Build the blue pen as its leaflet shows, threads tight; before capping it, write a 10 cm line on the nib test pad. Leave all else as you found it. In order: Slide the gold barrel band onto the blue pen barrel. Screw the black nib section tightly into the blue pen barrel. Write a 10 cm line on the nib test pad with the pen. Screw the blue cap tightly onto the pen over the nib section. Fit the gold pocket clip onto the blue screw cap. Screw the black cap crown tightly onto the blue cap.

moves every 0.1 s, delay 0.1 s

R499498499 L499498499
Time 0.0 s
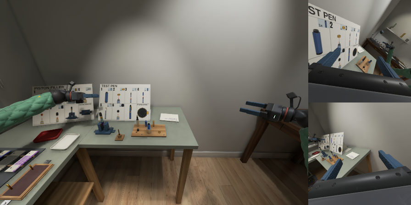C526 R622565376436510576577499564110e649660259 L406564411591512539540465416110e320572269 E481525

R499496499 L499496499
R500490498e501491501 L500490499e502494504
R500482498e500483501 L500482498e502485504
R499474498e501476502 L500474498e502479504
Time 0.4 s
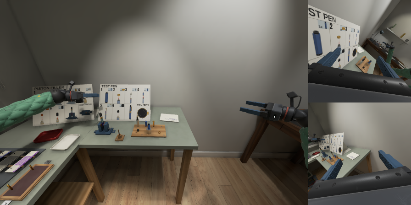C526 R622564376436511576577499564110e650660259 L406564411591512539540464416110e320573269 E481525

R499470498e504473504 L499471498e502477504
R499472499e504474503 L499473499e502478504
R500477499e502477502 L499477499e502481504
R500478499e500479501 L500479499e502482504
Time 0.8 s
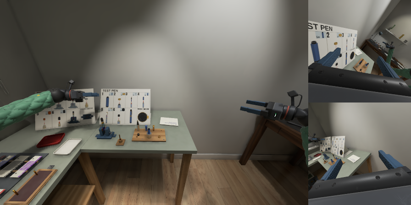C526 R622563376436511576577499564110e650659260 L406562411591512539540465416110e320572269 E481525

R499477499e500478502 L500477499e502481504
R499477498e500478501 L499477498e502480504
R499478498e500478500 L499479498e502481504
R500482498e497480498 L499483498e502482503
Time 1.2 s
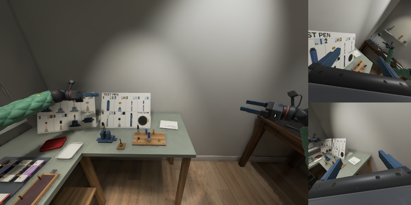C526 R622563376436511576577499564110e650660260 L406562411591512539540465416110e320573269 E481525

R500491499e497489498 L500491499e502490504
hold
hold
R499497499 L499497499
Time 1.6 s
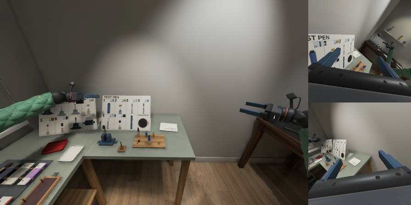C525 R622565376436510576577499564110e649660259 L406565411591512539540465416110e320572269 E481525

hold
hold
B497497495
B490489485
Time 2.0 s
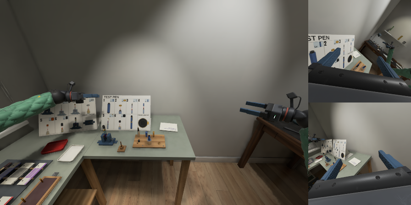C526 R622565376436511576577499564110e649660259 L406564411591512539540465416110e320572269 E481525

B482480473
B473472462
B466465451
B460459442
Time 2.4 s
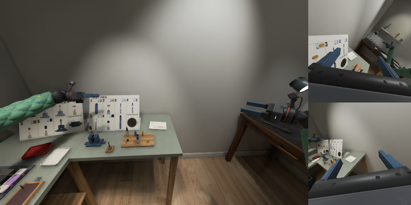C526 R623565375437511577577499564110e647660262 L407564410592512538540464416110e318572266 E481525

B456456436
B453453432
B451451429
B453453432
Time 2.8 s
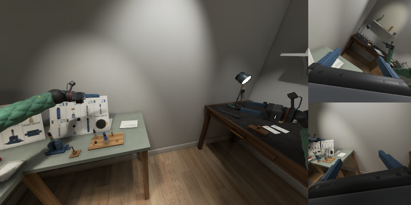C526 R622565375436510576577499564110e645660263 L406564410592512538540465416110e316572265 E481525

B454455434
B459459440
B466465450
B473471459
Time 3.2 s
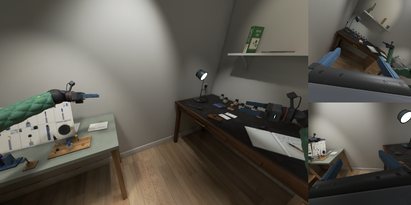C525 R621565376436510576577499564110e645660263 L405564411591512539540465416110e315572266 E481525

B480479470
B489489484
hold
hold
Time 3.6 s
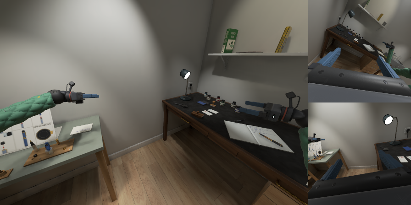C525 R620565376436510576577499564110e648659260 L404564411591512539540465416110e318573269 E481525

R499498499
hold
hold
hold
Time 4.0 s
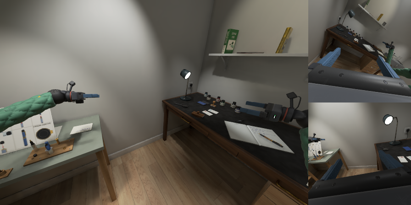C526 R622565376436511576577499564110e650660259 L406564411591512539540465416110e320572269 E481525

hold
hold
hold
hold
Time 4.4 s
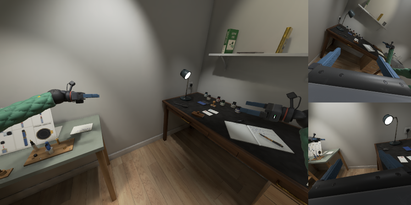C526 R622565376436511576577499564110e649660259 L406564411591512539540465416110e320572269 E481525

E502500
E517502
E545506
E580510
E612514
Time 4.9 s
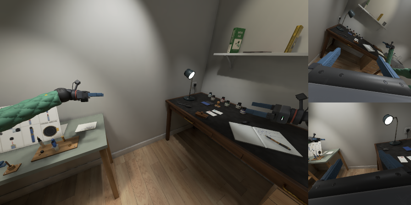C526 R630565368441511580580499559110e651660250 L417564416594512533535465413110e323572280 E485525

E632517
E640518
E631516
E607513
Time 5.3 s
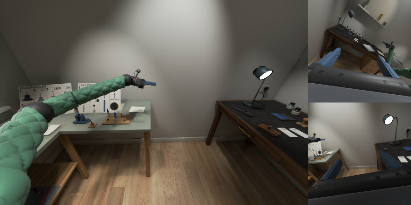C530 R682563289486511599599499514110e644658176 L517563433598512484490465407110e370570358 E513529

E572509
hold
hold
hold
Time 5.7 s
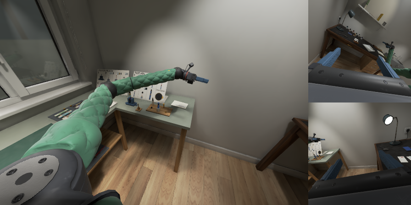C532 R692562219523511597597499477110e615657127 L592562413586512450456465417110e427569397 E535531

hold
hold
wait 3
L499497500500499499500
L499495501499498498500
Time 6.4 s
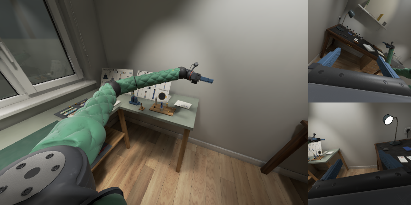C532 R692562215525511596597499475110e613657125 L595561411585512448455465418110e430569398 E536532

L499494502499496497500e500501500
L500492504499494495500e499500500
L500490505499492494500e495500499
L500489507498491494500e495501499
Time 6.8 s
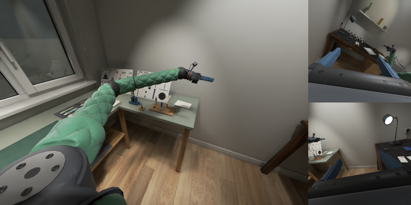C532 R692562215525511596597499475110e613657125 L596559412588507454458466416110e428569398 E536532

L499488509497489494500e495502499
L498489511497488493500e491501498
L497490513497486493500e491502498
L495492515497484494500e490500498
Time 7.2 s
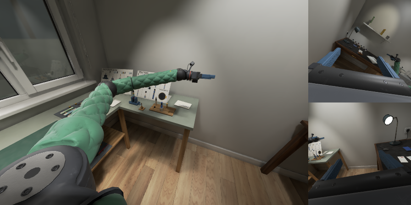C532 R692562215525511596597499475110e613657125 L596555417595497469469466411110e424569397 E536532

L493493517496482496500e488502497
L490496519496481497500e488500497
L487501521496480498500e485500496
L484506522496479500500
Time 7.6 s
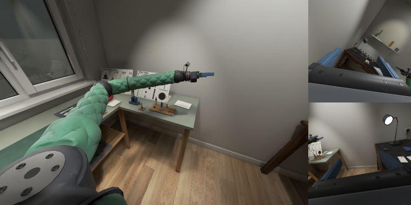C532 R692562215525510596597499475110e613657125 L593554424599491494491462408110e417568396 E536532

L481512522495478503500
L478517521495479505500e484501495
L474521519495479508500e484498495
L471527517494479511500e485498495
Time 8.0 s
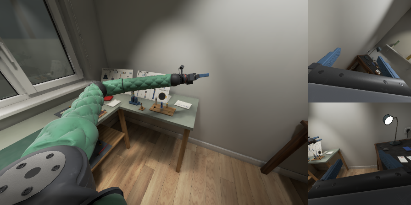C532 R692562215525510596597499475110e613657125 L585560433597497525521456412110e410568393 E536532

L468532513494480513500e486498495
L465535509494481514500e484500494
L461538505494482516500e485499494
L459539501493484518500e485498494
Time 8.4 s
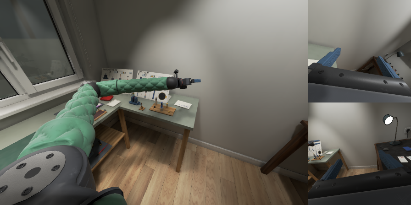C532 R692562215525510596597499475110e614657125 L572574438585517550552457427110e402568390 E536532

L457541496493486520500e486498494
L458538492493488520500e489497495
L457538488493489520500e490498495
L457535486493491520500e490499495
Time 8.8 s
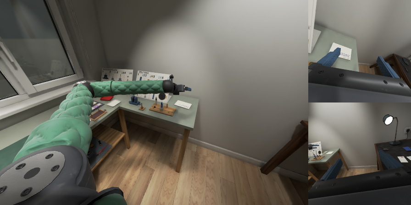C532 R693562215525511596597499475110e614656125 L555590436565544562576468443110e395566387 E536532

L460530484493493519500e490499495
Re500499500 L461528483493494518500e492500496
L465523483494495516500e495499497
L468521483494496515500e494503497
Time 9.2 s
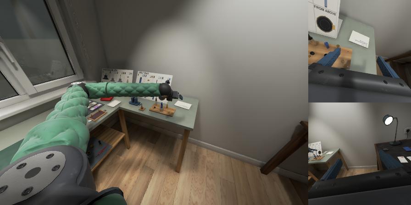C532 R693562215525510596597499475110e614657125 L538604429544564563587485454110e389566385 E536532

L473513485495497512500e497499498
L478511487496498510500e498498499
L483509490497499508500e498502499
L488503493497499506500
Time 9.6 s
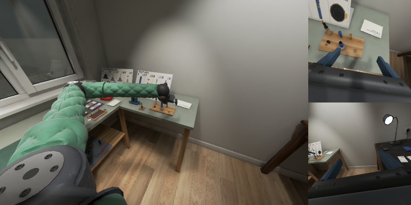C532 R693561216525511596597499475110e614657125 L528609424530574560590497457110e386565383 E536532

L492503495
L497501498
hold
hold
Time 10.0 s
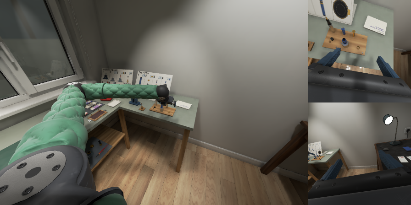C532 R693563216525511596597499475110e613657125 L526612422527577558591500458110e385566382 E536532

hold
hold
hold
L499498499
L498497499
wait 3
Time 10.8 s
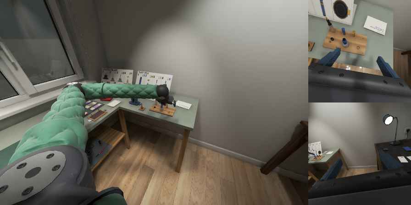C532 R693563216525511596597499475110e613657125 L525612422527577558591500458110e385566382 E536532

L501506504500500500460
L504514509500500500460
L508528517500500500460
L511538523500500500460
L511539523501500500461
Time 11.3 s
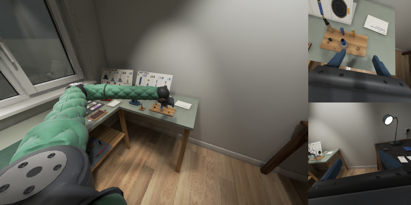C532 R693563216525511596597499475110e614657125 L527618426527577558591500458071e387569384 E536532

L508534520
L506524514
L503514509e508504504
L501505504
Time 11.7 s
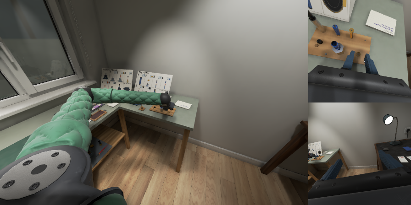C532 R693563215525511596597499475110e613657125 L531632434527577559591500458032e392574386 E536532

hold
hold
hold
hold
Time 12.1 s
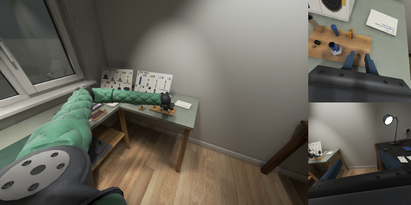C532 R693562215525511596597499475110e614657125 L532633436527576559591500458032e393573386 E536532

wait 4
L500503501
L501507502499501500500
L501514505
L501517507
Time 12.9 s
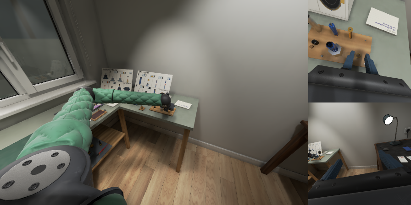C532 R693562215525511596597499475110e614657125 L532636436527577558591500457032e394574386 E536532

L501515505
L500508502
L499502501
hold
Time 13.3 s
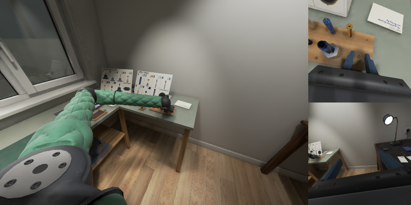C532 R693562215525511596597499475110e614657125 L533641438527577558590500457032e395576387 E536532

hold
L499498500500500499481
hold
L499499499
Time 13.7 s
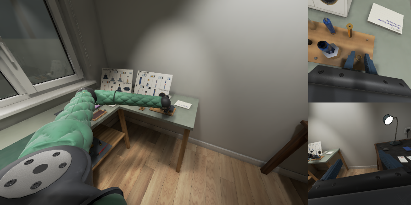C532 R693562215525511596597499475110e614657125 L533641438528577558591499457018e395576387 E536532

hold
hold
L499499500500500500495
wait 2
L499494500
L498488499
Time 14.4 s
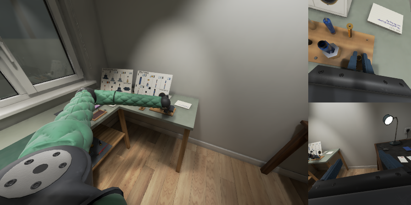C532 R693562215525511596597499475110e614657125 L533641438528577558590499457016e395576387 E536532

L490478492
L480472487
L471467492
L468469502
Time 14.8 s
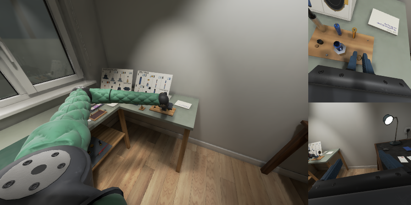C532 R692562215525511596597499475110e614657125 L527632435528577558590499457017e390573384 E536532

L471473512
L477479516
L484486514
L490490508
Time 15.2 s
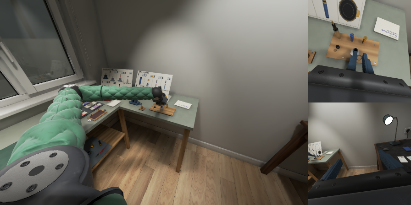C532 R693562216525511596597499475110e614657125 L517622440528577558591499457016e380569379 E536532

L496494503
hold
L499499499
hold
hold
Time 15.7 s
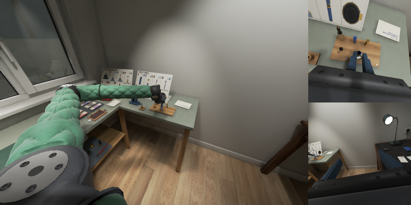C532 R693562216525511596597499475110e614657125 L515621441528577558590499457016e378568378 E536532

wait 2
L502500505501499500500e508498505
L504502510501499501500
L504505511
L503506508
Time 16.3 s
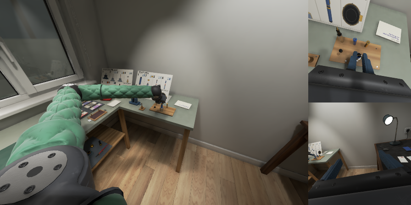C532 R693562216525511596597499475110e614657125 L516622444526577559591500458016e380567379 E536532

L501506504
L500505501
L499503499
hold
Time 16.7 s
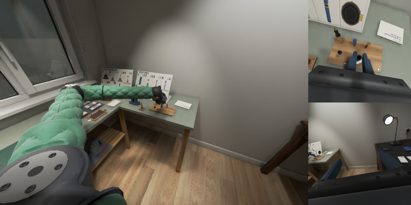C532 R693562215525511596597499475110e614657125 L517625446526577559591501458016e382568380 E536532

hold
hold
L499499499500500500514
hold
hold
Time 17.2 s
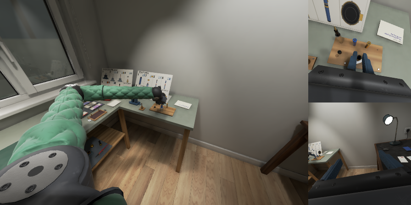C532 R693562216525511596597499475110e614657125 L517625446526576559591501458020e381568380 E536532

hold
hold
hold
hold
L499492500
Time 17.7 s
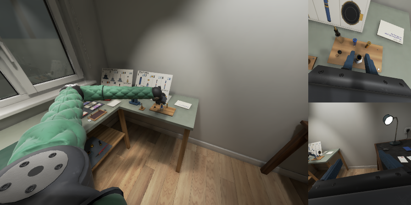C532 R693562215525511596597499475110e614657125 L517625446526577559591501458030e381568380 E536532

L498485503497499500500
L491479514487496503500
L484479525477492506496
L480482533470489509500
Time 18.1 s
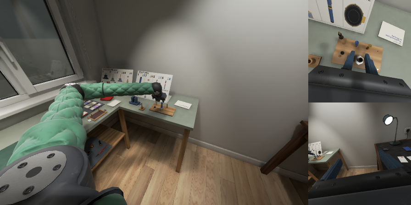C532 R693562216525510596597499475110e614657125 L514619450522583550592498462030e382567381 E536532

L479488535467488510500
L480494532471490509500
L483498526477492508500
L487500517484494507500e530496513
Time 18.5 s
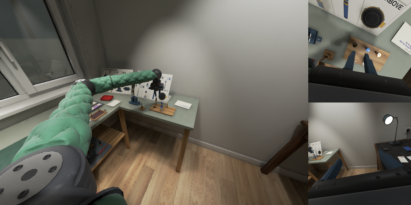C532 R693562215525511596597499475110e614657125 L506616463506599512597497477026e395564387 E536532

L492499510491496505500
hold
hold
L499499499500500500500
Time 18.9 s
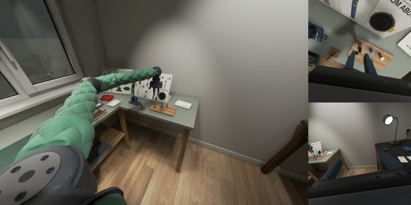C532 R692562215525511596597499475110e614657124 L503616467500600500598500482026e402562391 E536532

hold
hold
hold
hold
L500504499
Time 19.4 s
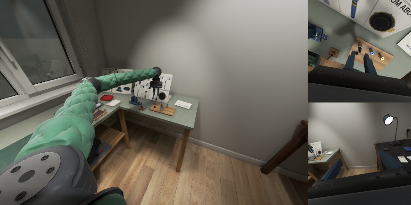C532 R692562215525511596597499475110e614657125 L503616467500600500598500482026e402562391 E536532

L500510500
L500520500
L500526500
L500523500
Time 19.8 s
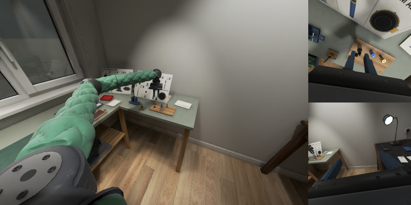C532 R692562215525511596597499475110e614657125 L504622468500600500598500482026e403563391 E536532

L499513499
L499504499
hold
hold
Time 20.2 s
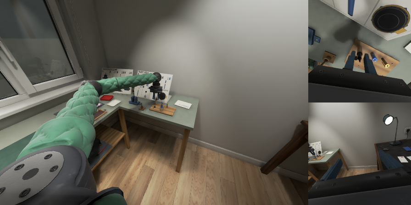C532 R692562215525511596597499475110e614657125 L504627467500600500598500482026e403566391 E536532

L500498499500500500474
hold
hold
L499499500
hold
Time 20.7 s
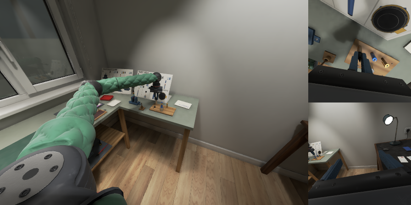C532 R692562215525511596597499475110e614657125 L504627468500600500598500482011e403566391 E536532

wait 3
L499497499500493500500
L499495499501484500500
L499491499501471500500e503498501
L500487499500459499500e503496501
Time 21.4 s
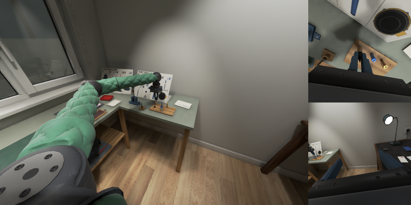C532 R692562215525511596597499475110e614657125 L503627468500600500600500493011e403566391 E536532

L500484499500450499500e506495503
L499484499500447500500e505498502
L499483499500445500500e506497503
L499485499500445500500e505498502
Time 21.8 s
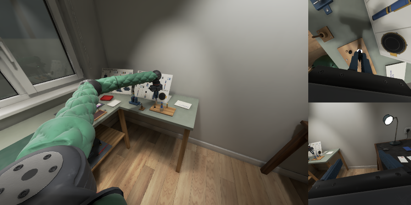C532 R692562215525511596597499475110e613657125 L504622468500600501583500556011e403565391 E536532

L500485499500444500500e505497502
L500483499500444500500e504497501
L499484498500444500500e505498502
L499484498500444500500e505498502
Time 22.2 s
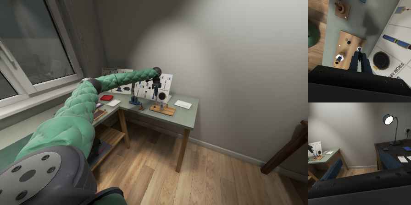C532 R692562215525511596597499475110e614657125 L503616467500600501518500598011e403563391 E536532

L501487497500445499500e506498503
L503488494500445499500e503498501
L505492489500446500500e503499501
L507494485500445500500e503500501
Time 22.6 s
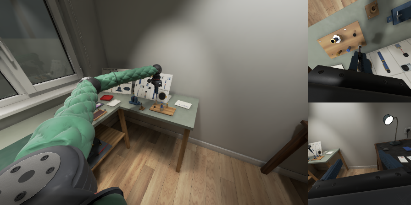C532 R692562215525511596597499475110e614657125 L504610466500600500443500582011e402561391 E536532

L508497483500447500500e503502501
L509497482500446499500e504502502
L509498483500447499500e503502501
L509498483500446499500e503503501
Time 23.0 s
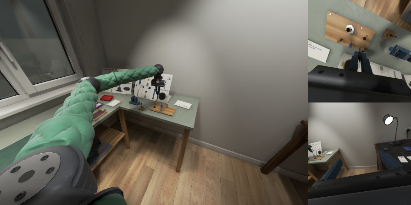C532 R692562215525511596597499475110e614657125 L507609460500600501402500518011e402561391 E536532

L508497483500447500500e503500501
L508498482499447500500e505501502
L508498483500446499500e505503502
L508498483500447499500e505503502
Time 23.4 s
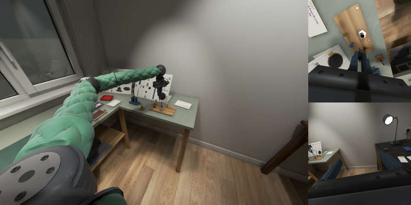C532 R692562215525511596597499475110e614657125 L511609453500600500416500445011e402561391 E536532

L508498483500448500500e505501502
L507498484500452500500e505501502
L506498487500459500500e505502502
L504498490500469499500e505502502
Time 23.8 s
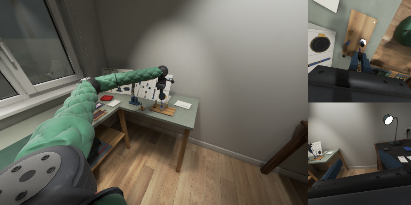C532 R692562215525511596597499475110e614657125 L515609447500600500475500403011e402562391 E536532

L502498494500480500500e505501502
L501498496500489500500
L500499498
hold
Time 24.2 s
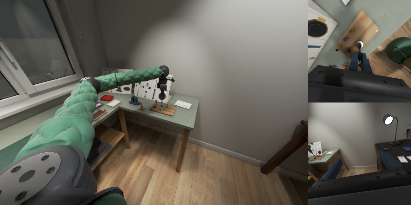C532 R692562215525511596597499475110e614657125 L516608444500600500508500400011e402562391 E536532

hold
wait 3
L498502499
L498507500
L498510500
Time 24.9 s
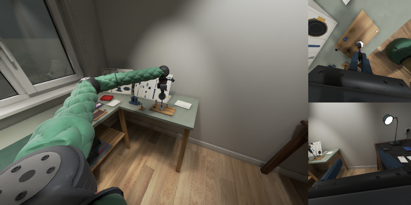C532 R692562215525511596597499475110e614657125 L516609444500600500508500400011e402562391 E536532

L499513500
L499519499
L499525499
L499523499
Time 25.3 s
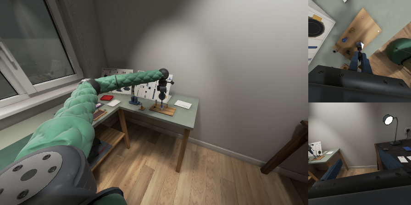C532 R692562215525511596597499475110e614657125 L516615444500600500508500400011e401564390 E536532

L499516500
L499510500
L499507499
hold
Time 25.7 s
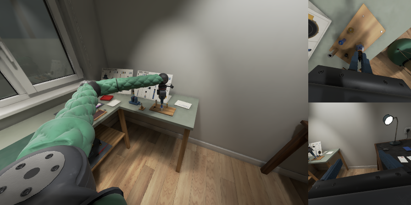C532 R692562215525511596597499475110e614657125 L516623444500600500508500400011e401567390 E536532

hold
hold
L500501500499512500500e505499502
L500501500499526500500
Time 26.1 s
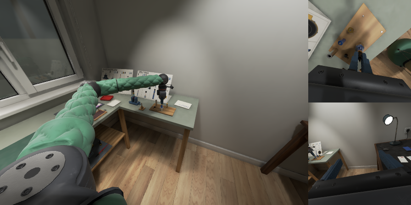C532 R693562215525511596597499475110e614657125 L516623444500600501508501400011e401567390 E536532

L499501499500540499500
L499501499500550499500e502499501
L499501499500555500500
L499501500500557501500
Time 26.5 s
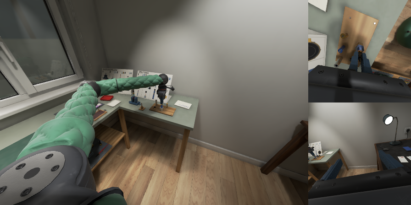C532 R693562215525511596597499475110e614657125 L516623444501600500458501409011e401566390 E536532

L499501500500557500500
L499501499500557500500e505499502
L499501499500557500500
L499501499500556500500
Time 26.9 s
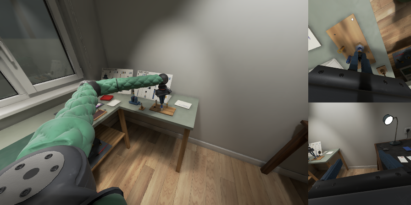C532 R693562215525511596597499475110e614657125 L516623444500600500405500468011e401566390 E536532

L499501499500556500500e505501502
L499501499500556500500
L499501499500556500500
L499501499500557500500e505501502
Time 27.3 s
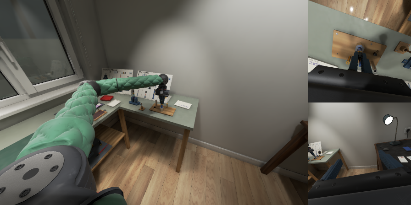C532 R693562215525511596597499475110e614657125 L516624444500600500411500545011e401566390 E536532

L499501499500556501500
L499501499500557501500e505499502
L499501499500557500500
L499501499500556500500
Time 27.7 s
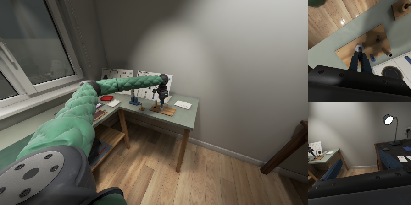C532 R693563215525511596597499475110e613657125 L516624444500600500471500596011e401566391 E536532

L499501499500557500500e504498502
L499501499500557500500
L499501499500556500500
L499501499500556500500
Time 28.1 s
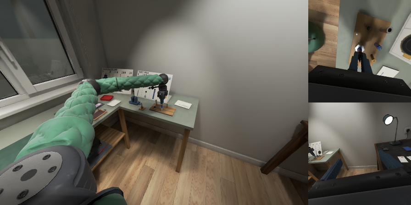C532 R693562215525511596597499475110e614657125 L516623444500600500550500587011e401564391 E536532

L499501499500556500500e503501501
L498501499500558500500
L499501500500556500500e503500501
L499501500500557500500
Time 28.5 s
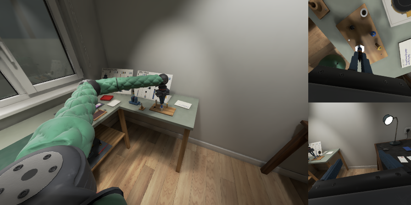C532 R693562215525511596597499475110e614657125 L516624444500600500597500525011e401565390 E536532

L499501500500557500500e505500502
L499501499500557500500
L499501499500550500500e502498501
L499501499500539500510
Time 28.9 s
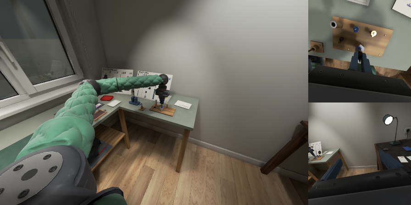C532 R693562215525511596597499475110e614657125 L516624444500600500585500447011e402565391 E536532

L499501500500526500500
hold
hold
hold
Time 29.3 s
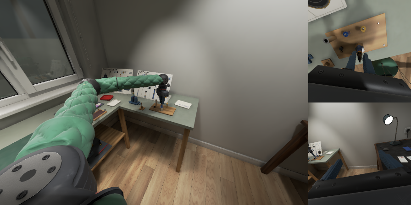C532 R693561215525511596597499475110e614656125 L516624444500600500558500418021e401564390 E536532

L499498499500493499500
L499499499500481500500
L499499499500466500500
L499498499500453500500e503501501
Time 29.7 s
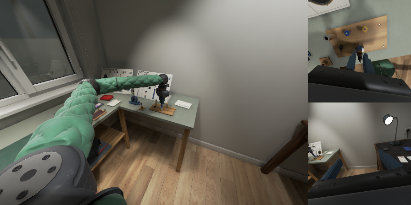C532 R692561215525511596597499475110e614656125 L516624444500600500567500426021e401564390 E536532

L499498500500446500500
L499498500500443500500e505499502
L500500499500445500500
L500498499500443500500
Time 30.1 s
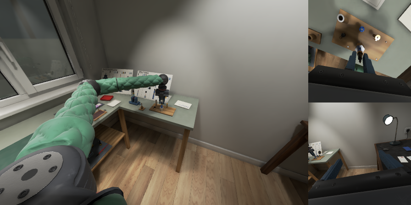C532 R692562215525511596597499475110e614657125 L516624444500600500599500489021e401565390 E536532

L499499499500444500500e505502502
L499499500500444500500
L499498500500445500500
L499498499500445500500e505501502
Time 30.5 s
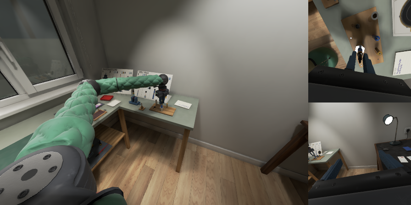C532 R692562215525511596597499475110e614657125 L516624444500600500576500565021e401565390 E536532

L499499499500443500500
L499498499500444500500
L499499499500443500500e503503501
L499498500500445500500
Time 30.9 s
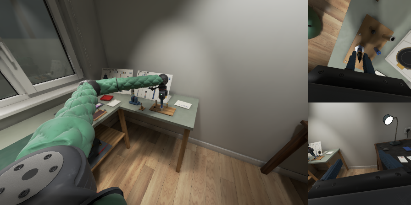C532 R692562215525511596597499475110e614657125 L516624444500600500506500600021e401566390 E536532

L500498500500444500500e505501502
L500499499500444500500
L499498499500444500500e503501501
L499498499500444500500
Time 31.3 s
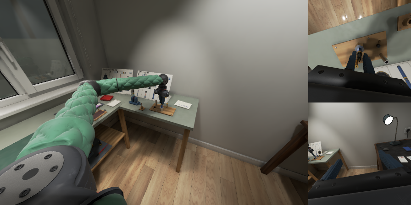C532 R692562215525511596597499475110e614657125 L516624444500600500432500573021e401566390 E536532

L499498499500445499500e502499501
L500499499500444499500
L499498500500444500500
L499498500500444500500
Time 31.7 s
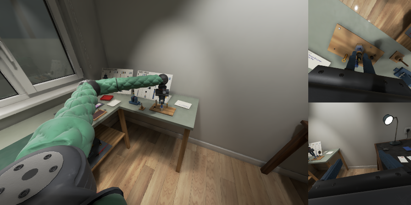C532 R692562215525511596597499475110e614657125 L516623444500600500400500502021e401565390 E536532

L499499500500443500500e503501501
L499499499500443500500
L500499499500449500500
L499499499500458500500
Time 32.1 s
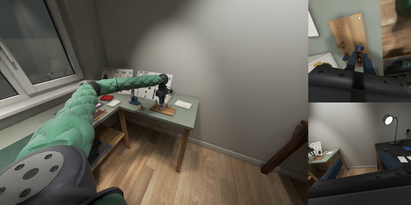C532 R692562215525511596597499475110e614657125 L516624444500600500429500429021e401566390 E536532

L499499499500471500479e505500502
L499498499500486500500
hold
hold
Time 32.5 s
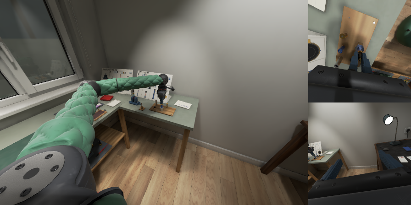C532 R692562215525511596597499475110e614657125 L516624444500600500466500406011e401567390 E536532

hold
hold
L500499500500512499500
L500499500500526499500
L499499499500540500500
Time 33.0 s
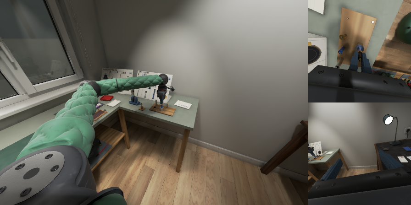C532 R692562215525511596597499475110e614657125 L516624444500600500456500410010e401567390 E536532

L499499499500551500500e505500502
L499499499500556500500
L499499499500557500500e504497502
L499499499500557500500
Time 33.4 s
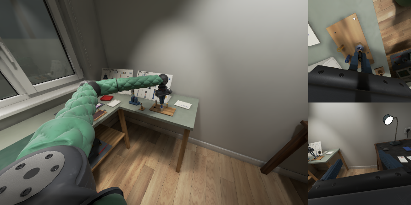C532 R692562215525511596597499475110e614657125 L516624444500600500408500461010e401567390 E536532

L499499499500556500500
L499498499500555500500
L499498499500556500500e505499502
L499498499500557501500
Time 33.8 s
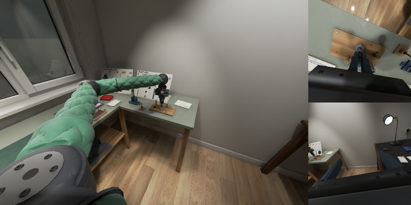C532 R692561215525511596597499475110e614656124 L516623444501600501408500540010e401566390 E536532

L499498499500555501500
L499499499500557501500e505499502
L499499499500556500500
L499499499500556500500
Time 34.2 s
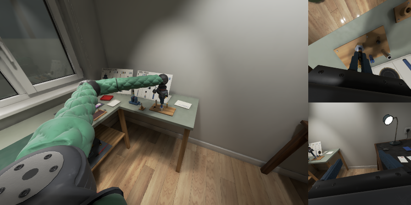C532 R692562215525511596597499475110e614657125 L516624444500600501465500594010e401566390 E536532

L499499499500557501500e505500502
L499499499500557501500
L499499499500556501500
L499499499500556500500e505500502
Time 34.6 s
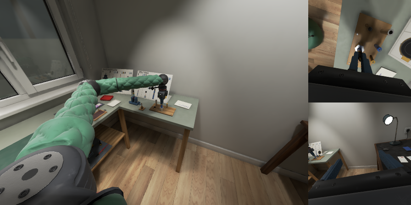C532 R692562215525511596597499475110e614657125 L516624444500600500544499590010e401565390 E536532

L499499499500555500500
L499498499500556500500
L499498499500556501500e505500502
L499499500500556501500
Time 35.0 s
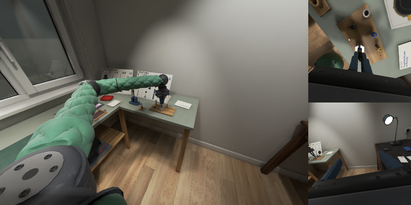C532 R692562215525511596597499475110e613657125 L516624444501600501595499530010e401566390 E536532

L499499500500556500500
L499499499500557500500e505500502
L499499499500556500500
L499499499500548500500
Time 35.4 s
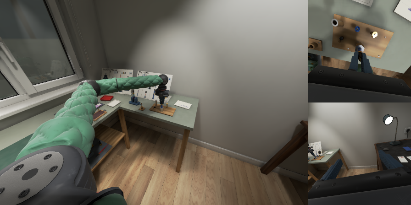C532 R692563215525511596597499475110e613657125 L516625444500600500588500453010e401566390 E536532

L499499500500538500510e504498502
L499499499500523500500
hold
L499498500
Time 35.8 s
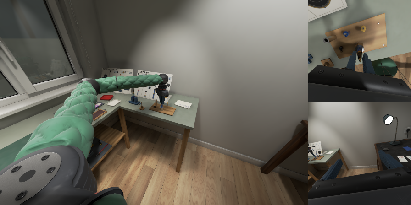C532 R692561215525511596597499475110e614656125 L516623444500600500558500418020e401563390 E536532

hold
L499499499500490500500
L499499499500477500500
L499498499500463500500
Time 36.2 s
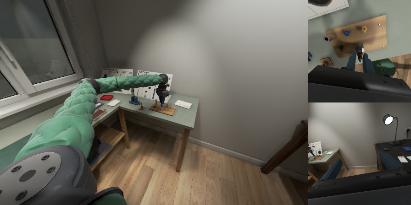C532 R692561215525511596597499475110e614656125 L516623444500600500565500424020e401563390 E536532

L499498500500452500500
L500499500500446500500e505500502
L500499500500444500500
L499498499500444500500
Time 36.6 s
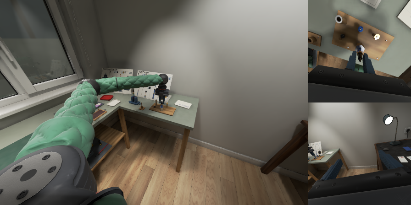C532 R692561215525511596597499475110e614657125 L516623444500600500599500484020e401564390 E536532

L499499499500445500500
L499498499500444500500e505499502
L499499499500444500500
L499499499500444500500
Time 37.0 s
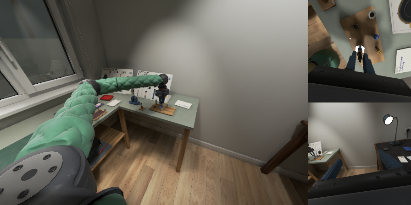C532 R692562215525511596597499475110e614657125 L516624444500600500581500559020e401565390 E536532

L500499500500443500500
L500499500500444500500e505501502
L499499499500443500500
L499498499500443500500
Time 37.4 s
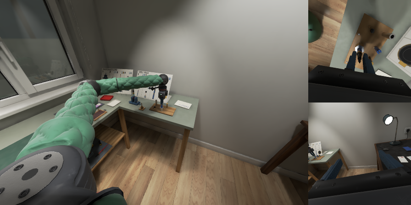C532 R692562215525511596597499475110e614657125 L516624444500600500513500599020e401565390 E536532

L499498499500444500500e503502501
L499499500500444499500
L499498500500444499500e503501501
L499499499500445500500
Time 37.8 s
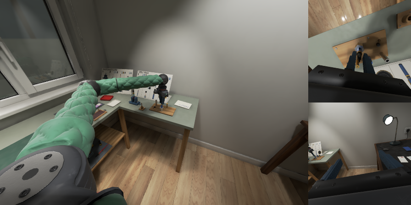C532 R692562215525511596597499475110e614657125 L516624444500600500436500577020e401566390 E536532

L500498499500445500500e505500502
L500500499500443500500
L499498500500445500500
L499498499500444499500e505502502
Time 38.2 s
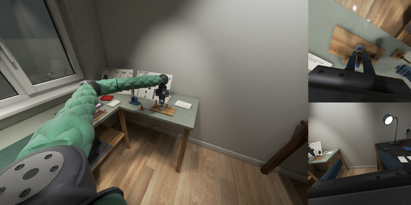C532 R692562215525511596597499475110e614657125 L516624444500600500400500508020e401566390 E536532

L499499499500444499500
L499499499500444500500
L499499499500444500500e505501502
L500499500500451500500
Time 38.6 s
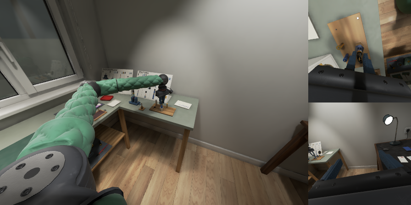C532 R692562215525511596597499475110e614657125 L516624444500600500425500434020e401567390 E536532

L499498500500460499480
L499499499500474500500
L499499499500489500500
hold
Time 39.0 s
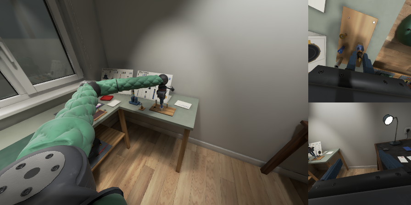C532 R692562215525511596597499475110e614657125 L516624444500600500466500406011e401567390 E536532

hold
hold
L500498499500512500500
L499498499500526500500e504497502
L499498499500540499500
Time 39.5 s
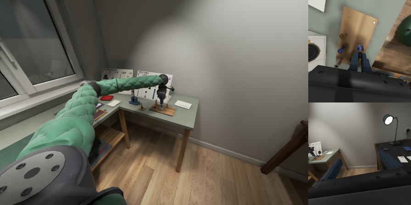C532 R692562215525511596597499475110e614657125 L516624444500600500461500408010e401567390 E536532

L499498499500550499500
L500498499500555500500
L500498499500556500500e505498502
L500499499500556500500
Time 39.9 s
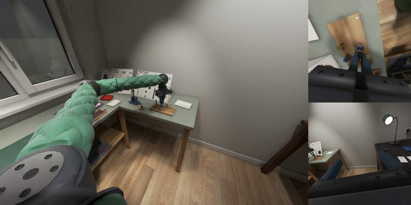C532 R692561215525511596597499475110e614656124 L516623444500600500412500452010e401566390 E536532

L499499499500557500500
L499499499500557500500
L499499499499555500500e505500502
L499499499499555501500
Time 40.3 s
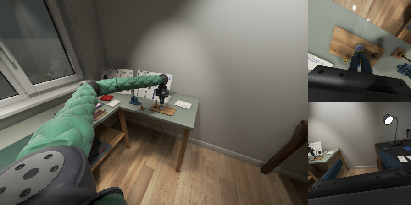C532 R692562215525511596597499475110e614657125 L516624444500600501405500531010e401566390 E536532

L499499499500555501500e505499502
L499499499500556500500
L499499499500556500500e505500502
L499499499500556500500
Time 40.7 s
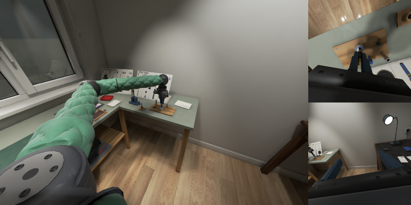C532 R692562215525511596597499475110e614657125 L516624444500600500456500590010e401566390 E536532

L499499499500557501500e505499502
L499499499500556501500
L499499499500556501500
L498499499500557500500e504498502
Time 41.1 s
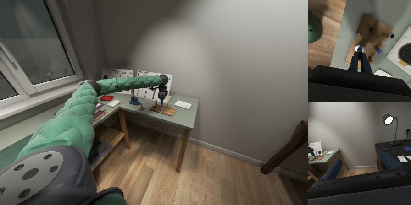C532 R692562215525511596597499475110e613657125 L516625444500600501534499594010e401566390 E536532

L498499499500556500500
L498499499500557500500
L499499500500555501500
L499499500500556501500e505498502
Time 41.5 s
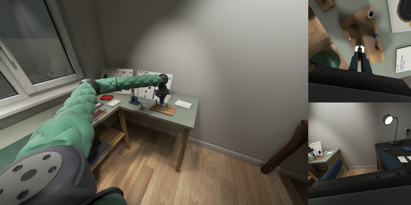C532 R692561215525511596597499475110e614656125 L516623444501600501592499540010e401564390 E536532

L499499500500557501500
L499499499500556500500
L499499499500555500500e505500502
L499499500500548500500
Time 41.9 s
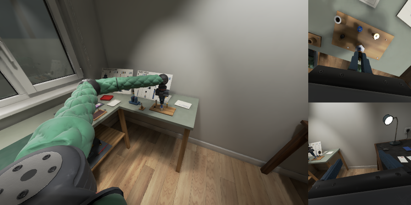C532 R692562215525511596597499475110e614657125 L516624444500600500592500462010e401564390 E536532

L499499500500538500510
L499499499500523500500
L499499499500509500500
hold
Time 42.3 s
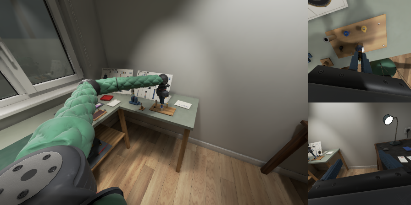C532 R692562215525511596597499475110e614657125 L516624444500600500559500419018e401564390 E536532

hold
L499498500500490500500
L499498500500477500500
L499499499500463500500e505501502
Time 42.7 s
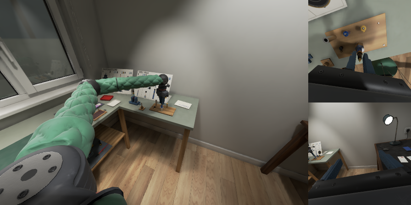C532 R692562215525511596597499475110e614657125 L516624444500600500562500421020e401564390 E536532

L500499499500451500500
L500498499500446500500e505500502
L499499499500445500500
L499499500500444500500
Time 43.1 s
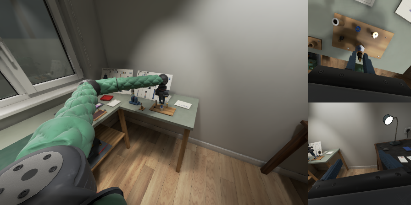C532 R692562215525511596597499475110e614657125 L516624444500600500596500474020e401565390 E536532

L499499500500444500500e505501502
L499499499500445500500
L499498499500444500500
L499499499500444500500e505502502
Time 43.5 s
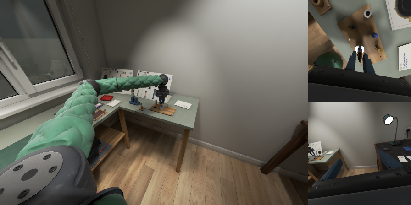C532 R692562215525511596597499475110e614657125 L516624444500600500586500551020e401565390 E536532

L499498500500444500500
L500498500500444500500
L499499499500443500500e505501502
L499499499500443500500
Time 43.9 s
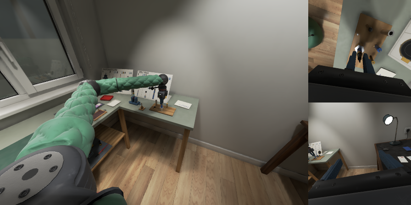C532 R692562215525511596597499475110e614657125 L516624444500600500524500597020e401566390 E536532

L499498499500444500500
L499499499500443500500e505501502
L500498500500444500500
L500498500500445499500
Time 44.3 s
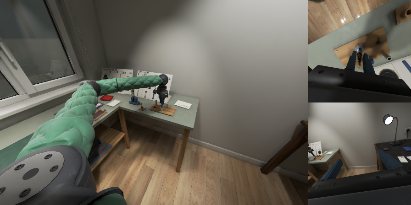C532 R692562215525511596597499475110e614657125 L516624444500600500445500583020e401566390 E536532

L499500499500445499500e503503501
L499499499500444500500
L499498499500445500500
L499499499500443500500e505502502
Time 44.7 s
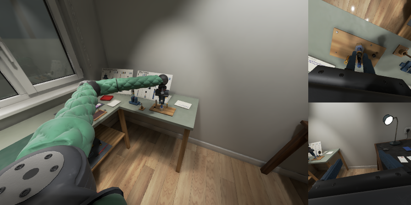C532 R692562215525511596597499475110e614657125 L516625444500600500402500519020e401566390 E536532

L499499499500443500500
L500498499500444499500
L500498499500443499500e505501502
L499499500500450500500
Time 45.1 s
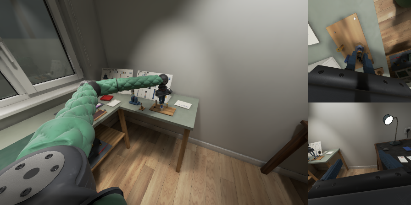C532 R692562215525511596597499475110e614657125 L516624444500600500419500442020e401567390 E536532

L499498500500459500480
L499500499500475500500
L499499499500489500500
hold
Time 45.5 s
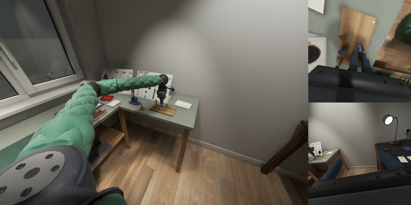C532 R692562215525511596597499475110e614657125 L516624444500600500464500407011e401567390 E536532

hold
hold
L499499500500512500500
L499499500500526500500e502497501
L499499500500541500500
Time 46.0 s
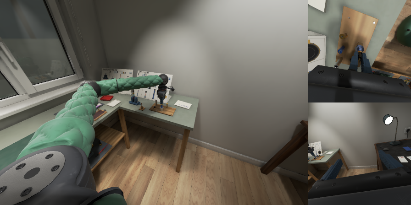C532 R692562215525511596597499475110e614657125 L516624444500600500461500408011e401567390 E536532

L499499499500550500500
L499499499500555500500
L499499499500556500500e503500501
L499499499500556500500
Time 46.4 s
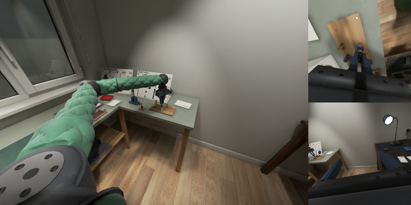C532 R692562215525511596597499475110e614657125 L516624444500600500412500452011e401566390 E536532

L499499499500556500500
L499499499500556500500e505500502
L499499499500557500500
L499499499500557500500
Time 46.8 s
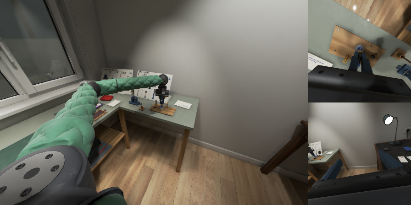C532 R692562215525511596597499475110e613657125 L516625444500600501405500530011e401567390 E536532

L499499499500557501500e505500502
L499499499500555501500
L499499499500557501500e504497502
L499499499499556500500
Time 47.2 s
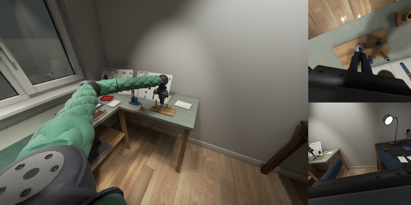C532 R692563215525511596597499475110e613657125 L516625444500600501456499590011e401567390 E536532

L499499499500557500500
L499499500500556500500e503500501
L499499499500556500500
L499499499500556500500
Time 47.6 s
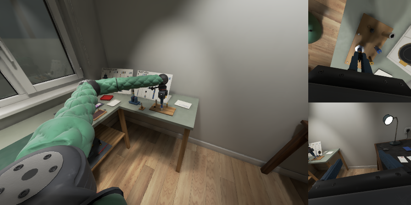C532 R692562215525511596597499475110e614657125 L516624444500600500534500594011e401565390 E536532

L499499499500556500500e505501502
L499499499500557500500
L499499499500557500500e505499502
L499499499500557500500
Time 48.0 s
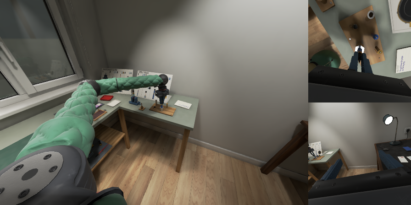C532 R692562215525511596597499475110e614657125 L516624444500600500591500541011e401565390 E536532

L499499499500557500500
L499499499501557500500e504498502
L499499499501555500500
L499499499500548500500
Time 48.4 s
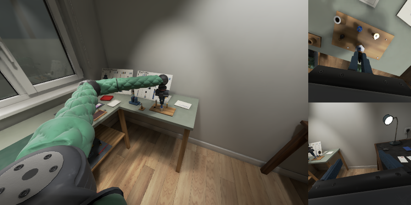C532 R692562215525511596597499475110e614657125 L516624444500600500592500461011e401564390 E536532

L499499500500538500500
L499499500500523500500
L499499500500509500500
hold
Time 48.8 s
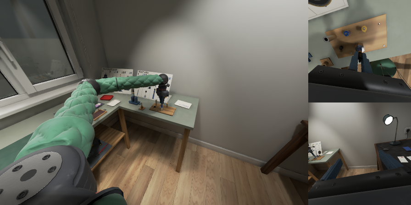C532 R692561215525511596597499475110e614656125 L516624444500600500559500419011e401564390 E536532

hold
L499499499500501500525
hold
hold
hold
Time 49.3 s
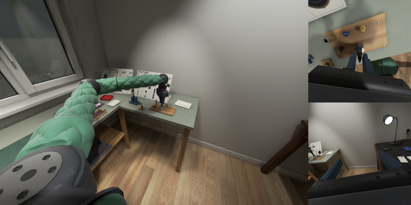C532 R692561215525511596597499475110e614656125 L516624444500600500557500418029e401564390 E536532

hold
hold
L499499500500493500500
L500499500501485499500
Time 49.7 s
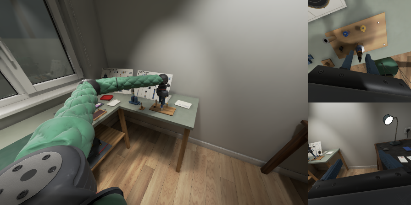C532 R692561215525511596597499475110e614656125 L516624444500600500558500419036e401564390 E536532

L500499501506477496500e495498498
L500500501512472492500
L500502503520472486500
L501505504526478482500
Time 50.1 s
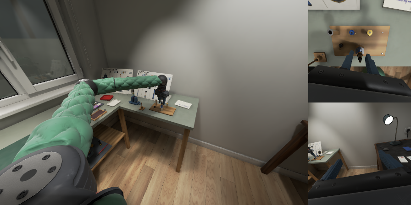C532 R692561215525511596597499475110e614657125 L516624444506599512582502443036e398564389 E536532

L501506505530487481500
L501506505532494482500
L502506504531498484500
L502505503530500485500
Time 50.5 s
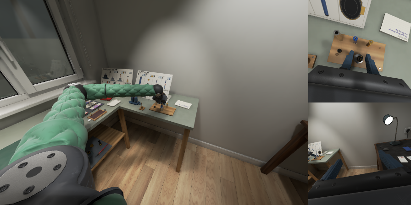C532 R693561215525510596597499475110e614657125 L517627447524580554591500459036e385568382 E536532

L501504503529500487500
L500503502528500487500
L501502501527500488500e496517495
L500502501526500488500
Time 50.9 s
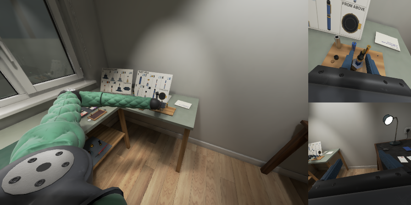C532 R693561216525511596597499475110e615657125 L518629448537547580591500459036e378574377 E536532

L501501501522500490500
L500502500515500493500
L500499500509500496464
hold
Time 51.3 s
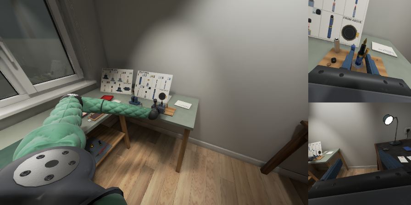C532 R693562216525511596597499475110e614657125 L518631448541520589591500459036e378581376 E536532

hold
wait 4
L499498500
hold
hold
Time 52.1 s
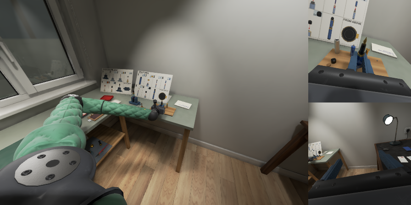C532 R693562216525511596597499475110e614657125 L518631448541518590591500459015e378582376 E536532

L499493500
L499488500
L499481500
L500476500
L501475501499499498500
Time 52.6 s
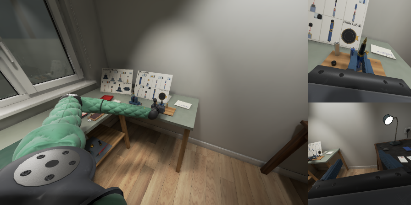C532 R693562216525511596597499475110e614657125 L518627448541518590591500459015e377581376 E536532

L505478503496497493500
L517488509489490479500
L529498515482482466500e542520522
L535505518479478459500e552527524
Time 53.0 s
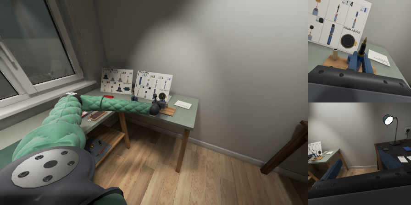C532 R693562216525510596597499475110e614657125 L521619451538519591592485465015e380581378 E536532

L536504519480476457500e555531521
L534504517482475457500e555536516
L534504517484474456500e558538513
L534505518487473455500e561539510
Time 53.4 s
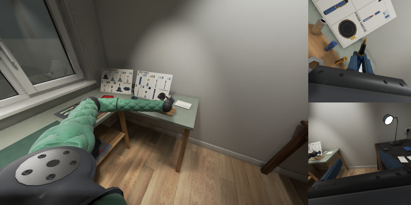C532 R693562215525511596597499475110e614657125 L535621458521528594570429506015e400593385 E536532

L535504518489472455500
L534504517490471455500
L534504518492470455500
L534504518495469455500
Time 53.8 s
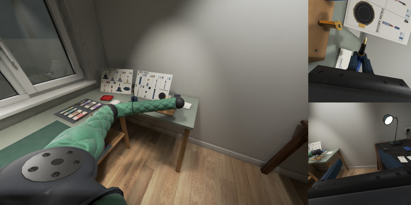C532 R692562215525511596597499475110e614657125 L550623466504537593505407536015e424608388 E536532

L534504517497468455500e574534490
L534504517499467456500e575527488
L535504518500466456500
L533504517502467459500
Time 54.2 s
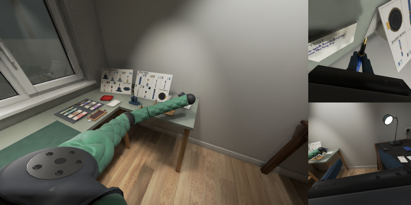C532 R692562215525511596597499475110e613657125 L564626474488545588433430526015e453623385 E536532

L532503516504467460500
L527502513505471467500
L521501510505477474500
L514499507504484482500
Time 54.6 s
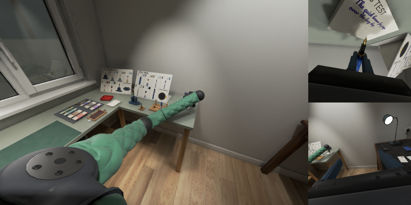C532 R692562215525511596597499475110e613657125 L577629481475552581404477485015e482628378 E536532

L508498505503490489500
L503497503501495495500
Le507494501
hold
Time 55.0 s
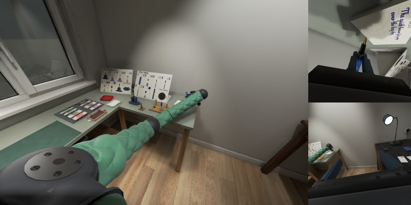C532 R692562215525511596597499475110e613657125 L582629483471555579405495468015e492627375 E536532

hold
hold
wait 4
L498498500
hold
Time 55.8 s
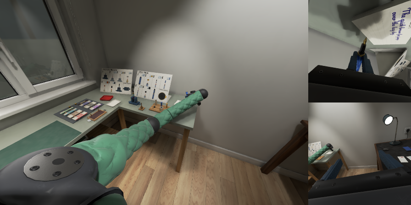C532 R692562215525511596597499475110e613657125 L582629483471555579405495468015e492626376 E536532

hold
hold
L497504498501501500500
L497510497
L497513498
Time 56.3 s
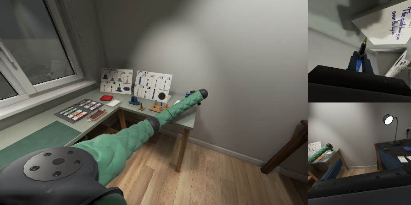C532 R692562215525511596597499475110e613657125 L582629483471554579405495469015e491626376 E536532

L499510499
L499508499
L498505499
L495502502
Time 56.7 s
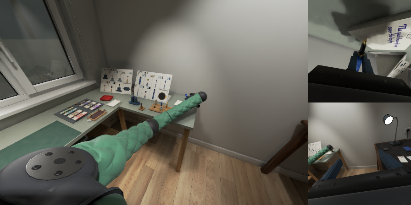C532 R692562215525511596597499475110e613657125 L581635482471554579405495469015e490629375 E536532

L492501504
L489500506
L488500507
L487500508
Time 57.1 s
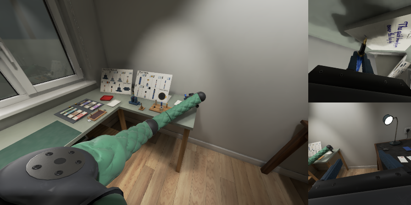C532 R692562215525510596597499475110e613657125 L579635484472554579405495469015e489629375 E536532

L487500507
L486500507
L486500508
L486500508
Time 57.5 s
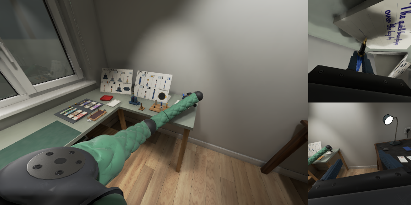C532 R692562215525511596597499475110e613657125 L575635487472554579405496469015e486629376 E536532

L487500508
L486500508
L486500508e494496503
L486500508
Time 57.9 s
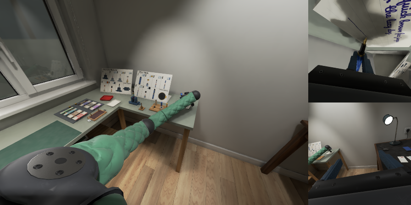C532 R692562215525511596597499475110e613657125 L570635490472554579405495469015e483630377 E536532

L486500508
L487500507
L487500508
L487500508
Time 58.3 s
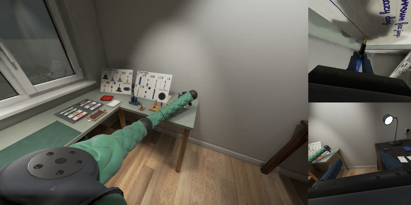C532 R692562215525510596597499475110e613657125 L565635493472554579405496469015e479629378 E536532

L487500508
L488500507
L491500505
L494500503
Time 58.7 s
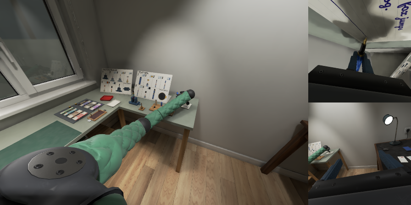C532 R692562215525511596597499475110e613657125 L561635496472554579405496469015e476629378 E536532

hold
hold
hold
L498495500
L496489498500503503500
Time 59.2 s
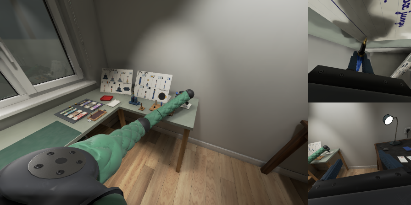C532 R692562215525511596597499475110e613657125 L560635496472554579405496469015e476629379 E536532

L492483491498513513500
L486480483496523525500e460494510
L481481476496530535500e446490513
L478482473496535542500e438485513
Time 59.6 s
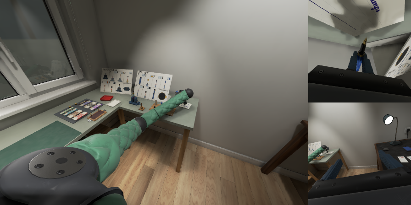C532 R692562215525511596597499475110e613657125 L557630493476551582404478486015e466628380 E536532

L479485472498536544500e437479512
L479485472499535545500
L478486472501534546500
L477487472503533546500
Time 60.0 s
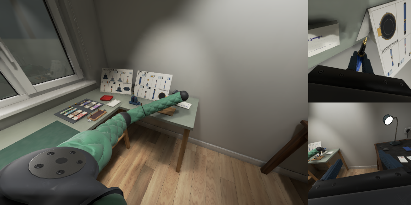C532 R692562215525510596597499475110e613657125 L549623481490543590439426528015e439620385 E536532

L476489473506532547500
L475492473508531547500e445462501
L473495473510530548500e446460498
L472497473512529547500e447463494
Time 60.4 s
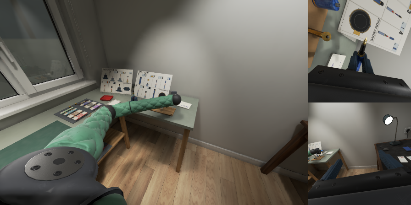C532 R692562215525510596597499475110e613657125 L540619470506534594513407533015e415605387 E536532

L471499474515529548500e450464491
L471500475516527546500
L471501476518525545500
L472502476520523542500
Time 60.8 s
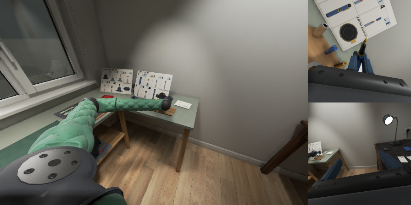C532 R692562215525510596597499475110e614657125 L529619459524526594577436498015e393590383 E536532

L477501479518519535500
L481500483516515529500
L487500489511510520500
L492500493507507512500
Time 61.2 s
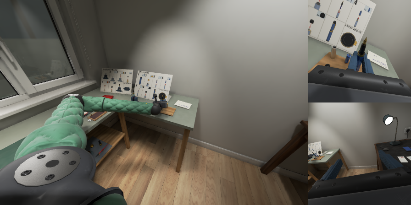C532 R693562216525510596597499475110e614657125 L520620450538518591592487464015e379581376 E536532

L496499496503503505500
hold
hold
hold
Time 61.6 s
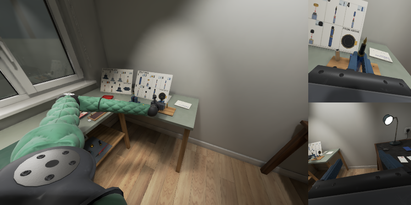C532 R693562216525511596597499475110e614657125 L518620448542517589591500458015e375580374 E536532

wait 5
L501499499
hold
hold
hold
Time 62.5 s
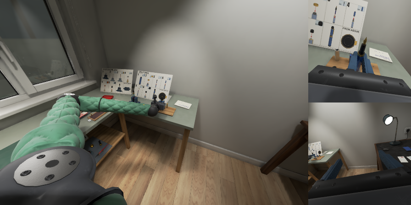C532 R693562216525511596597499475110e614657125 L518620448541517589591500458015e376580375 E536532

L499501500
L499504500
L499505500
L499505499
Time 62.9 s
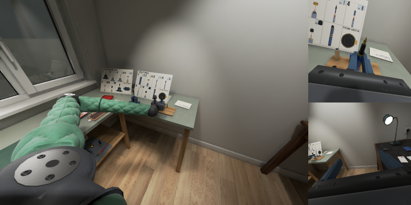C532 R693562216525511596597499475110e614657125 L518622448541517589591500458015e376580375 E536532

L499508499
L499511499
L499515500
L499515500e506505503
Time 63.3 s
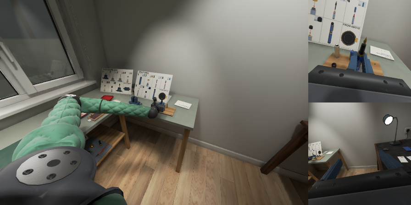C532 R693562216525511596597499475110e614657125 L518626448542517589591500458015e376582375 E536532

L499512500e506504503
L499507500e505501503
Le504502502
hold
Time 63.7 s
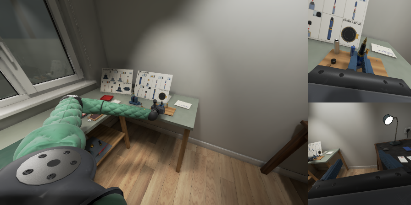C532 R693562216525511596597499475110e614657125 L518631448542517589591500458015e377583375 E536532

hold
hold
L499499500501500500521
hold
hold
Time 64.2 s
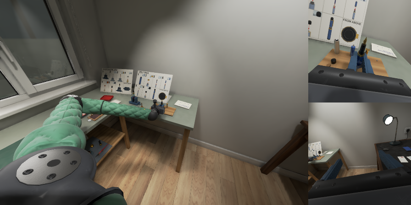C532 R693562216525511596597499475110e614657125 L518631448542517589591500458016e377583375 E536532

hold
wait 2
L499494498495500502500
L498489498490500505500
L498481497483500508500
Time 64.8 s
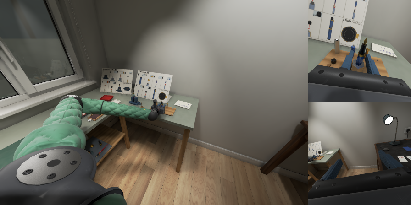C532 R693562216525511596597499475110e614657125 L518630448541519589591500458036e377582375 E536532

L499479495479500510500
L499475495476500511500
L498476495475500512500
L497475495474499511500
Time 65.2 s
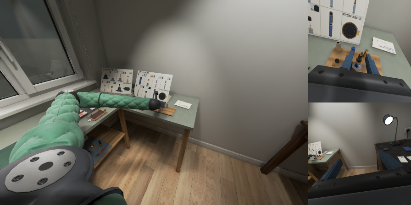C532 R693562216525511596597499475110e614657125 L517623447537548580591501458036e376574376 E536532

L496476496471495508500
L495480498470489503500
L494487504471476493500e521492513
L492497510473461483500e517497510
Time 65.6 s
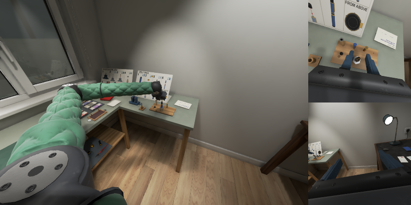C532 R693562216525511596597499475110e614657125 L516613446525579557594495465036e381567380 E536532

L491503514476451479500
L491506515478448480500
L493506514480447483500
L495506513480446485494
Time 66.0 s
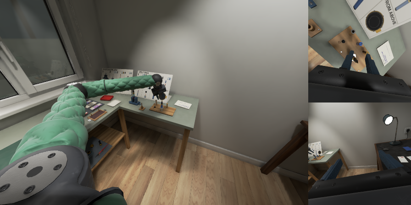C532 R693562215525511596597499475110e614657125 L513614451518590539589468534036e386567383 E536532

L498508511481444487500e522505511
L500509510483444489500
L504510509484443491500
L505512508484442493500
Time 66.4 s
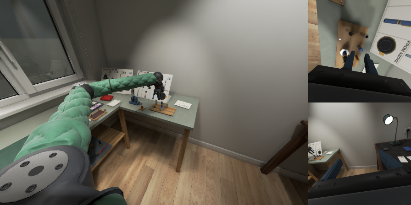C532 R693562215525511596597499475110e614657125 L512617456511596524529473592030e393570386 E536532

L507513507486442496500e531510512
L508513506487444498500e530507511
L508510505490451499500e528506510
L506509503492459501500e523507507
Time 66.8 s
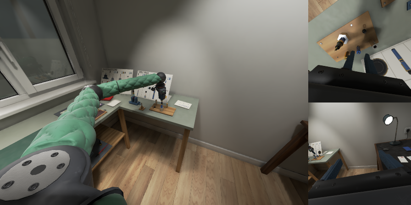C532 R692562215525511596597499475110e614657125 L515623460504600509449494586030e404573391 E536532

L504506502494471501500
L502503501496481501500
L500500500499491501500
hold
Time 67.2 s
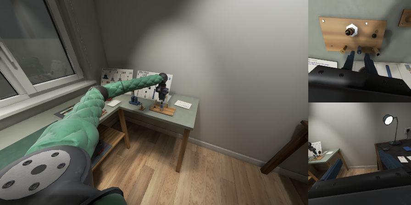C532 R692562215525511596597499475110e614657125 L517627461500600500417500555030e410575393 E536532

hold
L499499500
hold
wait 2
L499503499500500499500
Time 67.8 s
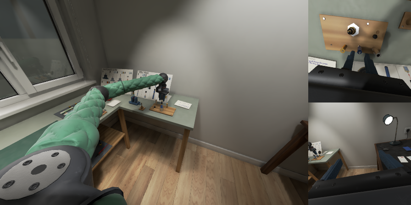C532 R692562215525511596597499475110e614657125 L517627461500600501415499553030e411576393 E536532

L499508499
L499517500
L500522500
L500519500
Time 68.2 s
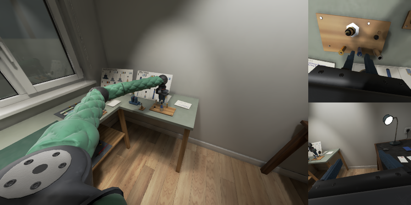C532 R692562215525511596597499475110e614657125 L517632461500600500415500553030e410577393 E536532

L500510499
L499504499
hold
hold
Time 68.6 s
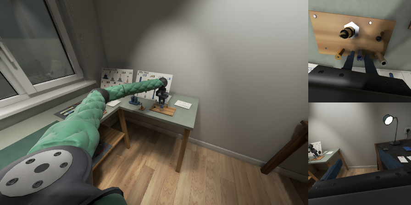C532 R692562215525511596597499475110e614657125 L517637461500600500415500553030e411579392 E536532

L500498499499500500470
hold
hold
hold
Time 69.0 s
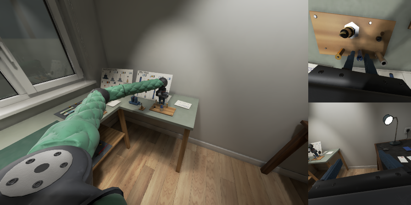C532 R692562215525511596597499475110e614657125 L517637461500600500415500553018e411580392 E536532

hold
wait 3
L499496500500494500500
L499492500500486500500
L499486499500474500500e504496502
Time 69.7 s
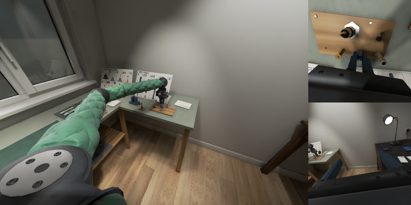C532 R692562215525511596597499475110e614657125 L517636461500600499414500551015e411579392 E536532

L499480497500463500500e503494502
L498473492500454500500e500494501
L498469488500449500500e498495500
L498467485500446500500e497493500
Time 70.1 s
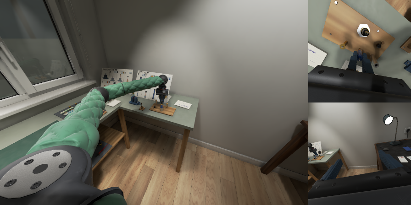C532 R692562215525511596597499475110e614657125 L517629460500600500400500505015e410577392 E536532

L498468484500445500500e497493500
L498468484500445500500e498494500
L498467484499445500500e498493500
L498469484499448500500
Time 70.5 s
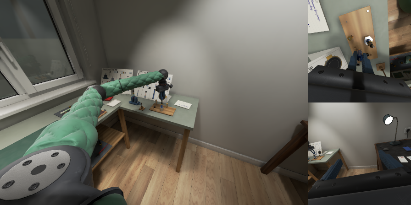C532 R692562215525511596597499475110e614657125 L516616454500600500426500433015e407574392 E536532

L498472484500450500500
L498483484500458500500
L498493484500466500500
L498499488499477500500
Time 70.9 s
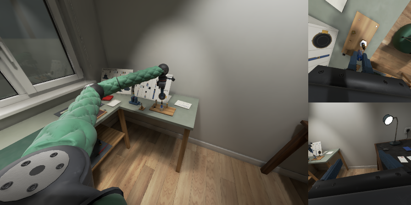C532 R692562215525511596597499475110e614657125 L516606447500600500486500401015e404572391 E536532

L499500492499486500500
hold
L499499498
hold
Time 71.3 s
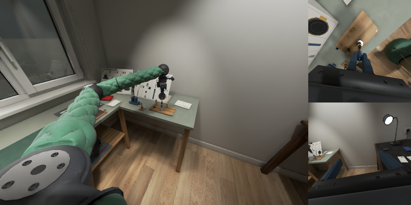C532 R692562215525511596597499475110e614657125 L516606444500600499510499400015e403572391 E536532

hold
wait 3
L500504500501499500500
L501510500e503501501
L501518500
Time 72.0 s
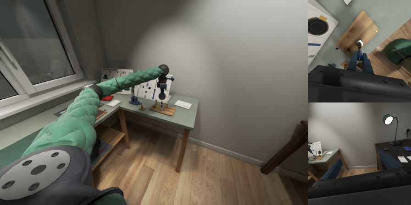C532 R692562215525511596597499475110e614657125 L516607444500600500510500401015e403573391 E536532

L499521500
L499519499
L499515499
L499510499
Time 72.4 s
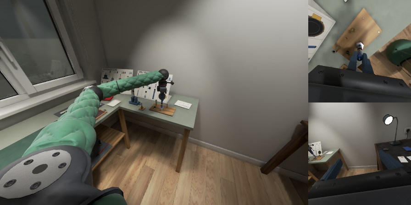C532 R692562215525511596597499475110e614657125 L516615444500600500510500401015e403575390 E536532

L499506499
L499503499
hold
hold
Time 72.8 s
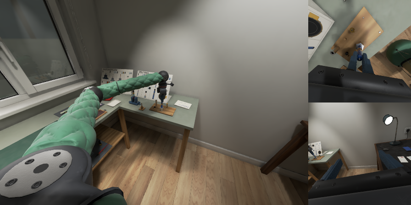C532 R692562215525510596597499475110e614657125 L516618444500600500510500401015e402576390 E536532

L500501500500512500500
L499501500500526500500
L499501499500541500500e502498501
L499501499501551500500
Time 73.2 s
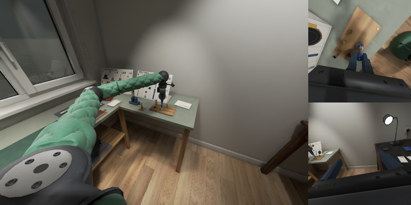C532 R693562215525511596597499475110e614657125 L516618444500600500487500401015e403576390 E536532

L499501499501556500500
L499501499500556500500
L499501500500556500500e502498501
L499501500500556500500
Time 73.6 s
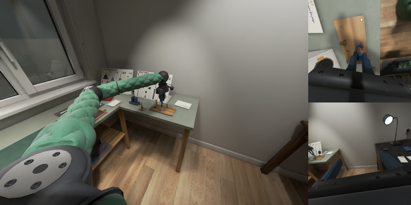C532 R693562215525511596597499475110e614657125 L516618444500600501420501439015e402575390 E536532

L499501499500557500500
L499501499501557500500e502499501
L499501499501557500500
L499501499500556500500
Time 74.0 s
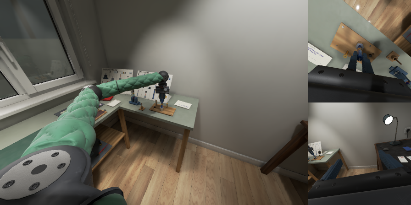C532 R693562215525511596597499475110e614657125 L516618444501600501401500515015e402574390 E536532

L499501500500558501500e505499502
L499501500500557501500
L499501500500558500500
L499501499501558500500e502499501
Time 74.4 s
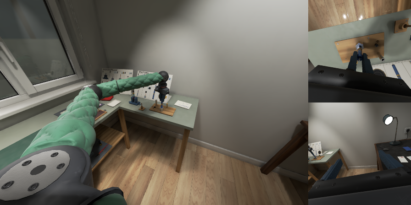C532 R693562215525511596597499475110e614657125 L516618444500600500443500582015e402573390 E536532

L499501500501557500500
L499501500500556500500
L499501500500556500500e502498501
L499501500501557500500
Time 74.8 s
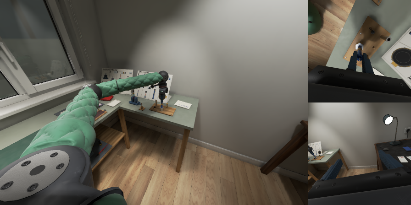C532 R693562215525511596597499475110e614657125 L516618444500600500519500598015e402572390 E536532

L499501500501557500500
L499501500501558500500
L499501500501556500500e505500502
L500501500501557501500
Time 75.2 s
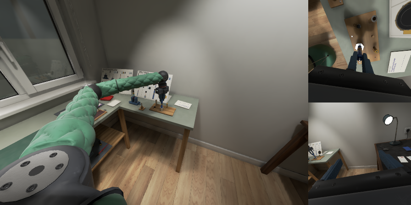C532 R693562215525511596597499475110e614657125 L516618444501600500585499553015e401571390 E536532

L500501500501556501500
L500501500501556500500e502499501
L499501500500556500500
L499501500500557500500
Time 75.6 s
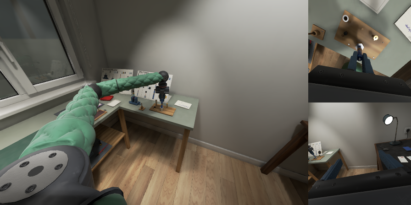C532 R693562215525511596597499475110e614657125 L516618444500600501597500476015e402570390 E536532

L499501500501551500500e503500501
L499501499501541500510
L499501500500526500500
L500501500500512500500
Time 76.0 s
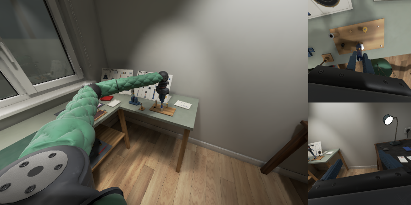C532 R693562215525511596597499475110e614657125 L516619444500600500563500422025e402570390 E536532

hold
hold
L499498499500493500500
L499499499500481500500
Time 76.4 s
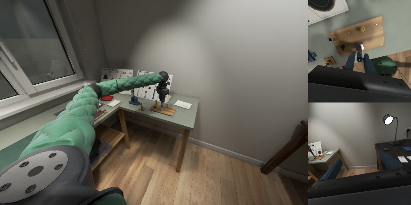C532 R692562215525511596597499475110e614657125 L516619444500600500559500419025e402570390 E536532

L499499499500465500500e502499501
L499499499500452500500
L499498499500444500500
L500498499500442499500
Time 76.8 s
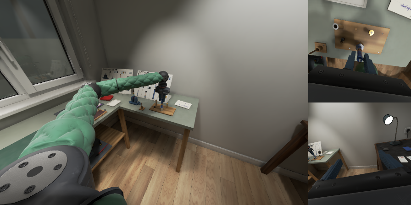C532 R692562215525511596597499475110e614657125 L516618444500600500592500461025e402569390 E536532

L499498500500442499500e503501501
L499498500500442500500
L499498500500442500500
L500500499500443500500
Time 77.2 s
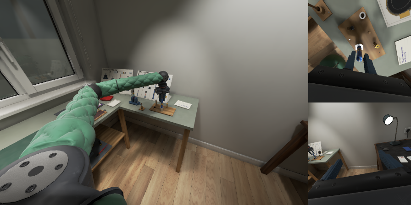C532 R692562215525511596597499475110e614657125 L516619444500600501590500543025e402571390 E536532

L499498499500442499500e503503501
L499498499500442499500
L499498499500442500500
L500499499499443500500e506503502
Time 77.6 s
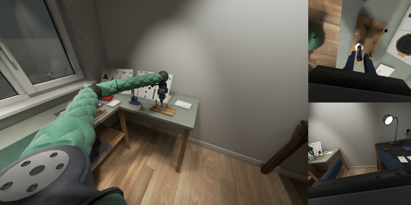C532 R692562215525511596597499475110e614657125 L516618444500600501529499596025e401572390 E536532

L499499500500441499500
L498498500500442499500e503502501
L499499499500443500500
L499498499500443500500e505501502
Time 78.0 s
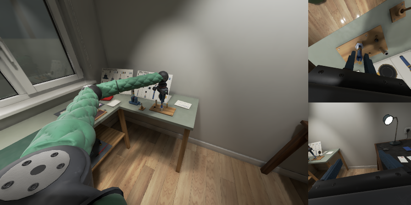C532 R692562215525511596597499475110e614657125 L516618444500600501448500586025e402573390 E536532

L500499499500442499500
L499498500500442499500
L499499499499443499500e504504501
L499498500500441499500
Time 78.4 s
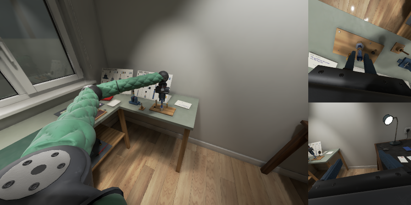C532 R692562215525511596597499475110e614657125 L516618444500600501402500519025e402573390 E536532

L499498500500442500500
L499499499500441500500e504504501
L500499499500442499500
L499498499500442499500e503502501
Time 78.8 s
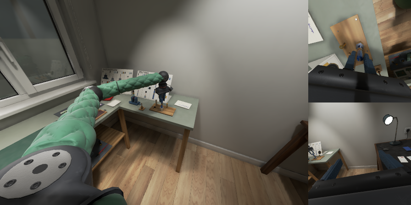C532 R692562215525511596597499475110e614657125 L516618444500600501420500440025e402575390 E536532

L499499499500442499500
L499498500500448499500
L499498499500458500500e504503501
L499499499500472500475
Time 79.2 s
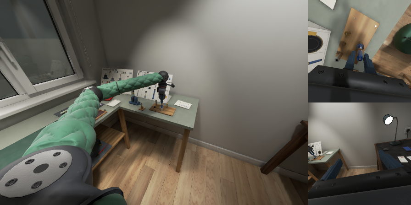C532 R692562215525511596597499475110e614657125 L516618444501600501486501401025e402576390 E536532

L499499499500487500500
hold
hold
hold
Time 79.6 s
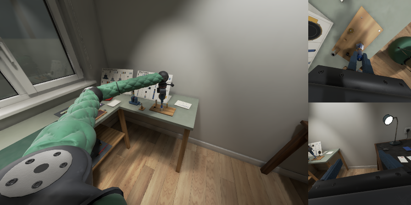C532 R692562215525511596597499475110e614657125 L516618444500600501504501400015e402576390 E536532

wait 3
L500498500500512500500
L500498500500526500500
L499499500500541500500e504498502
L499499499500551500500
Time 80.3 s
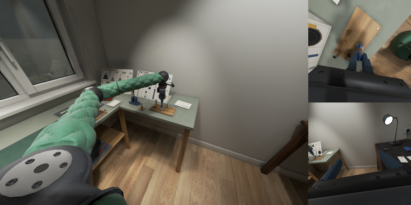C532 R692562215525511596597499475110e614657125 L516618444500600500487500401015e403576390 E536532

L499498499501557500500
L499498500501558500500e504497502
L499499500500558500500
L499499500500558500500
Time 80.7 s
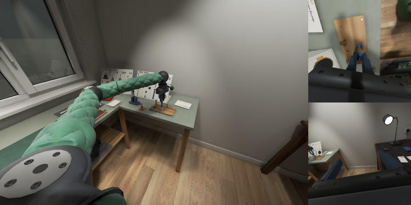C532 R692562215525511596597499475110e614657125 L516618444500600501421501439015e402575390 E536532

L499499500501557500500e504498502
L500499500501557500500
L499499500501558500500
L499499500501559501500e505499502
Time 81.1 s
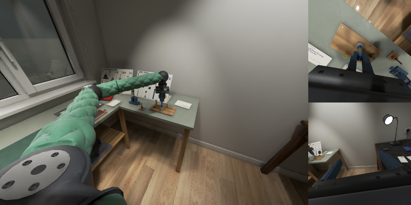C532 R692562215525511596597499475110e614657125 L516618444501600500401501516015e402573390 E536532

L499499500501558500500
L500499500501558500500
L499499499501559500500e504497502
L499499499501559501500
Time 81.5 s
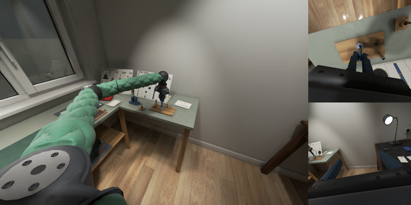C532 R692562215525511596597499475110e614657125 L516618444501600500446500584015e402573390 E536532

L499499500501558500500
L499499500501558500500
L499499500501558500500e504497502
L499499500501559501500
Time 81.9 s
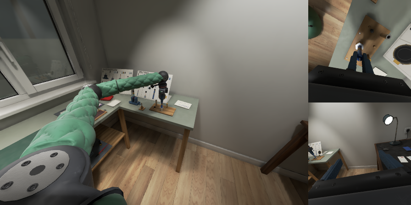C532 R692562215525511596597499475110e614657125 L516618444501600500527500596015e402572390 E536532

L499499500501558501500
L500499500501559500500
L500499500500558500500e502497501
L499499499500558500500
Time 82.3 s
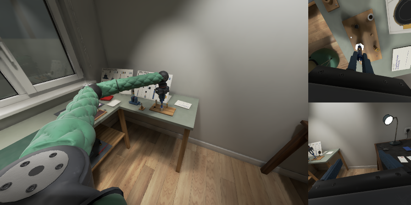C532 R692562215525511596597499475110e614657125 L516618444500600500590500544015e402571390 E536532

L499499499501559500500
L499499499501558500500
L499499499500558500500
L499499500500549500500e505499502
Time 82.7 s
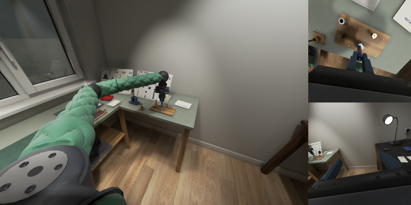C532 R692562215525511596597499475110e614657125 L516618444500600501593500463016e401570390 E536532

L499499500500539500500
L499499499500523500500
L499499499
hold
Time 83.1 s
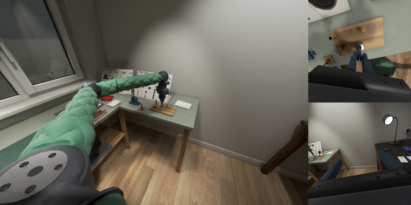C532 R692562215525511596597499475110e614657125 L516618444501600501560500420016e401570390 E536532

hold
L499499499500501500515
hold
hold
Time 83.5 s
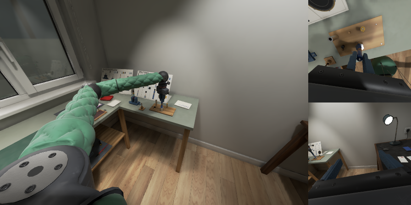C532 R692562215525511596597499475110e614657125 L516618444501600500558500419029e401570390 E536532

hold
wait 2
L499492500500497500500
L501484501500493500500
L507478506500487500500
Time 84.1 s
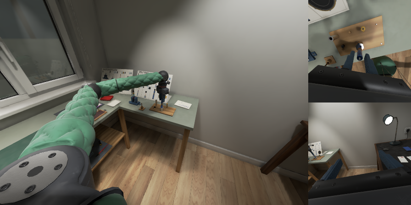C532 R692562215525511596597499475110e614657125 L516617444500600500560500420030e401570390 E536532

L514479512500482500500
L522498518500478500500e531500511
L525520521500477500500e535508511
L522532519501480500500e530513508
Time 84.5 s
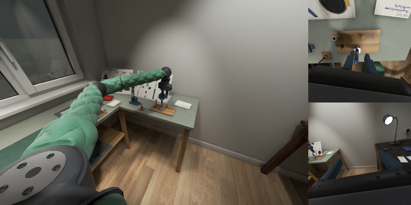C532 R693562215525511596597499475110e614657125 L523613450500600500579500439030e409568393 E536532

L515530514501484500500e522512505
L509522508501489500500
L504512504500493500500
L502504501500497499500
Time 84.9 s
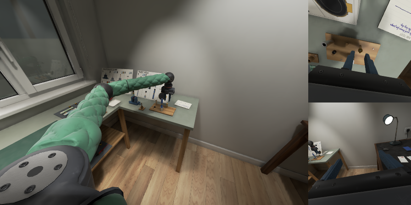C532 R692562215525511596597499475110e614657124 L529624455500600501590500457030e417572395 E536532

L500501500
hold
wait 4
L499502499
L499506499500500501500
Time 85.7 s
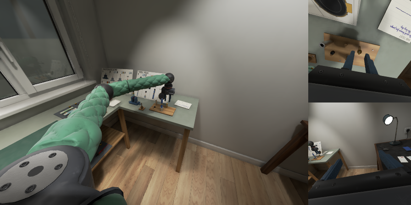C532 R692562215525511596597499475110e614657125 L529625456501600500591500458030e418573395 E536532

L499511499
L500514500
L499511500
L499506499
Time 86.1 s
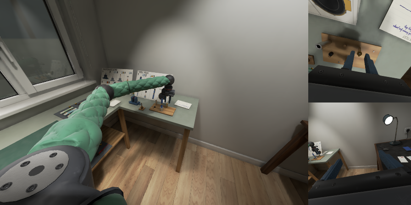C532 R692562215525511596597499475110e614657125 L530630456500600500591501458030e418575395 E536532

L498502499
hold
L499499500
L500499500500500500482
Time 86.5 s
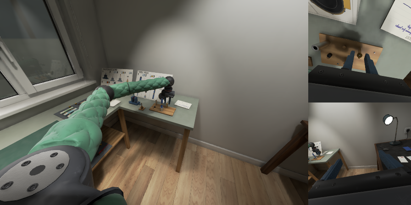C532 R692562215525511596597499475110e614657125 L529632455500600500591501458030e418576395 E536532

hold
hold
hold
L499498499
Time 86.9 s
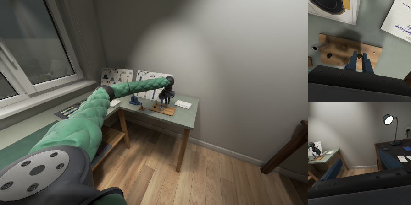C532 R692562215525511596597499475110e614657125 L530632456499600500591501458016e419576395 E536532

hold
L499498500500500499496
L499499500
L499499499500500500500
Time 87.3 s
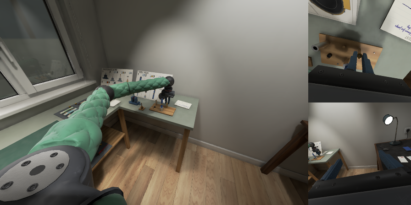C532 R692562215525511596597499475110e614657125 L530632456500600500591500458015e418576395 E536532

L499498499
L499493499500499500500
L498486497500495500500
L496476491500478500500
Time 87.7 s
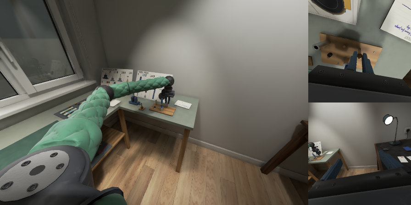C532 R692562215525511596597499475110e614657125 L529631455500600500591500460015e418576395 E536532

L495468484500461500500e494492499
L494464480500452500500e493490499
L493464478500448500500e492488499
L488467482500447500500
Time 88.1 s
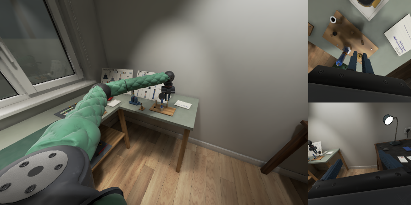C532 R692562215525510596597499475110e613657125 L528618449500600501599500514015e414572394 E536532

L483468486500447499500
L479473491499451499500
L476479495499456500500
L480486499499468500500e488495496
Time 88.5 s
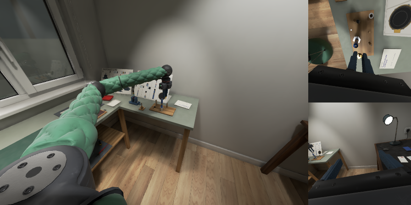C532 R692562215525510596597499475110e614657125 L521606444500600500565499576015e407568392 E536532

L485491500500479500500
L492494500500489500500
hold
L499498499500499500500
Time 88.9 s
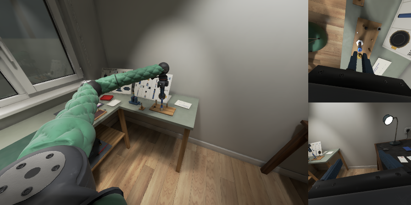C532 R692561215525511596597499475110e614657125 L516602444500600500542500591015e403566391 E536532

hold
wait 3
L499504500
L499510501
L499516501
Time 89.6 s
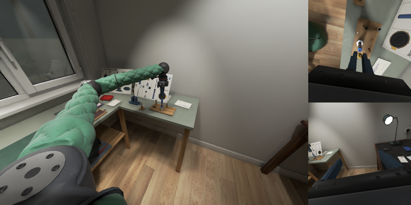C532 R692561215525511596597499475110e614657125 L516603444500600500541500591015e402566391 E536532

L499517500
L499514499
L499509499
L499506499
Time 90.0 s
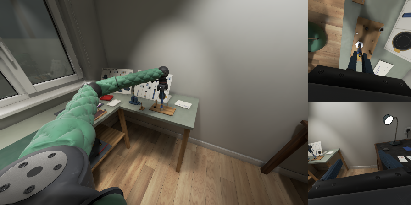C532 R692561215525511596597499475110e614657125 L516610444500600500541500591015e402569390 E536532

L499505499
hold
hold
hold
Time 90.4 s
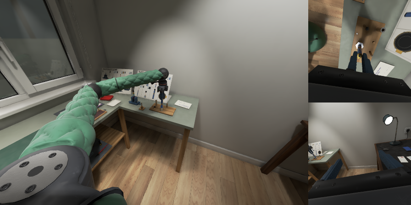C532 R692561215525511596597499475110e614657125 L516613444500600500541500591015e402570390 E536532

L500499500500500500514
hold
hold
hold
hold
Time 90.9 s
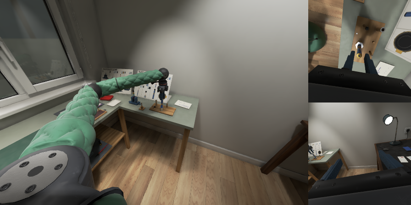C532 R692561215525511596597499475110e614657125 L516613444500600500541500591029e402570390 E536532

hold
L499493499
L496488499500498500500
L483488498500486500500
L471496499500473500500e481497492
L468513506500460499500e480501491
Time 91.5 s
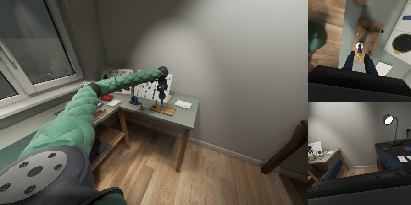C532 R692562215525511596597499475110e614657125 L513610444500600500535500594029e400569390 E536532

L474529514500453499500e488506494
L483541520500453500500
L490541521500456500500
L494537518500462500500
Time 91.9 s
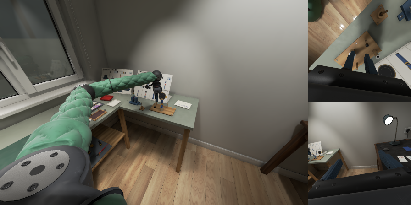C532 R693562215525510596597499475110e614657125 L503620449500600500474500596029e394571386 E536532

L494528514500470500500
L496517509500480500500
L497510505500488500500
L499503502501494500500
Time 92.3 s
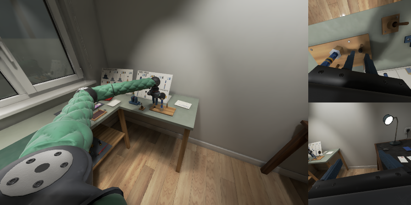C532 R692562215525511596597499475110e614657125 L501633455500600499434500575029e395576386 E536532

hold
hold
hold
hold
hold
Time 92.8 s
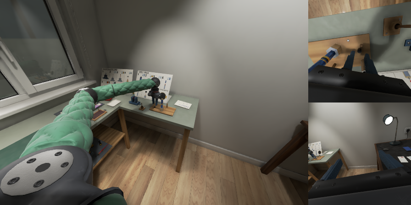C532 R693562215525511596597499475110e614657125 L500635456500600500430500572029e395577386 E536532

hold
L499502499
L499507499
L499513499
L499517499
L499514499500500499500
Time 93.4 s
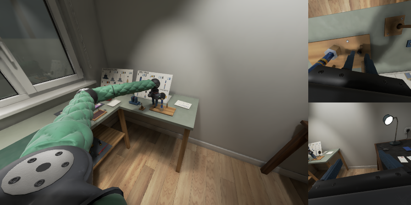C532 R693562215525511596597499475110e614657125 L500638456500600500430500572029e395578386 E536532

L500507499e503502501
L500502499e504499502
hold
hold
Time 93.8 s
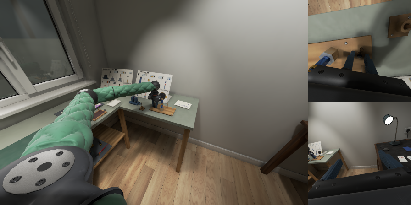C532 R692562215525511596597499475110e614657125 L500642456501600500430500572029e395578386 E536532

L499498499500500500471
hold
hold
hold
L500498500
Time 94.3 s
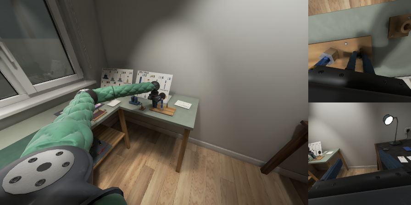C532 R693562215525511596597499475110e614657125 L500642456500600500430500572015e395578386 E536532

hold
hold
hold
L499495499500494500500
L499491499500485500500
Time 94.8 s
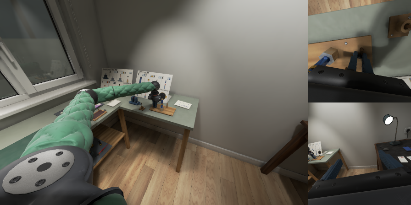C532 R693562215525511596597499475110e614657125 L500642456500600500430500572015e395578386 E536532

L500482498500471500500
L500475497500458500500
L501468495500450500500e502493502
L502465494500446500500e502491502
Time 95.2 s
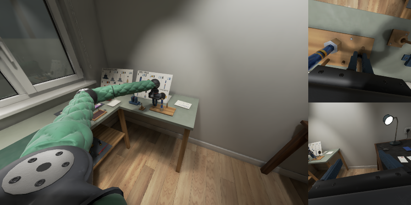C532 R692562215525511596597499475110e614657125 L500636455500600500408500540015e394577386 E536532

L504465492499445500500e505494503
L507468491499447500500e507495504
L512471490500448500500e510497505
L515473489500447500500e512496506
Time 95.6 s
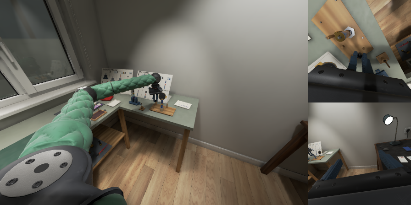C532 R693562215525511596597499475110e614657125 L502623453500600500407500464015e395574387 E536532

L518473487500446500500e515497507
L519474486500447500500e515496507
L519476486500450500500
L516479489500456500500
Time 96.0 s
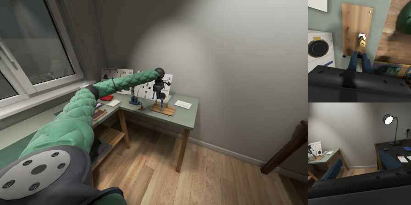C532 R693562215525511596597499475110e614657125 L510612448500600500457500410015e399572389 E536532

L512484491499466500500
L508489494500478499500
L504493496500488500500
L501496498500495500500
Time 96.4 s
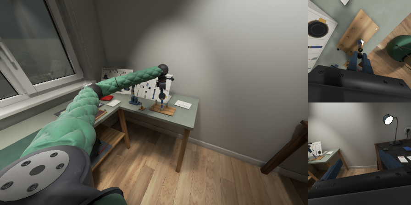C532 R692562215525511596597499475110e614657125 L515605444500600500505500400015e402571390 E536532

hold
hold
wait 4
L500505499500499500500
L501511500
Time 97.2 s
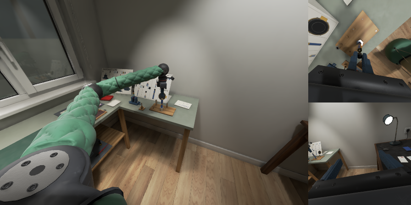C532 R692562215525511596597499475110e614657125 L516605444500600500510500400015e403571391 E536532

L500513500500499500500
L500511500
L499508499
L499505499
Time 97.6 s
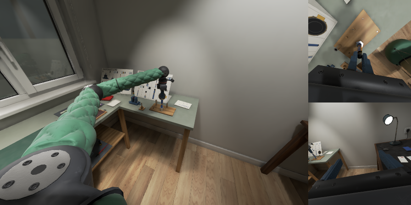C532 R692562215525511596597499475110e614657125 L516610444500600500511500401015e403573390 E536532

L499503500
hold
hold
hold
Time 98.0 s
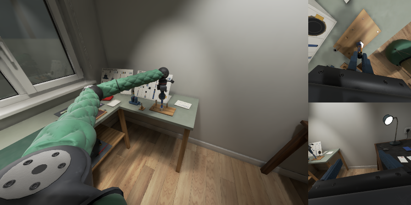C532 R692562215525510596597499475110e614657125 L516611444500600500511500401015e403574391 E536532

L499501499500512500500
L499501499500526500500e502498501
L499501499500540500500
L499501499500551500500
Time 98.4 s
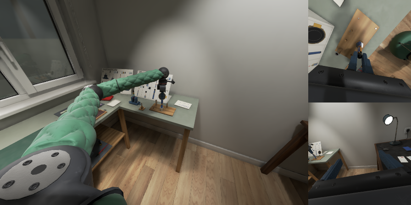C532 R693562215525511596597499475110e614657125 L516611444500600500487500401015e403573390 E536532

L499501499500556500500e503500501
L499501499500557500500
L499501499500557500500
L499501499500556500500e502498501
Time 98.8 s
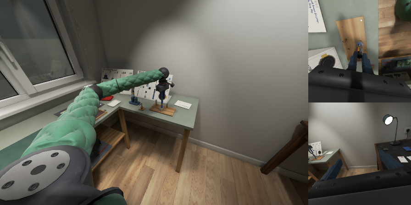C532 R693562215525511596597499475110e614657125 L516612444500600500421500439015e403573390 E536532

L499501499500556500500
L499501499500557500500
L499501499500558500500
L498501499500557500500e502498501
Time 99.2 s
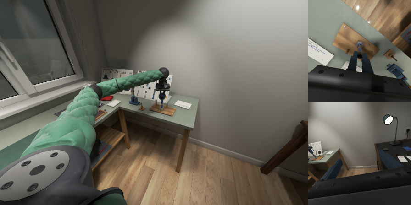C532 R693562215525511596597499475110e614657125 L516612444500600501401500515015e402572390 E536532

L498501499500556500500
L499501499500557500500
L499501499500558501500
L499501499500557501500e504497502
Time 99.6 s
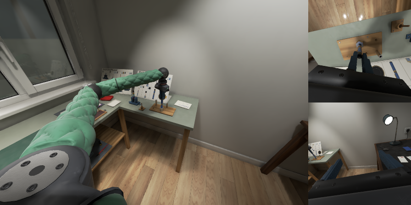C532 R693562215525511596597499475110e614657125 L516612444500600501442500582015e402571390 E536532

L499501499500557500500
L499501500500556500500
L499501500500557500500
L499501500500557501500e505499502
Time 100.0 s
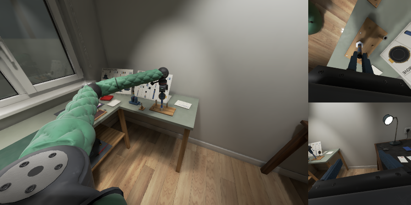C532 R693562215525511596597499475110e614657125 L516611444500600500519500598015e402570390 E536532

L499501499500557500500
L499501499500556500500
L499501500500556500500e503501501
L499501500500557500500
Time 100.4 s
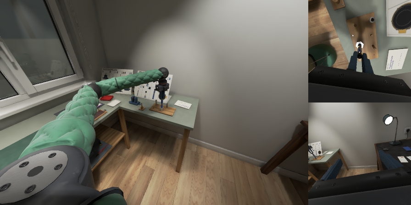C532 R693562215525511596597499475110e614657125 L516611444500600500585500553015e402570390 E536532

L499501500500556500500
L499501499501557500500e504498502
L500501499501556500500
L500501500500556500500
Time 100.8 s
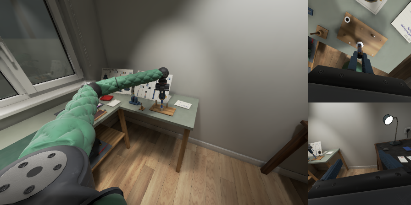C532 R693562215525511596597499475110e614657125 L516611444500600500597500476015e402569390 E536532

L500501500500551500500
L499501499500541500510e503500501
L499501499500526500500
L499501499500512500500
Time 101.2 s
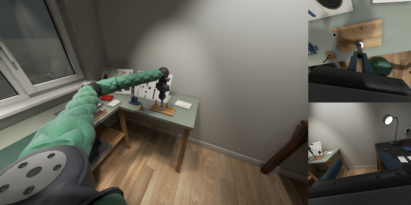C532 R693562215525511596597499475110e614657125 L516612444500600500563500422024e402569391 E536532

hold
hold
L499498500500493500500
L499498500500481500500
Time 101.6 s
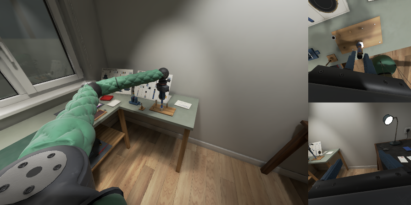C532 R692562215525511596597499475110e614657125 L516612444500600500559500419025e402569390 E536532

L500499499500466500500
L500499499500454500500e503501501
L499499499500446500500
L498498500500443500500
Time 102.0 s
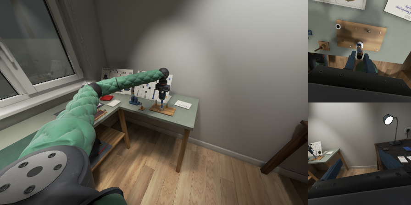C532 R692562215525511596597499475110e614657125 L516612444500600500592500460025e402569390 E536532

L499499499500443500500e503502501
L499498499500442500500
L499498499500442500500
L499499499500443500500e503502501
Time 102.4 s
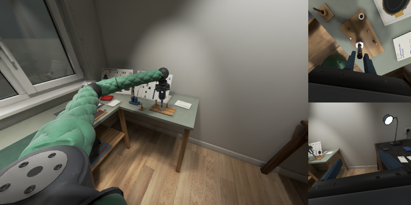C532 R692562215525511596597499475110e614657125 L516612444500600500592500540025e402569390 E536532

L500499499500443500500
L499498500500443500500
L499498499500442500500
L499499499500442500500e503501501
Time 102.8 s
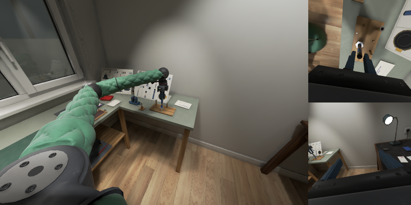C532 R692562215525511596597499475110e614657125 L516612444500600500534500594025e402570390 E536532

L500499499500442500500
L499498500500442500500
L499499499500443500500e503502501
L499498499500442499500
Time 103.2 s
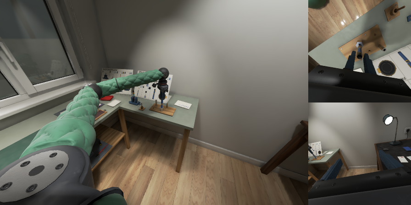C532 R692562215525511596597499475110e614657125 L516612444500600500453500589025e402571390 E536532

L500498499500442499500
L499499499500442500500
L499498500500444500500e506503502
L499499500500443500500
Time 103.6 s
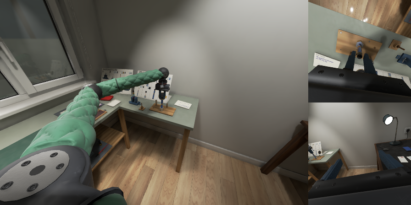C532 R692562215525511596597499475110e614657125 L516612444500600500403500526025e402572390 E536532

L499499499500442499500e505501502
L499499499500443499500
L499497499500443500500
L499498499500444500500e506503502
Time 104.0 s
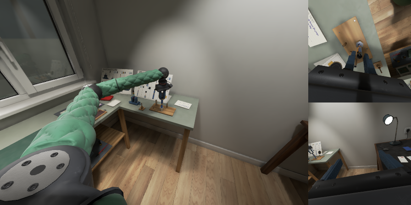C532 R692562215525511596597499475110e614657125 L516612444500600500416500446025e402572390 E536532

L499499500500443500500
L499499500500448499500e503501501
L499499499500458500500
L499498499500472500475
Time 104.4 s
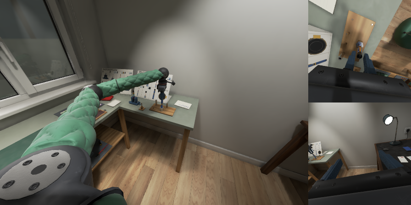C532 R692562215525511596597499475110e614657125 L516612444500600500477500403025e403573390 E536532

L499498499500487500500
hold
hold
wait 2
L499499499500512500500
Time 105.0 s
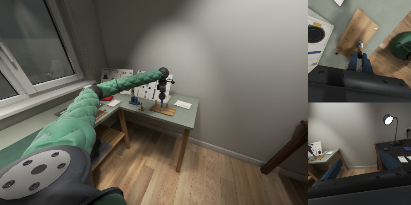C532 R692562215525511596597499475110e614657125 L516612444500600500495500400015e403573390 E536532

L499499499500525500500
L499499500500540500500
L500499500500551500500e504497502
L500499499500557500500
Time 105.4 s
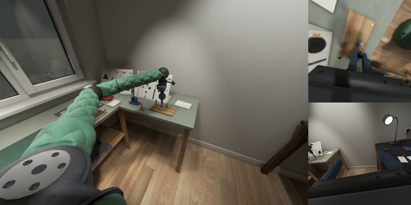C532 R692562215525511596597499475110e614657125 L516612444500600500463500407015e403573390 E536532

L499499499500557500500
L499499499500557500500
L499499499500557500500e502497501
L499499499500557500500
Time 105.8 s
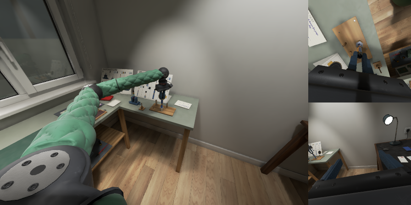C532 R692562215525511596597499475110e614657125 L516612444500600500407500463015e403572390 E536532

L499499499500556500500
L500499499500558500500
L500499500500557500500e505500502
L499499499500557500500
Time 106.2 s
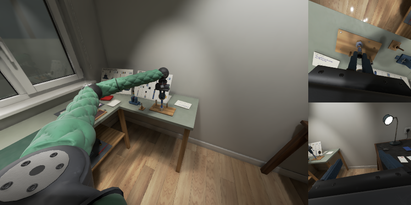C532 R692562215525511596597499475110e614657125 L516612444500600501410500543015e402571390 E536532

L499499499500557500500e502497501
L499499499500558500500
L499499499499558500500
L499499499499557500500
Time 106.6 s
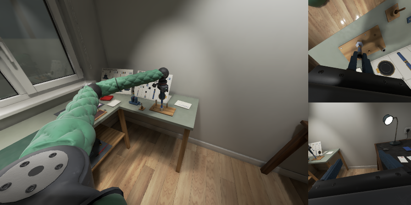C532 R692562215525511596597499475110e614657125 L516612444500600501470499595015e402570390 E536532

L500499499500558500500e504497502
L500499499500557500500
L499499499500557500500
L499499500500557500500
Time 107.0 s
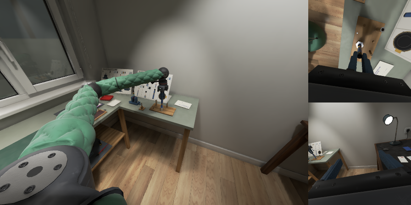C532 R692562215525511596597499475110e614657125 L516611444500600500550500587015e402569390 E536532

L499499500500558500500e503500501
L499499499500557500500
L499499499500557500500
L499499499500557500500e502498501
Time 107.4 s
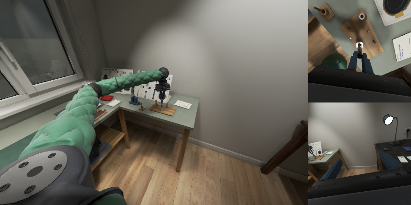C532 R692562215525511596597499475110e614657125 L516612444500600500598500522015e402569390 E536532

L499499499500557500500
L499499499500557500500
L499499499500549500500
L499499499500538500510
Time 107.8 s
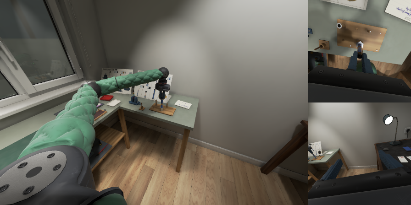C532 R692562215525511596597499475110e614657125 L516611444500600500583500445015e402568390 E536532

L499499499500522500500
hold
hold
hold
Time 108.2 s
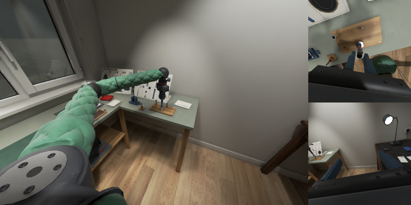C532 R692562215525511596597499475110e614657125 L516612444500600500558500419025e402569390 E536532

L500499500500491500500e505498502
L500499500500478500500
L499498500500463500500
L499499499500451499500
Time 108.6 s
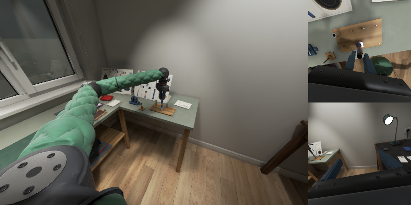C532 R692562215525511596597499475110e614657125 L516612444500600500569500427025e402568390 E536532

L499498499500445499500e503502501
L499499499500443500500
L499498500500443500500
L500499499500442500500e505501502
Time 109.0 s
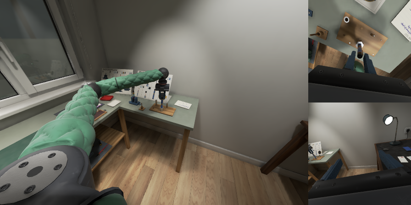C532 R692562215525511596597499475110e614657125 L516612444500600500600500493025e402569390 E536532

L499499499500443500500
L499499499500442500500
L499499500500442500500
L499498500500443500500e503501501
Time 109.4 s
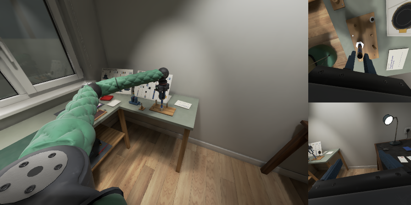C532 R692562215525511596597499475110e614657125 L516612444500600500572500569025e402570390 E536532

L499499499500443499500
L499498499500443499500
L499499499499442500500e506504502
L500499500499443500500
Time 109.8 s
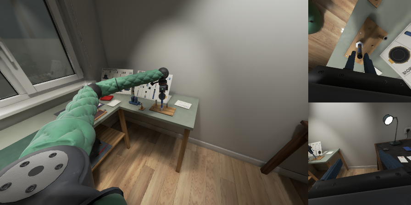C532 R692562215525511596597499475110e614657125 L516612444500600501498499600025e402571390 E536532

L500498500500443500500e503501501
L499499499500443500500
L499498499500442500500
L499499499500442500500e503501501
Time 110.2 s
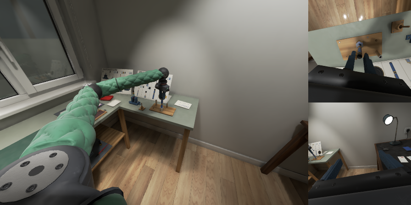C532 R692562215525511596597499475110e614657125 L516612444500600500426500567025e402571390 E536532

L499499499500443500500
L499498499500443500500
L500498499500443500500
L499499500500444500500e503502501
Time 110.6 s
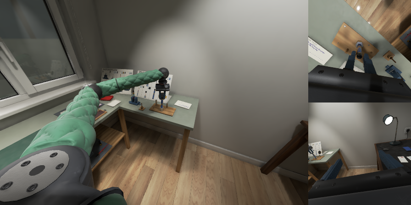C532 R692562215525511596597499475110e614657125 L516612444500600500401500490025e402572390 E536532

L499500500500442500500
L499498500501442500500
L499499499500444500500
L499498499500451499500e503502501
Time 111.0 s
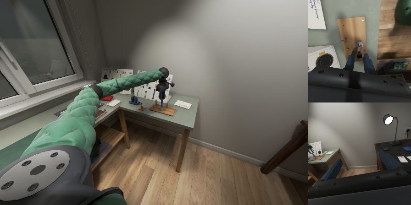C532 R692562215525511596597499475110e614657125 L516612444500600500440500420025e403572390 E536532

L499499499500461499475
L499498499500475500500
L499499500500490500500
hold
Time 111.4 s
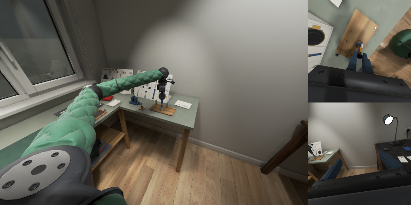C532 R692562215525511596597499475110e614657125 L516612444500600500492500400015e402573390 E536532

hold
hold
L499498499501512500500
L499498499501525500500
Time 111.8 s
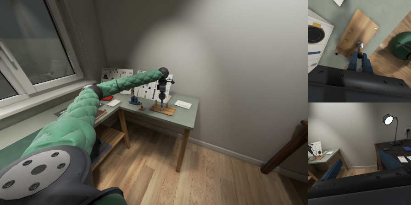C532 R692562215525511596597499475110e614657125 L516612444500600500493500400015e403573390 E536532

L499499499501540500500e505499502
L499499500500550500500
L499499500500557500500
L499499500500558500500e504497502
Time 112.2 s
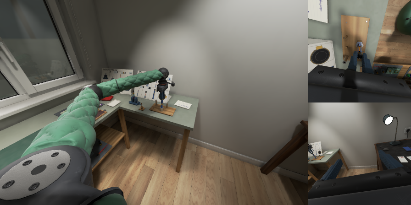C532 R692562215525511596597499475110e614657125 L516612444500600500438500422015e402573390 E536532

L500499499501558500500
L500499499501558500500
L500499499500557500500
L499499499500557500500e502498501
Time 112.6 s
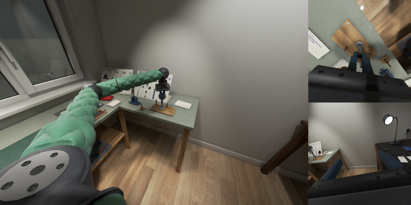C532 R692562215525511596597499475110e614657125 L516612444500600501400500493015e402572390 E536532

L499499499500558500500
L499499499500557500500
L500499499500558500500
L499499499499558500500e505499502
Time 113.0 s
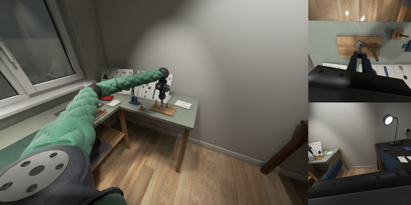C532 R692562215525511596597499475110e614657125 L516612444500600501427500568015e402571390 E536532

L499499499499558500500
L499499500500557500500
L499499499500558500500e502498501
L500499499500558500500
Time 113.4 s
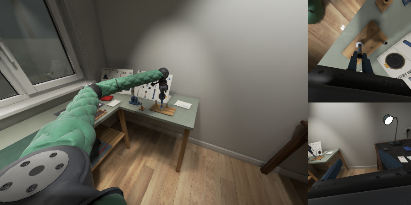C532 R692562215525511596597499475110e614657125 L516612444500600500501500600015e402571390 E536532

L499499499500557500500
L499499499500558500500
L499499499500557500500e502497501
L499499499500558500500
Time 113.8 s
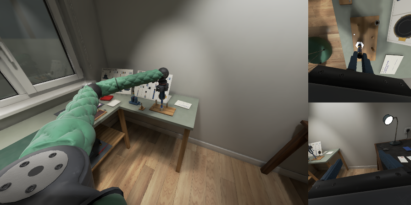C532 R692562215525511596597499475110e614657125 L516612444500600500573500568015e402570390 E536532

L499499499500558500500
L499499500500557500500
L499499500500558500500e505499502
L499499499500557500500
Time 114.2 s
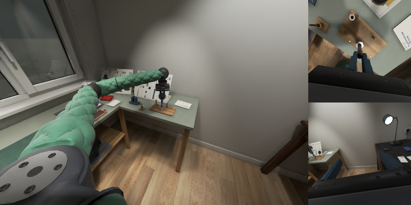C532 R692562215525511596597499475110e614657125 L516612444500600500600500491015e402569390 E536532

L499499499500556500500
L499499499500548500500
L500499499500538500510e504497502
L500499499500522500500
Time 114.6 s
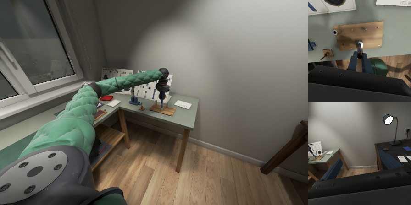C532 R692562215525511596597499475110e614657125 L516612444500600500568500427015e402569390 E536532

hold
hold
hold
L499499500500491500500
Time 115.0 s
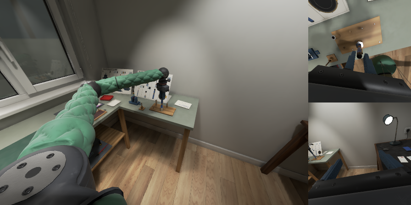C532 R692562215525511596597499475110e614657125 L516612444500600500558500419025e402567390 E536532

L499498500500478500500
L499498499500463500500
L499499499500451500500
L499499499500445500500
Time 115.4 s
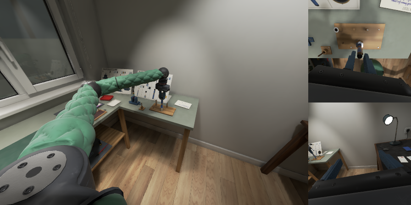C532 R692562215525511596597499475110e614657125 L516612444500600500584500446025e402568390 E536532

L499499500500443500500e503500501
L499498500500443500500
L499498499500443500500
L499499499500442500500
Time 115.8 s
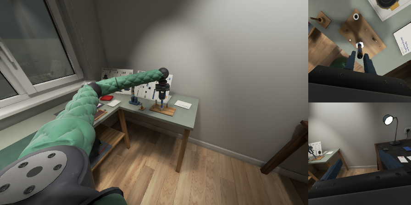C532 R692562215525511596597499475110e614657125 L516612444500600500597500524025e402569390 E536532

L499499499500443500500e503502501
L499499500500442500500
L499498499500442500500
L500499499500442500500e503502501
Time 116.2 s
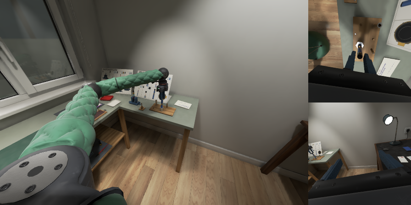C532 R692562215525511596597499475110e614657125 L516612444500600500547500588025e402570390 E536532

L500499499500444500500
L499498500500444500500
L499498500500442500500
L499499499500442500500e503501501
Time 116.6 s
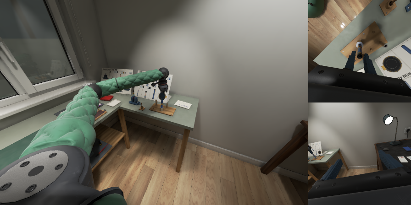C532 R692562215525511596597499475110e614657125 L516612444500600500469500595025e402570390 E536532

L499499499500442499500
L499498499500443499500
L499499499500442500500
L500498500500442500500e506503502
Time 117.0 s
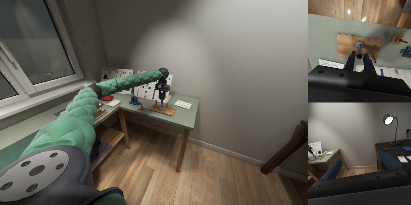C532 R692562215525511596597499475110e614657125 L516612444500600500409500540025e402571390 E536532

L499499500500444500500
L499499499500443500500e503501501
L499500499500443499500
L499498500500443499500
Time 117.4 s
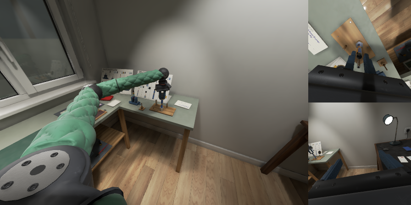C532 R692562215525511596597499475110e614657125 L516612444500600500408500461025e402572390 E536532

L499499499500442500500e503502501
L500498499500442500500
L499498500500450500500
L499499500500461500475
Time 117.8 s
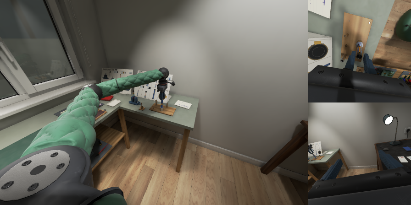C532 R692562215525511596597499475110e614657125 L516612444500600500465500406025e402572390 E536532

L499499500500475500500
L499499499
hold
L499499499500500500500
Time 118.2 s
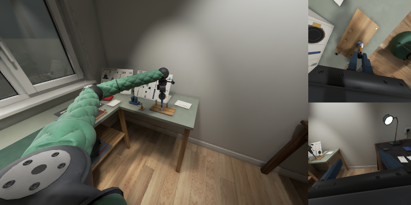C532 R692562215525511596597499475110e614657125 L516612444500600500494500400015e403573390 E536532

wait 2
L499499499500512500500
L499499499500525500500e502497501
L499499499500540500500
L499499499500550500500
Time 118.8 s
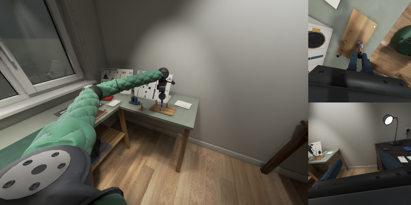C532 R692562215525511596597499475110e614657125 L516612444500600500478500402015e402573390 E536532

L499499499500555500500
L499499500500558500500e505500502
L499499500499557500500
L499499499500558500500e504497502
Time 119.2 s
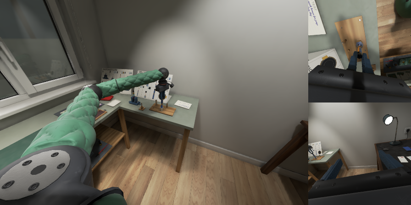C532 R692562215525511596597499475110e614657125 L516612444500600501417500444015e402573390 E536532

L500499499500557500500
L499499499500558500500
L499499499500557500500e505500502
L499499499500558500500
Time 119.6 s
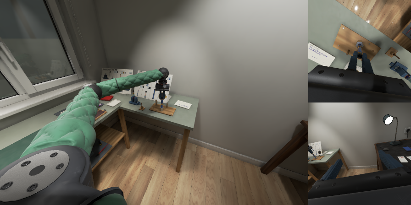C532 R692562215525511596597499475110e614657125 L516612444500600500403500523015e402572390 E536532

L499499499500557500500e505499502
L499499499500558500500
L499499499500558500500e504497502
L499499499500557500500
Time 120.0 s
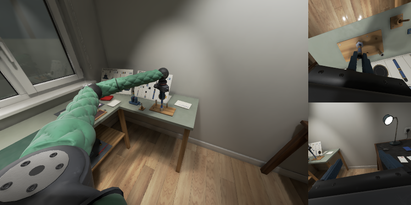C532 R692562215525511596597499475110e614657125 L516612444500600500451500587015e402571390 E536532

L500499500500559500500
L500499499501558500500
L500499499501557500500e503499501
L499499499500557500500
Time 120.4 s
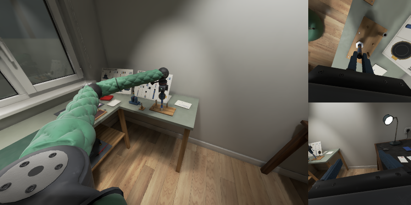C532 R692562215525511596597499475110e614657125 L516612444500600500531500595015e402570390 E536532

L499499499500557500500
L499499499500558500500e502499501
L499499499500559500500
L499499499500559500500
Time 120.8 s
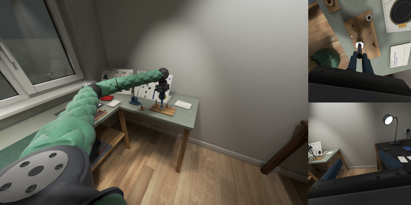C532 R692562215525511596597499475110e614657125 L516612444500600500590500543015e402570390 E536532

L499499500500557500500e505499502
L499499500501558500500
L499499499501557500500
L499499499500550500500
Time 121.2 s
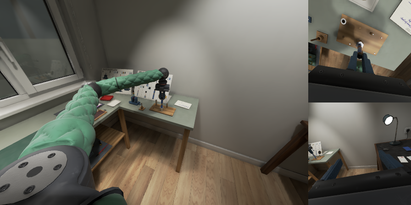C532 R692562215525511596597499475110e614657125 L516612444500600500593500463015e402569390 E536532

L499499500500538500500e504497502
L500499500500523500500
hold
hold
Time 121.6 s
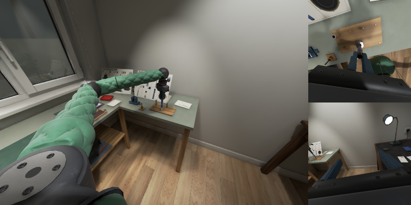C532 R692562215525511596597499475110e614657125 L516612444500600500559500420015e402567390 E536532

L499499499
hold
hold
L499499499500500500525
hold
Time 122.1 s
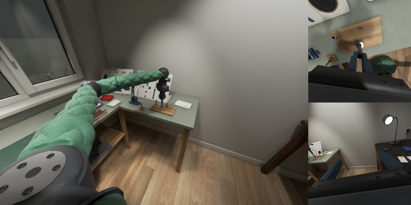C532 R692562215525511596597499475110e614657125 L516612444500600500558500419015e402568390 E536532

hold
hold
L499496499
L499489499
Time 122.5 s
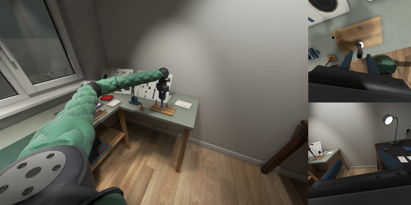C532 R692562215525511596597499475110e614657125 L516612444500600500558500419040e402568390 E536532

L498481495503498498530
L493474485509492495500
L486473472516484490500
L479477460523476484500
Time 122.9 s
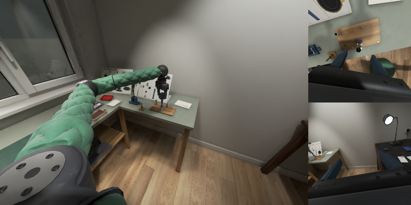C532 R692562215525511596597499475110e614657124 L514604440504600509564504424070e398566389 E536532

L478484455525474480500
L481488459521478480500
L486492469515484484500
L491494480510489488500
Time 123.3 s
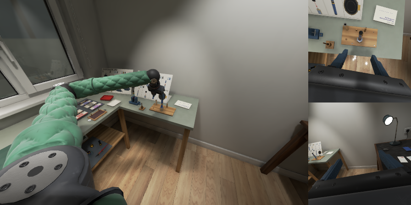C532 R693561216525510596597499475110e615657125 L507598423520588544587504451070e375565376 E536532

L495496488506493492500
hold
hold
hold
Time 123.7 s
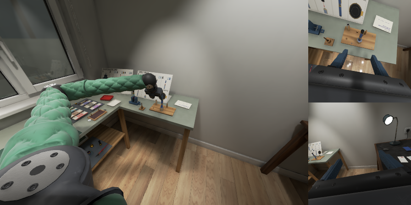C532 R693562216525511596597499475110e615657125 L505597419524582552591500459070e368564371 E536532

hold
hold
hold
hold
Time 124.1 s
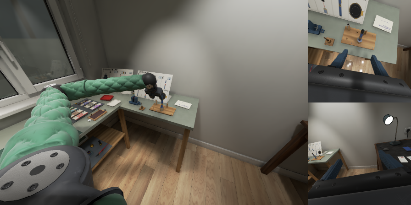C532 R693562216525511596597499475110e615657125 L505597419524582552591500458070e368564371 E536532

hold
hold
hold
hold
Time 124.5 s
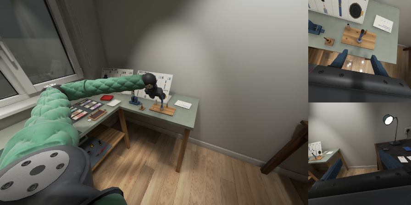C532 R693562216525511596597499475110e615657125 L505597419524582552591500458070e368564371 E536532

done
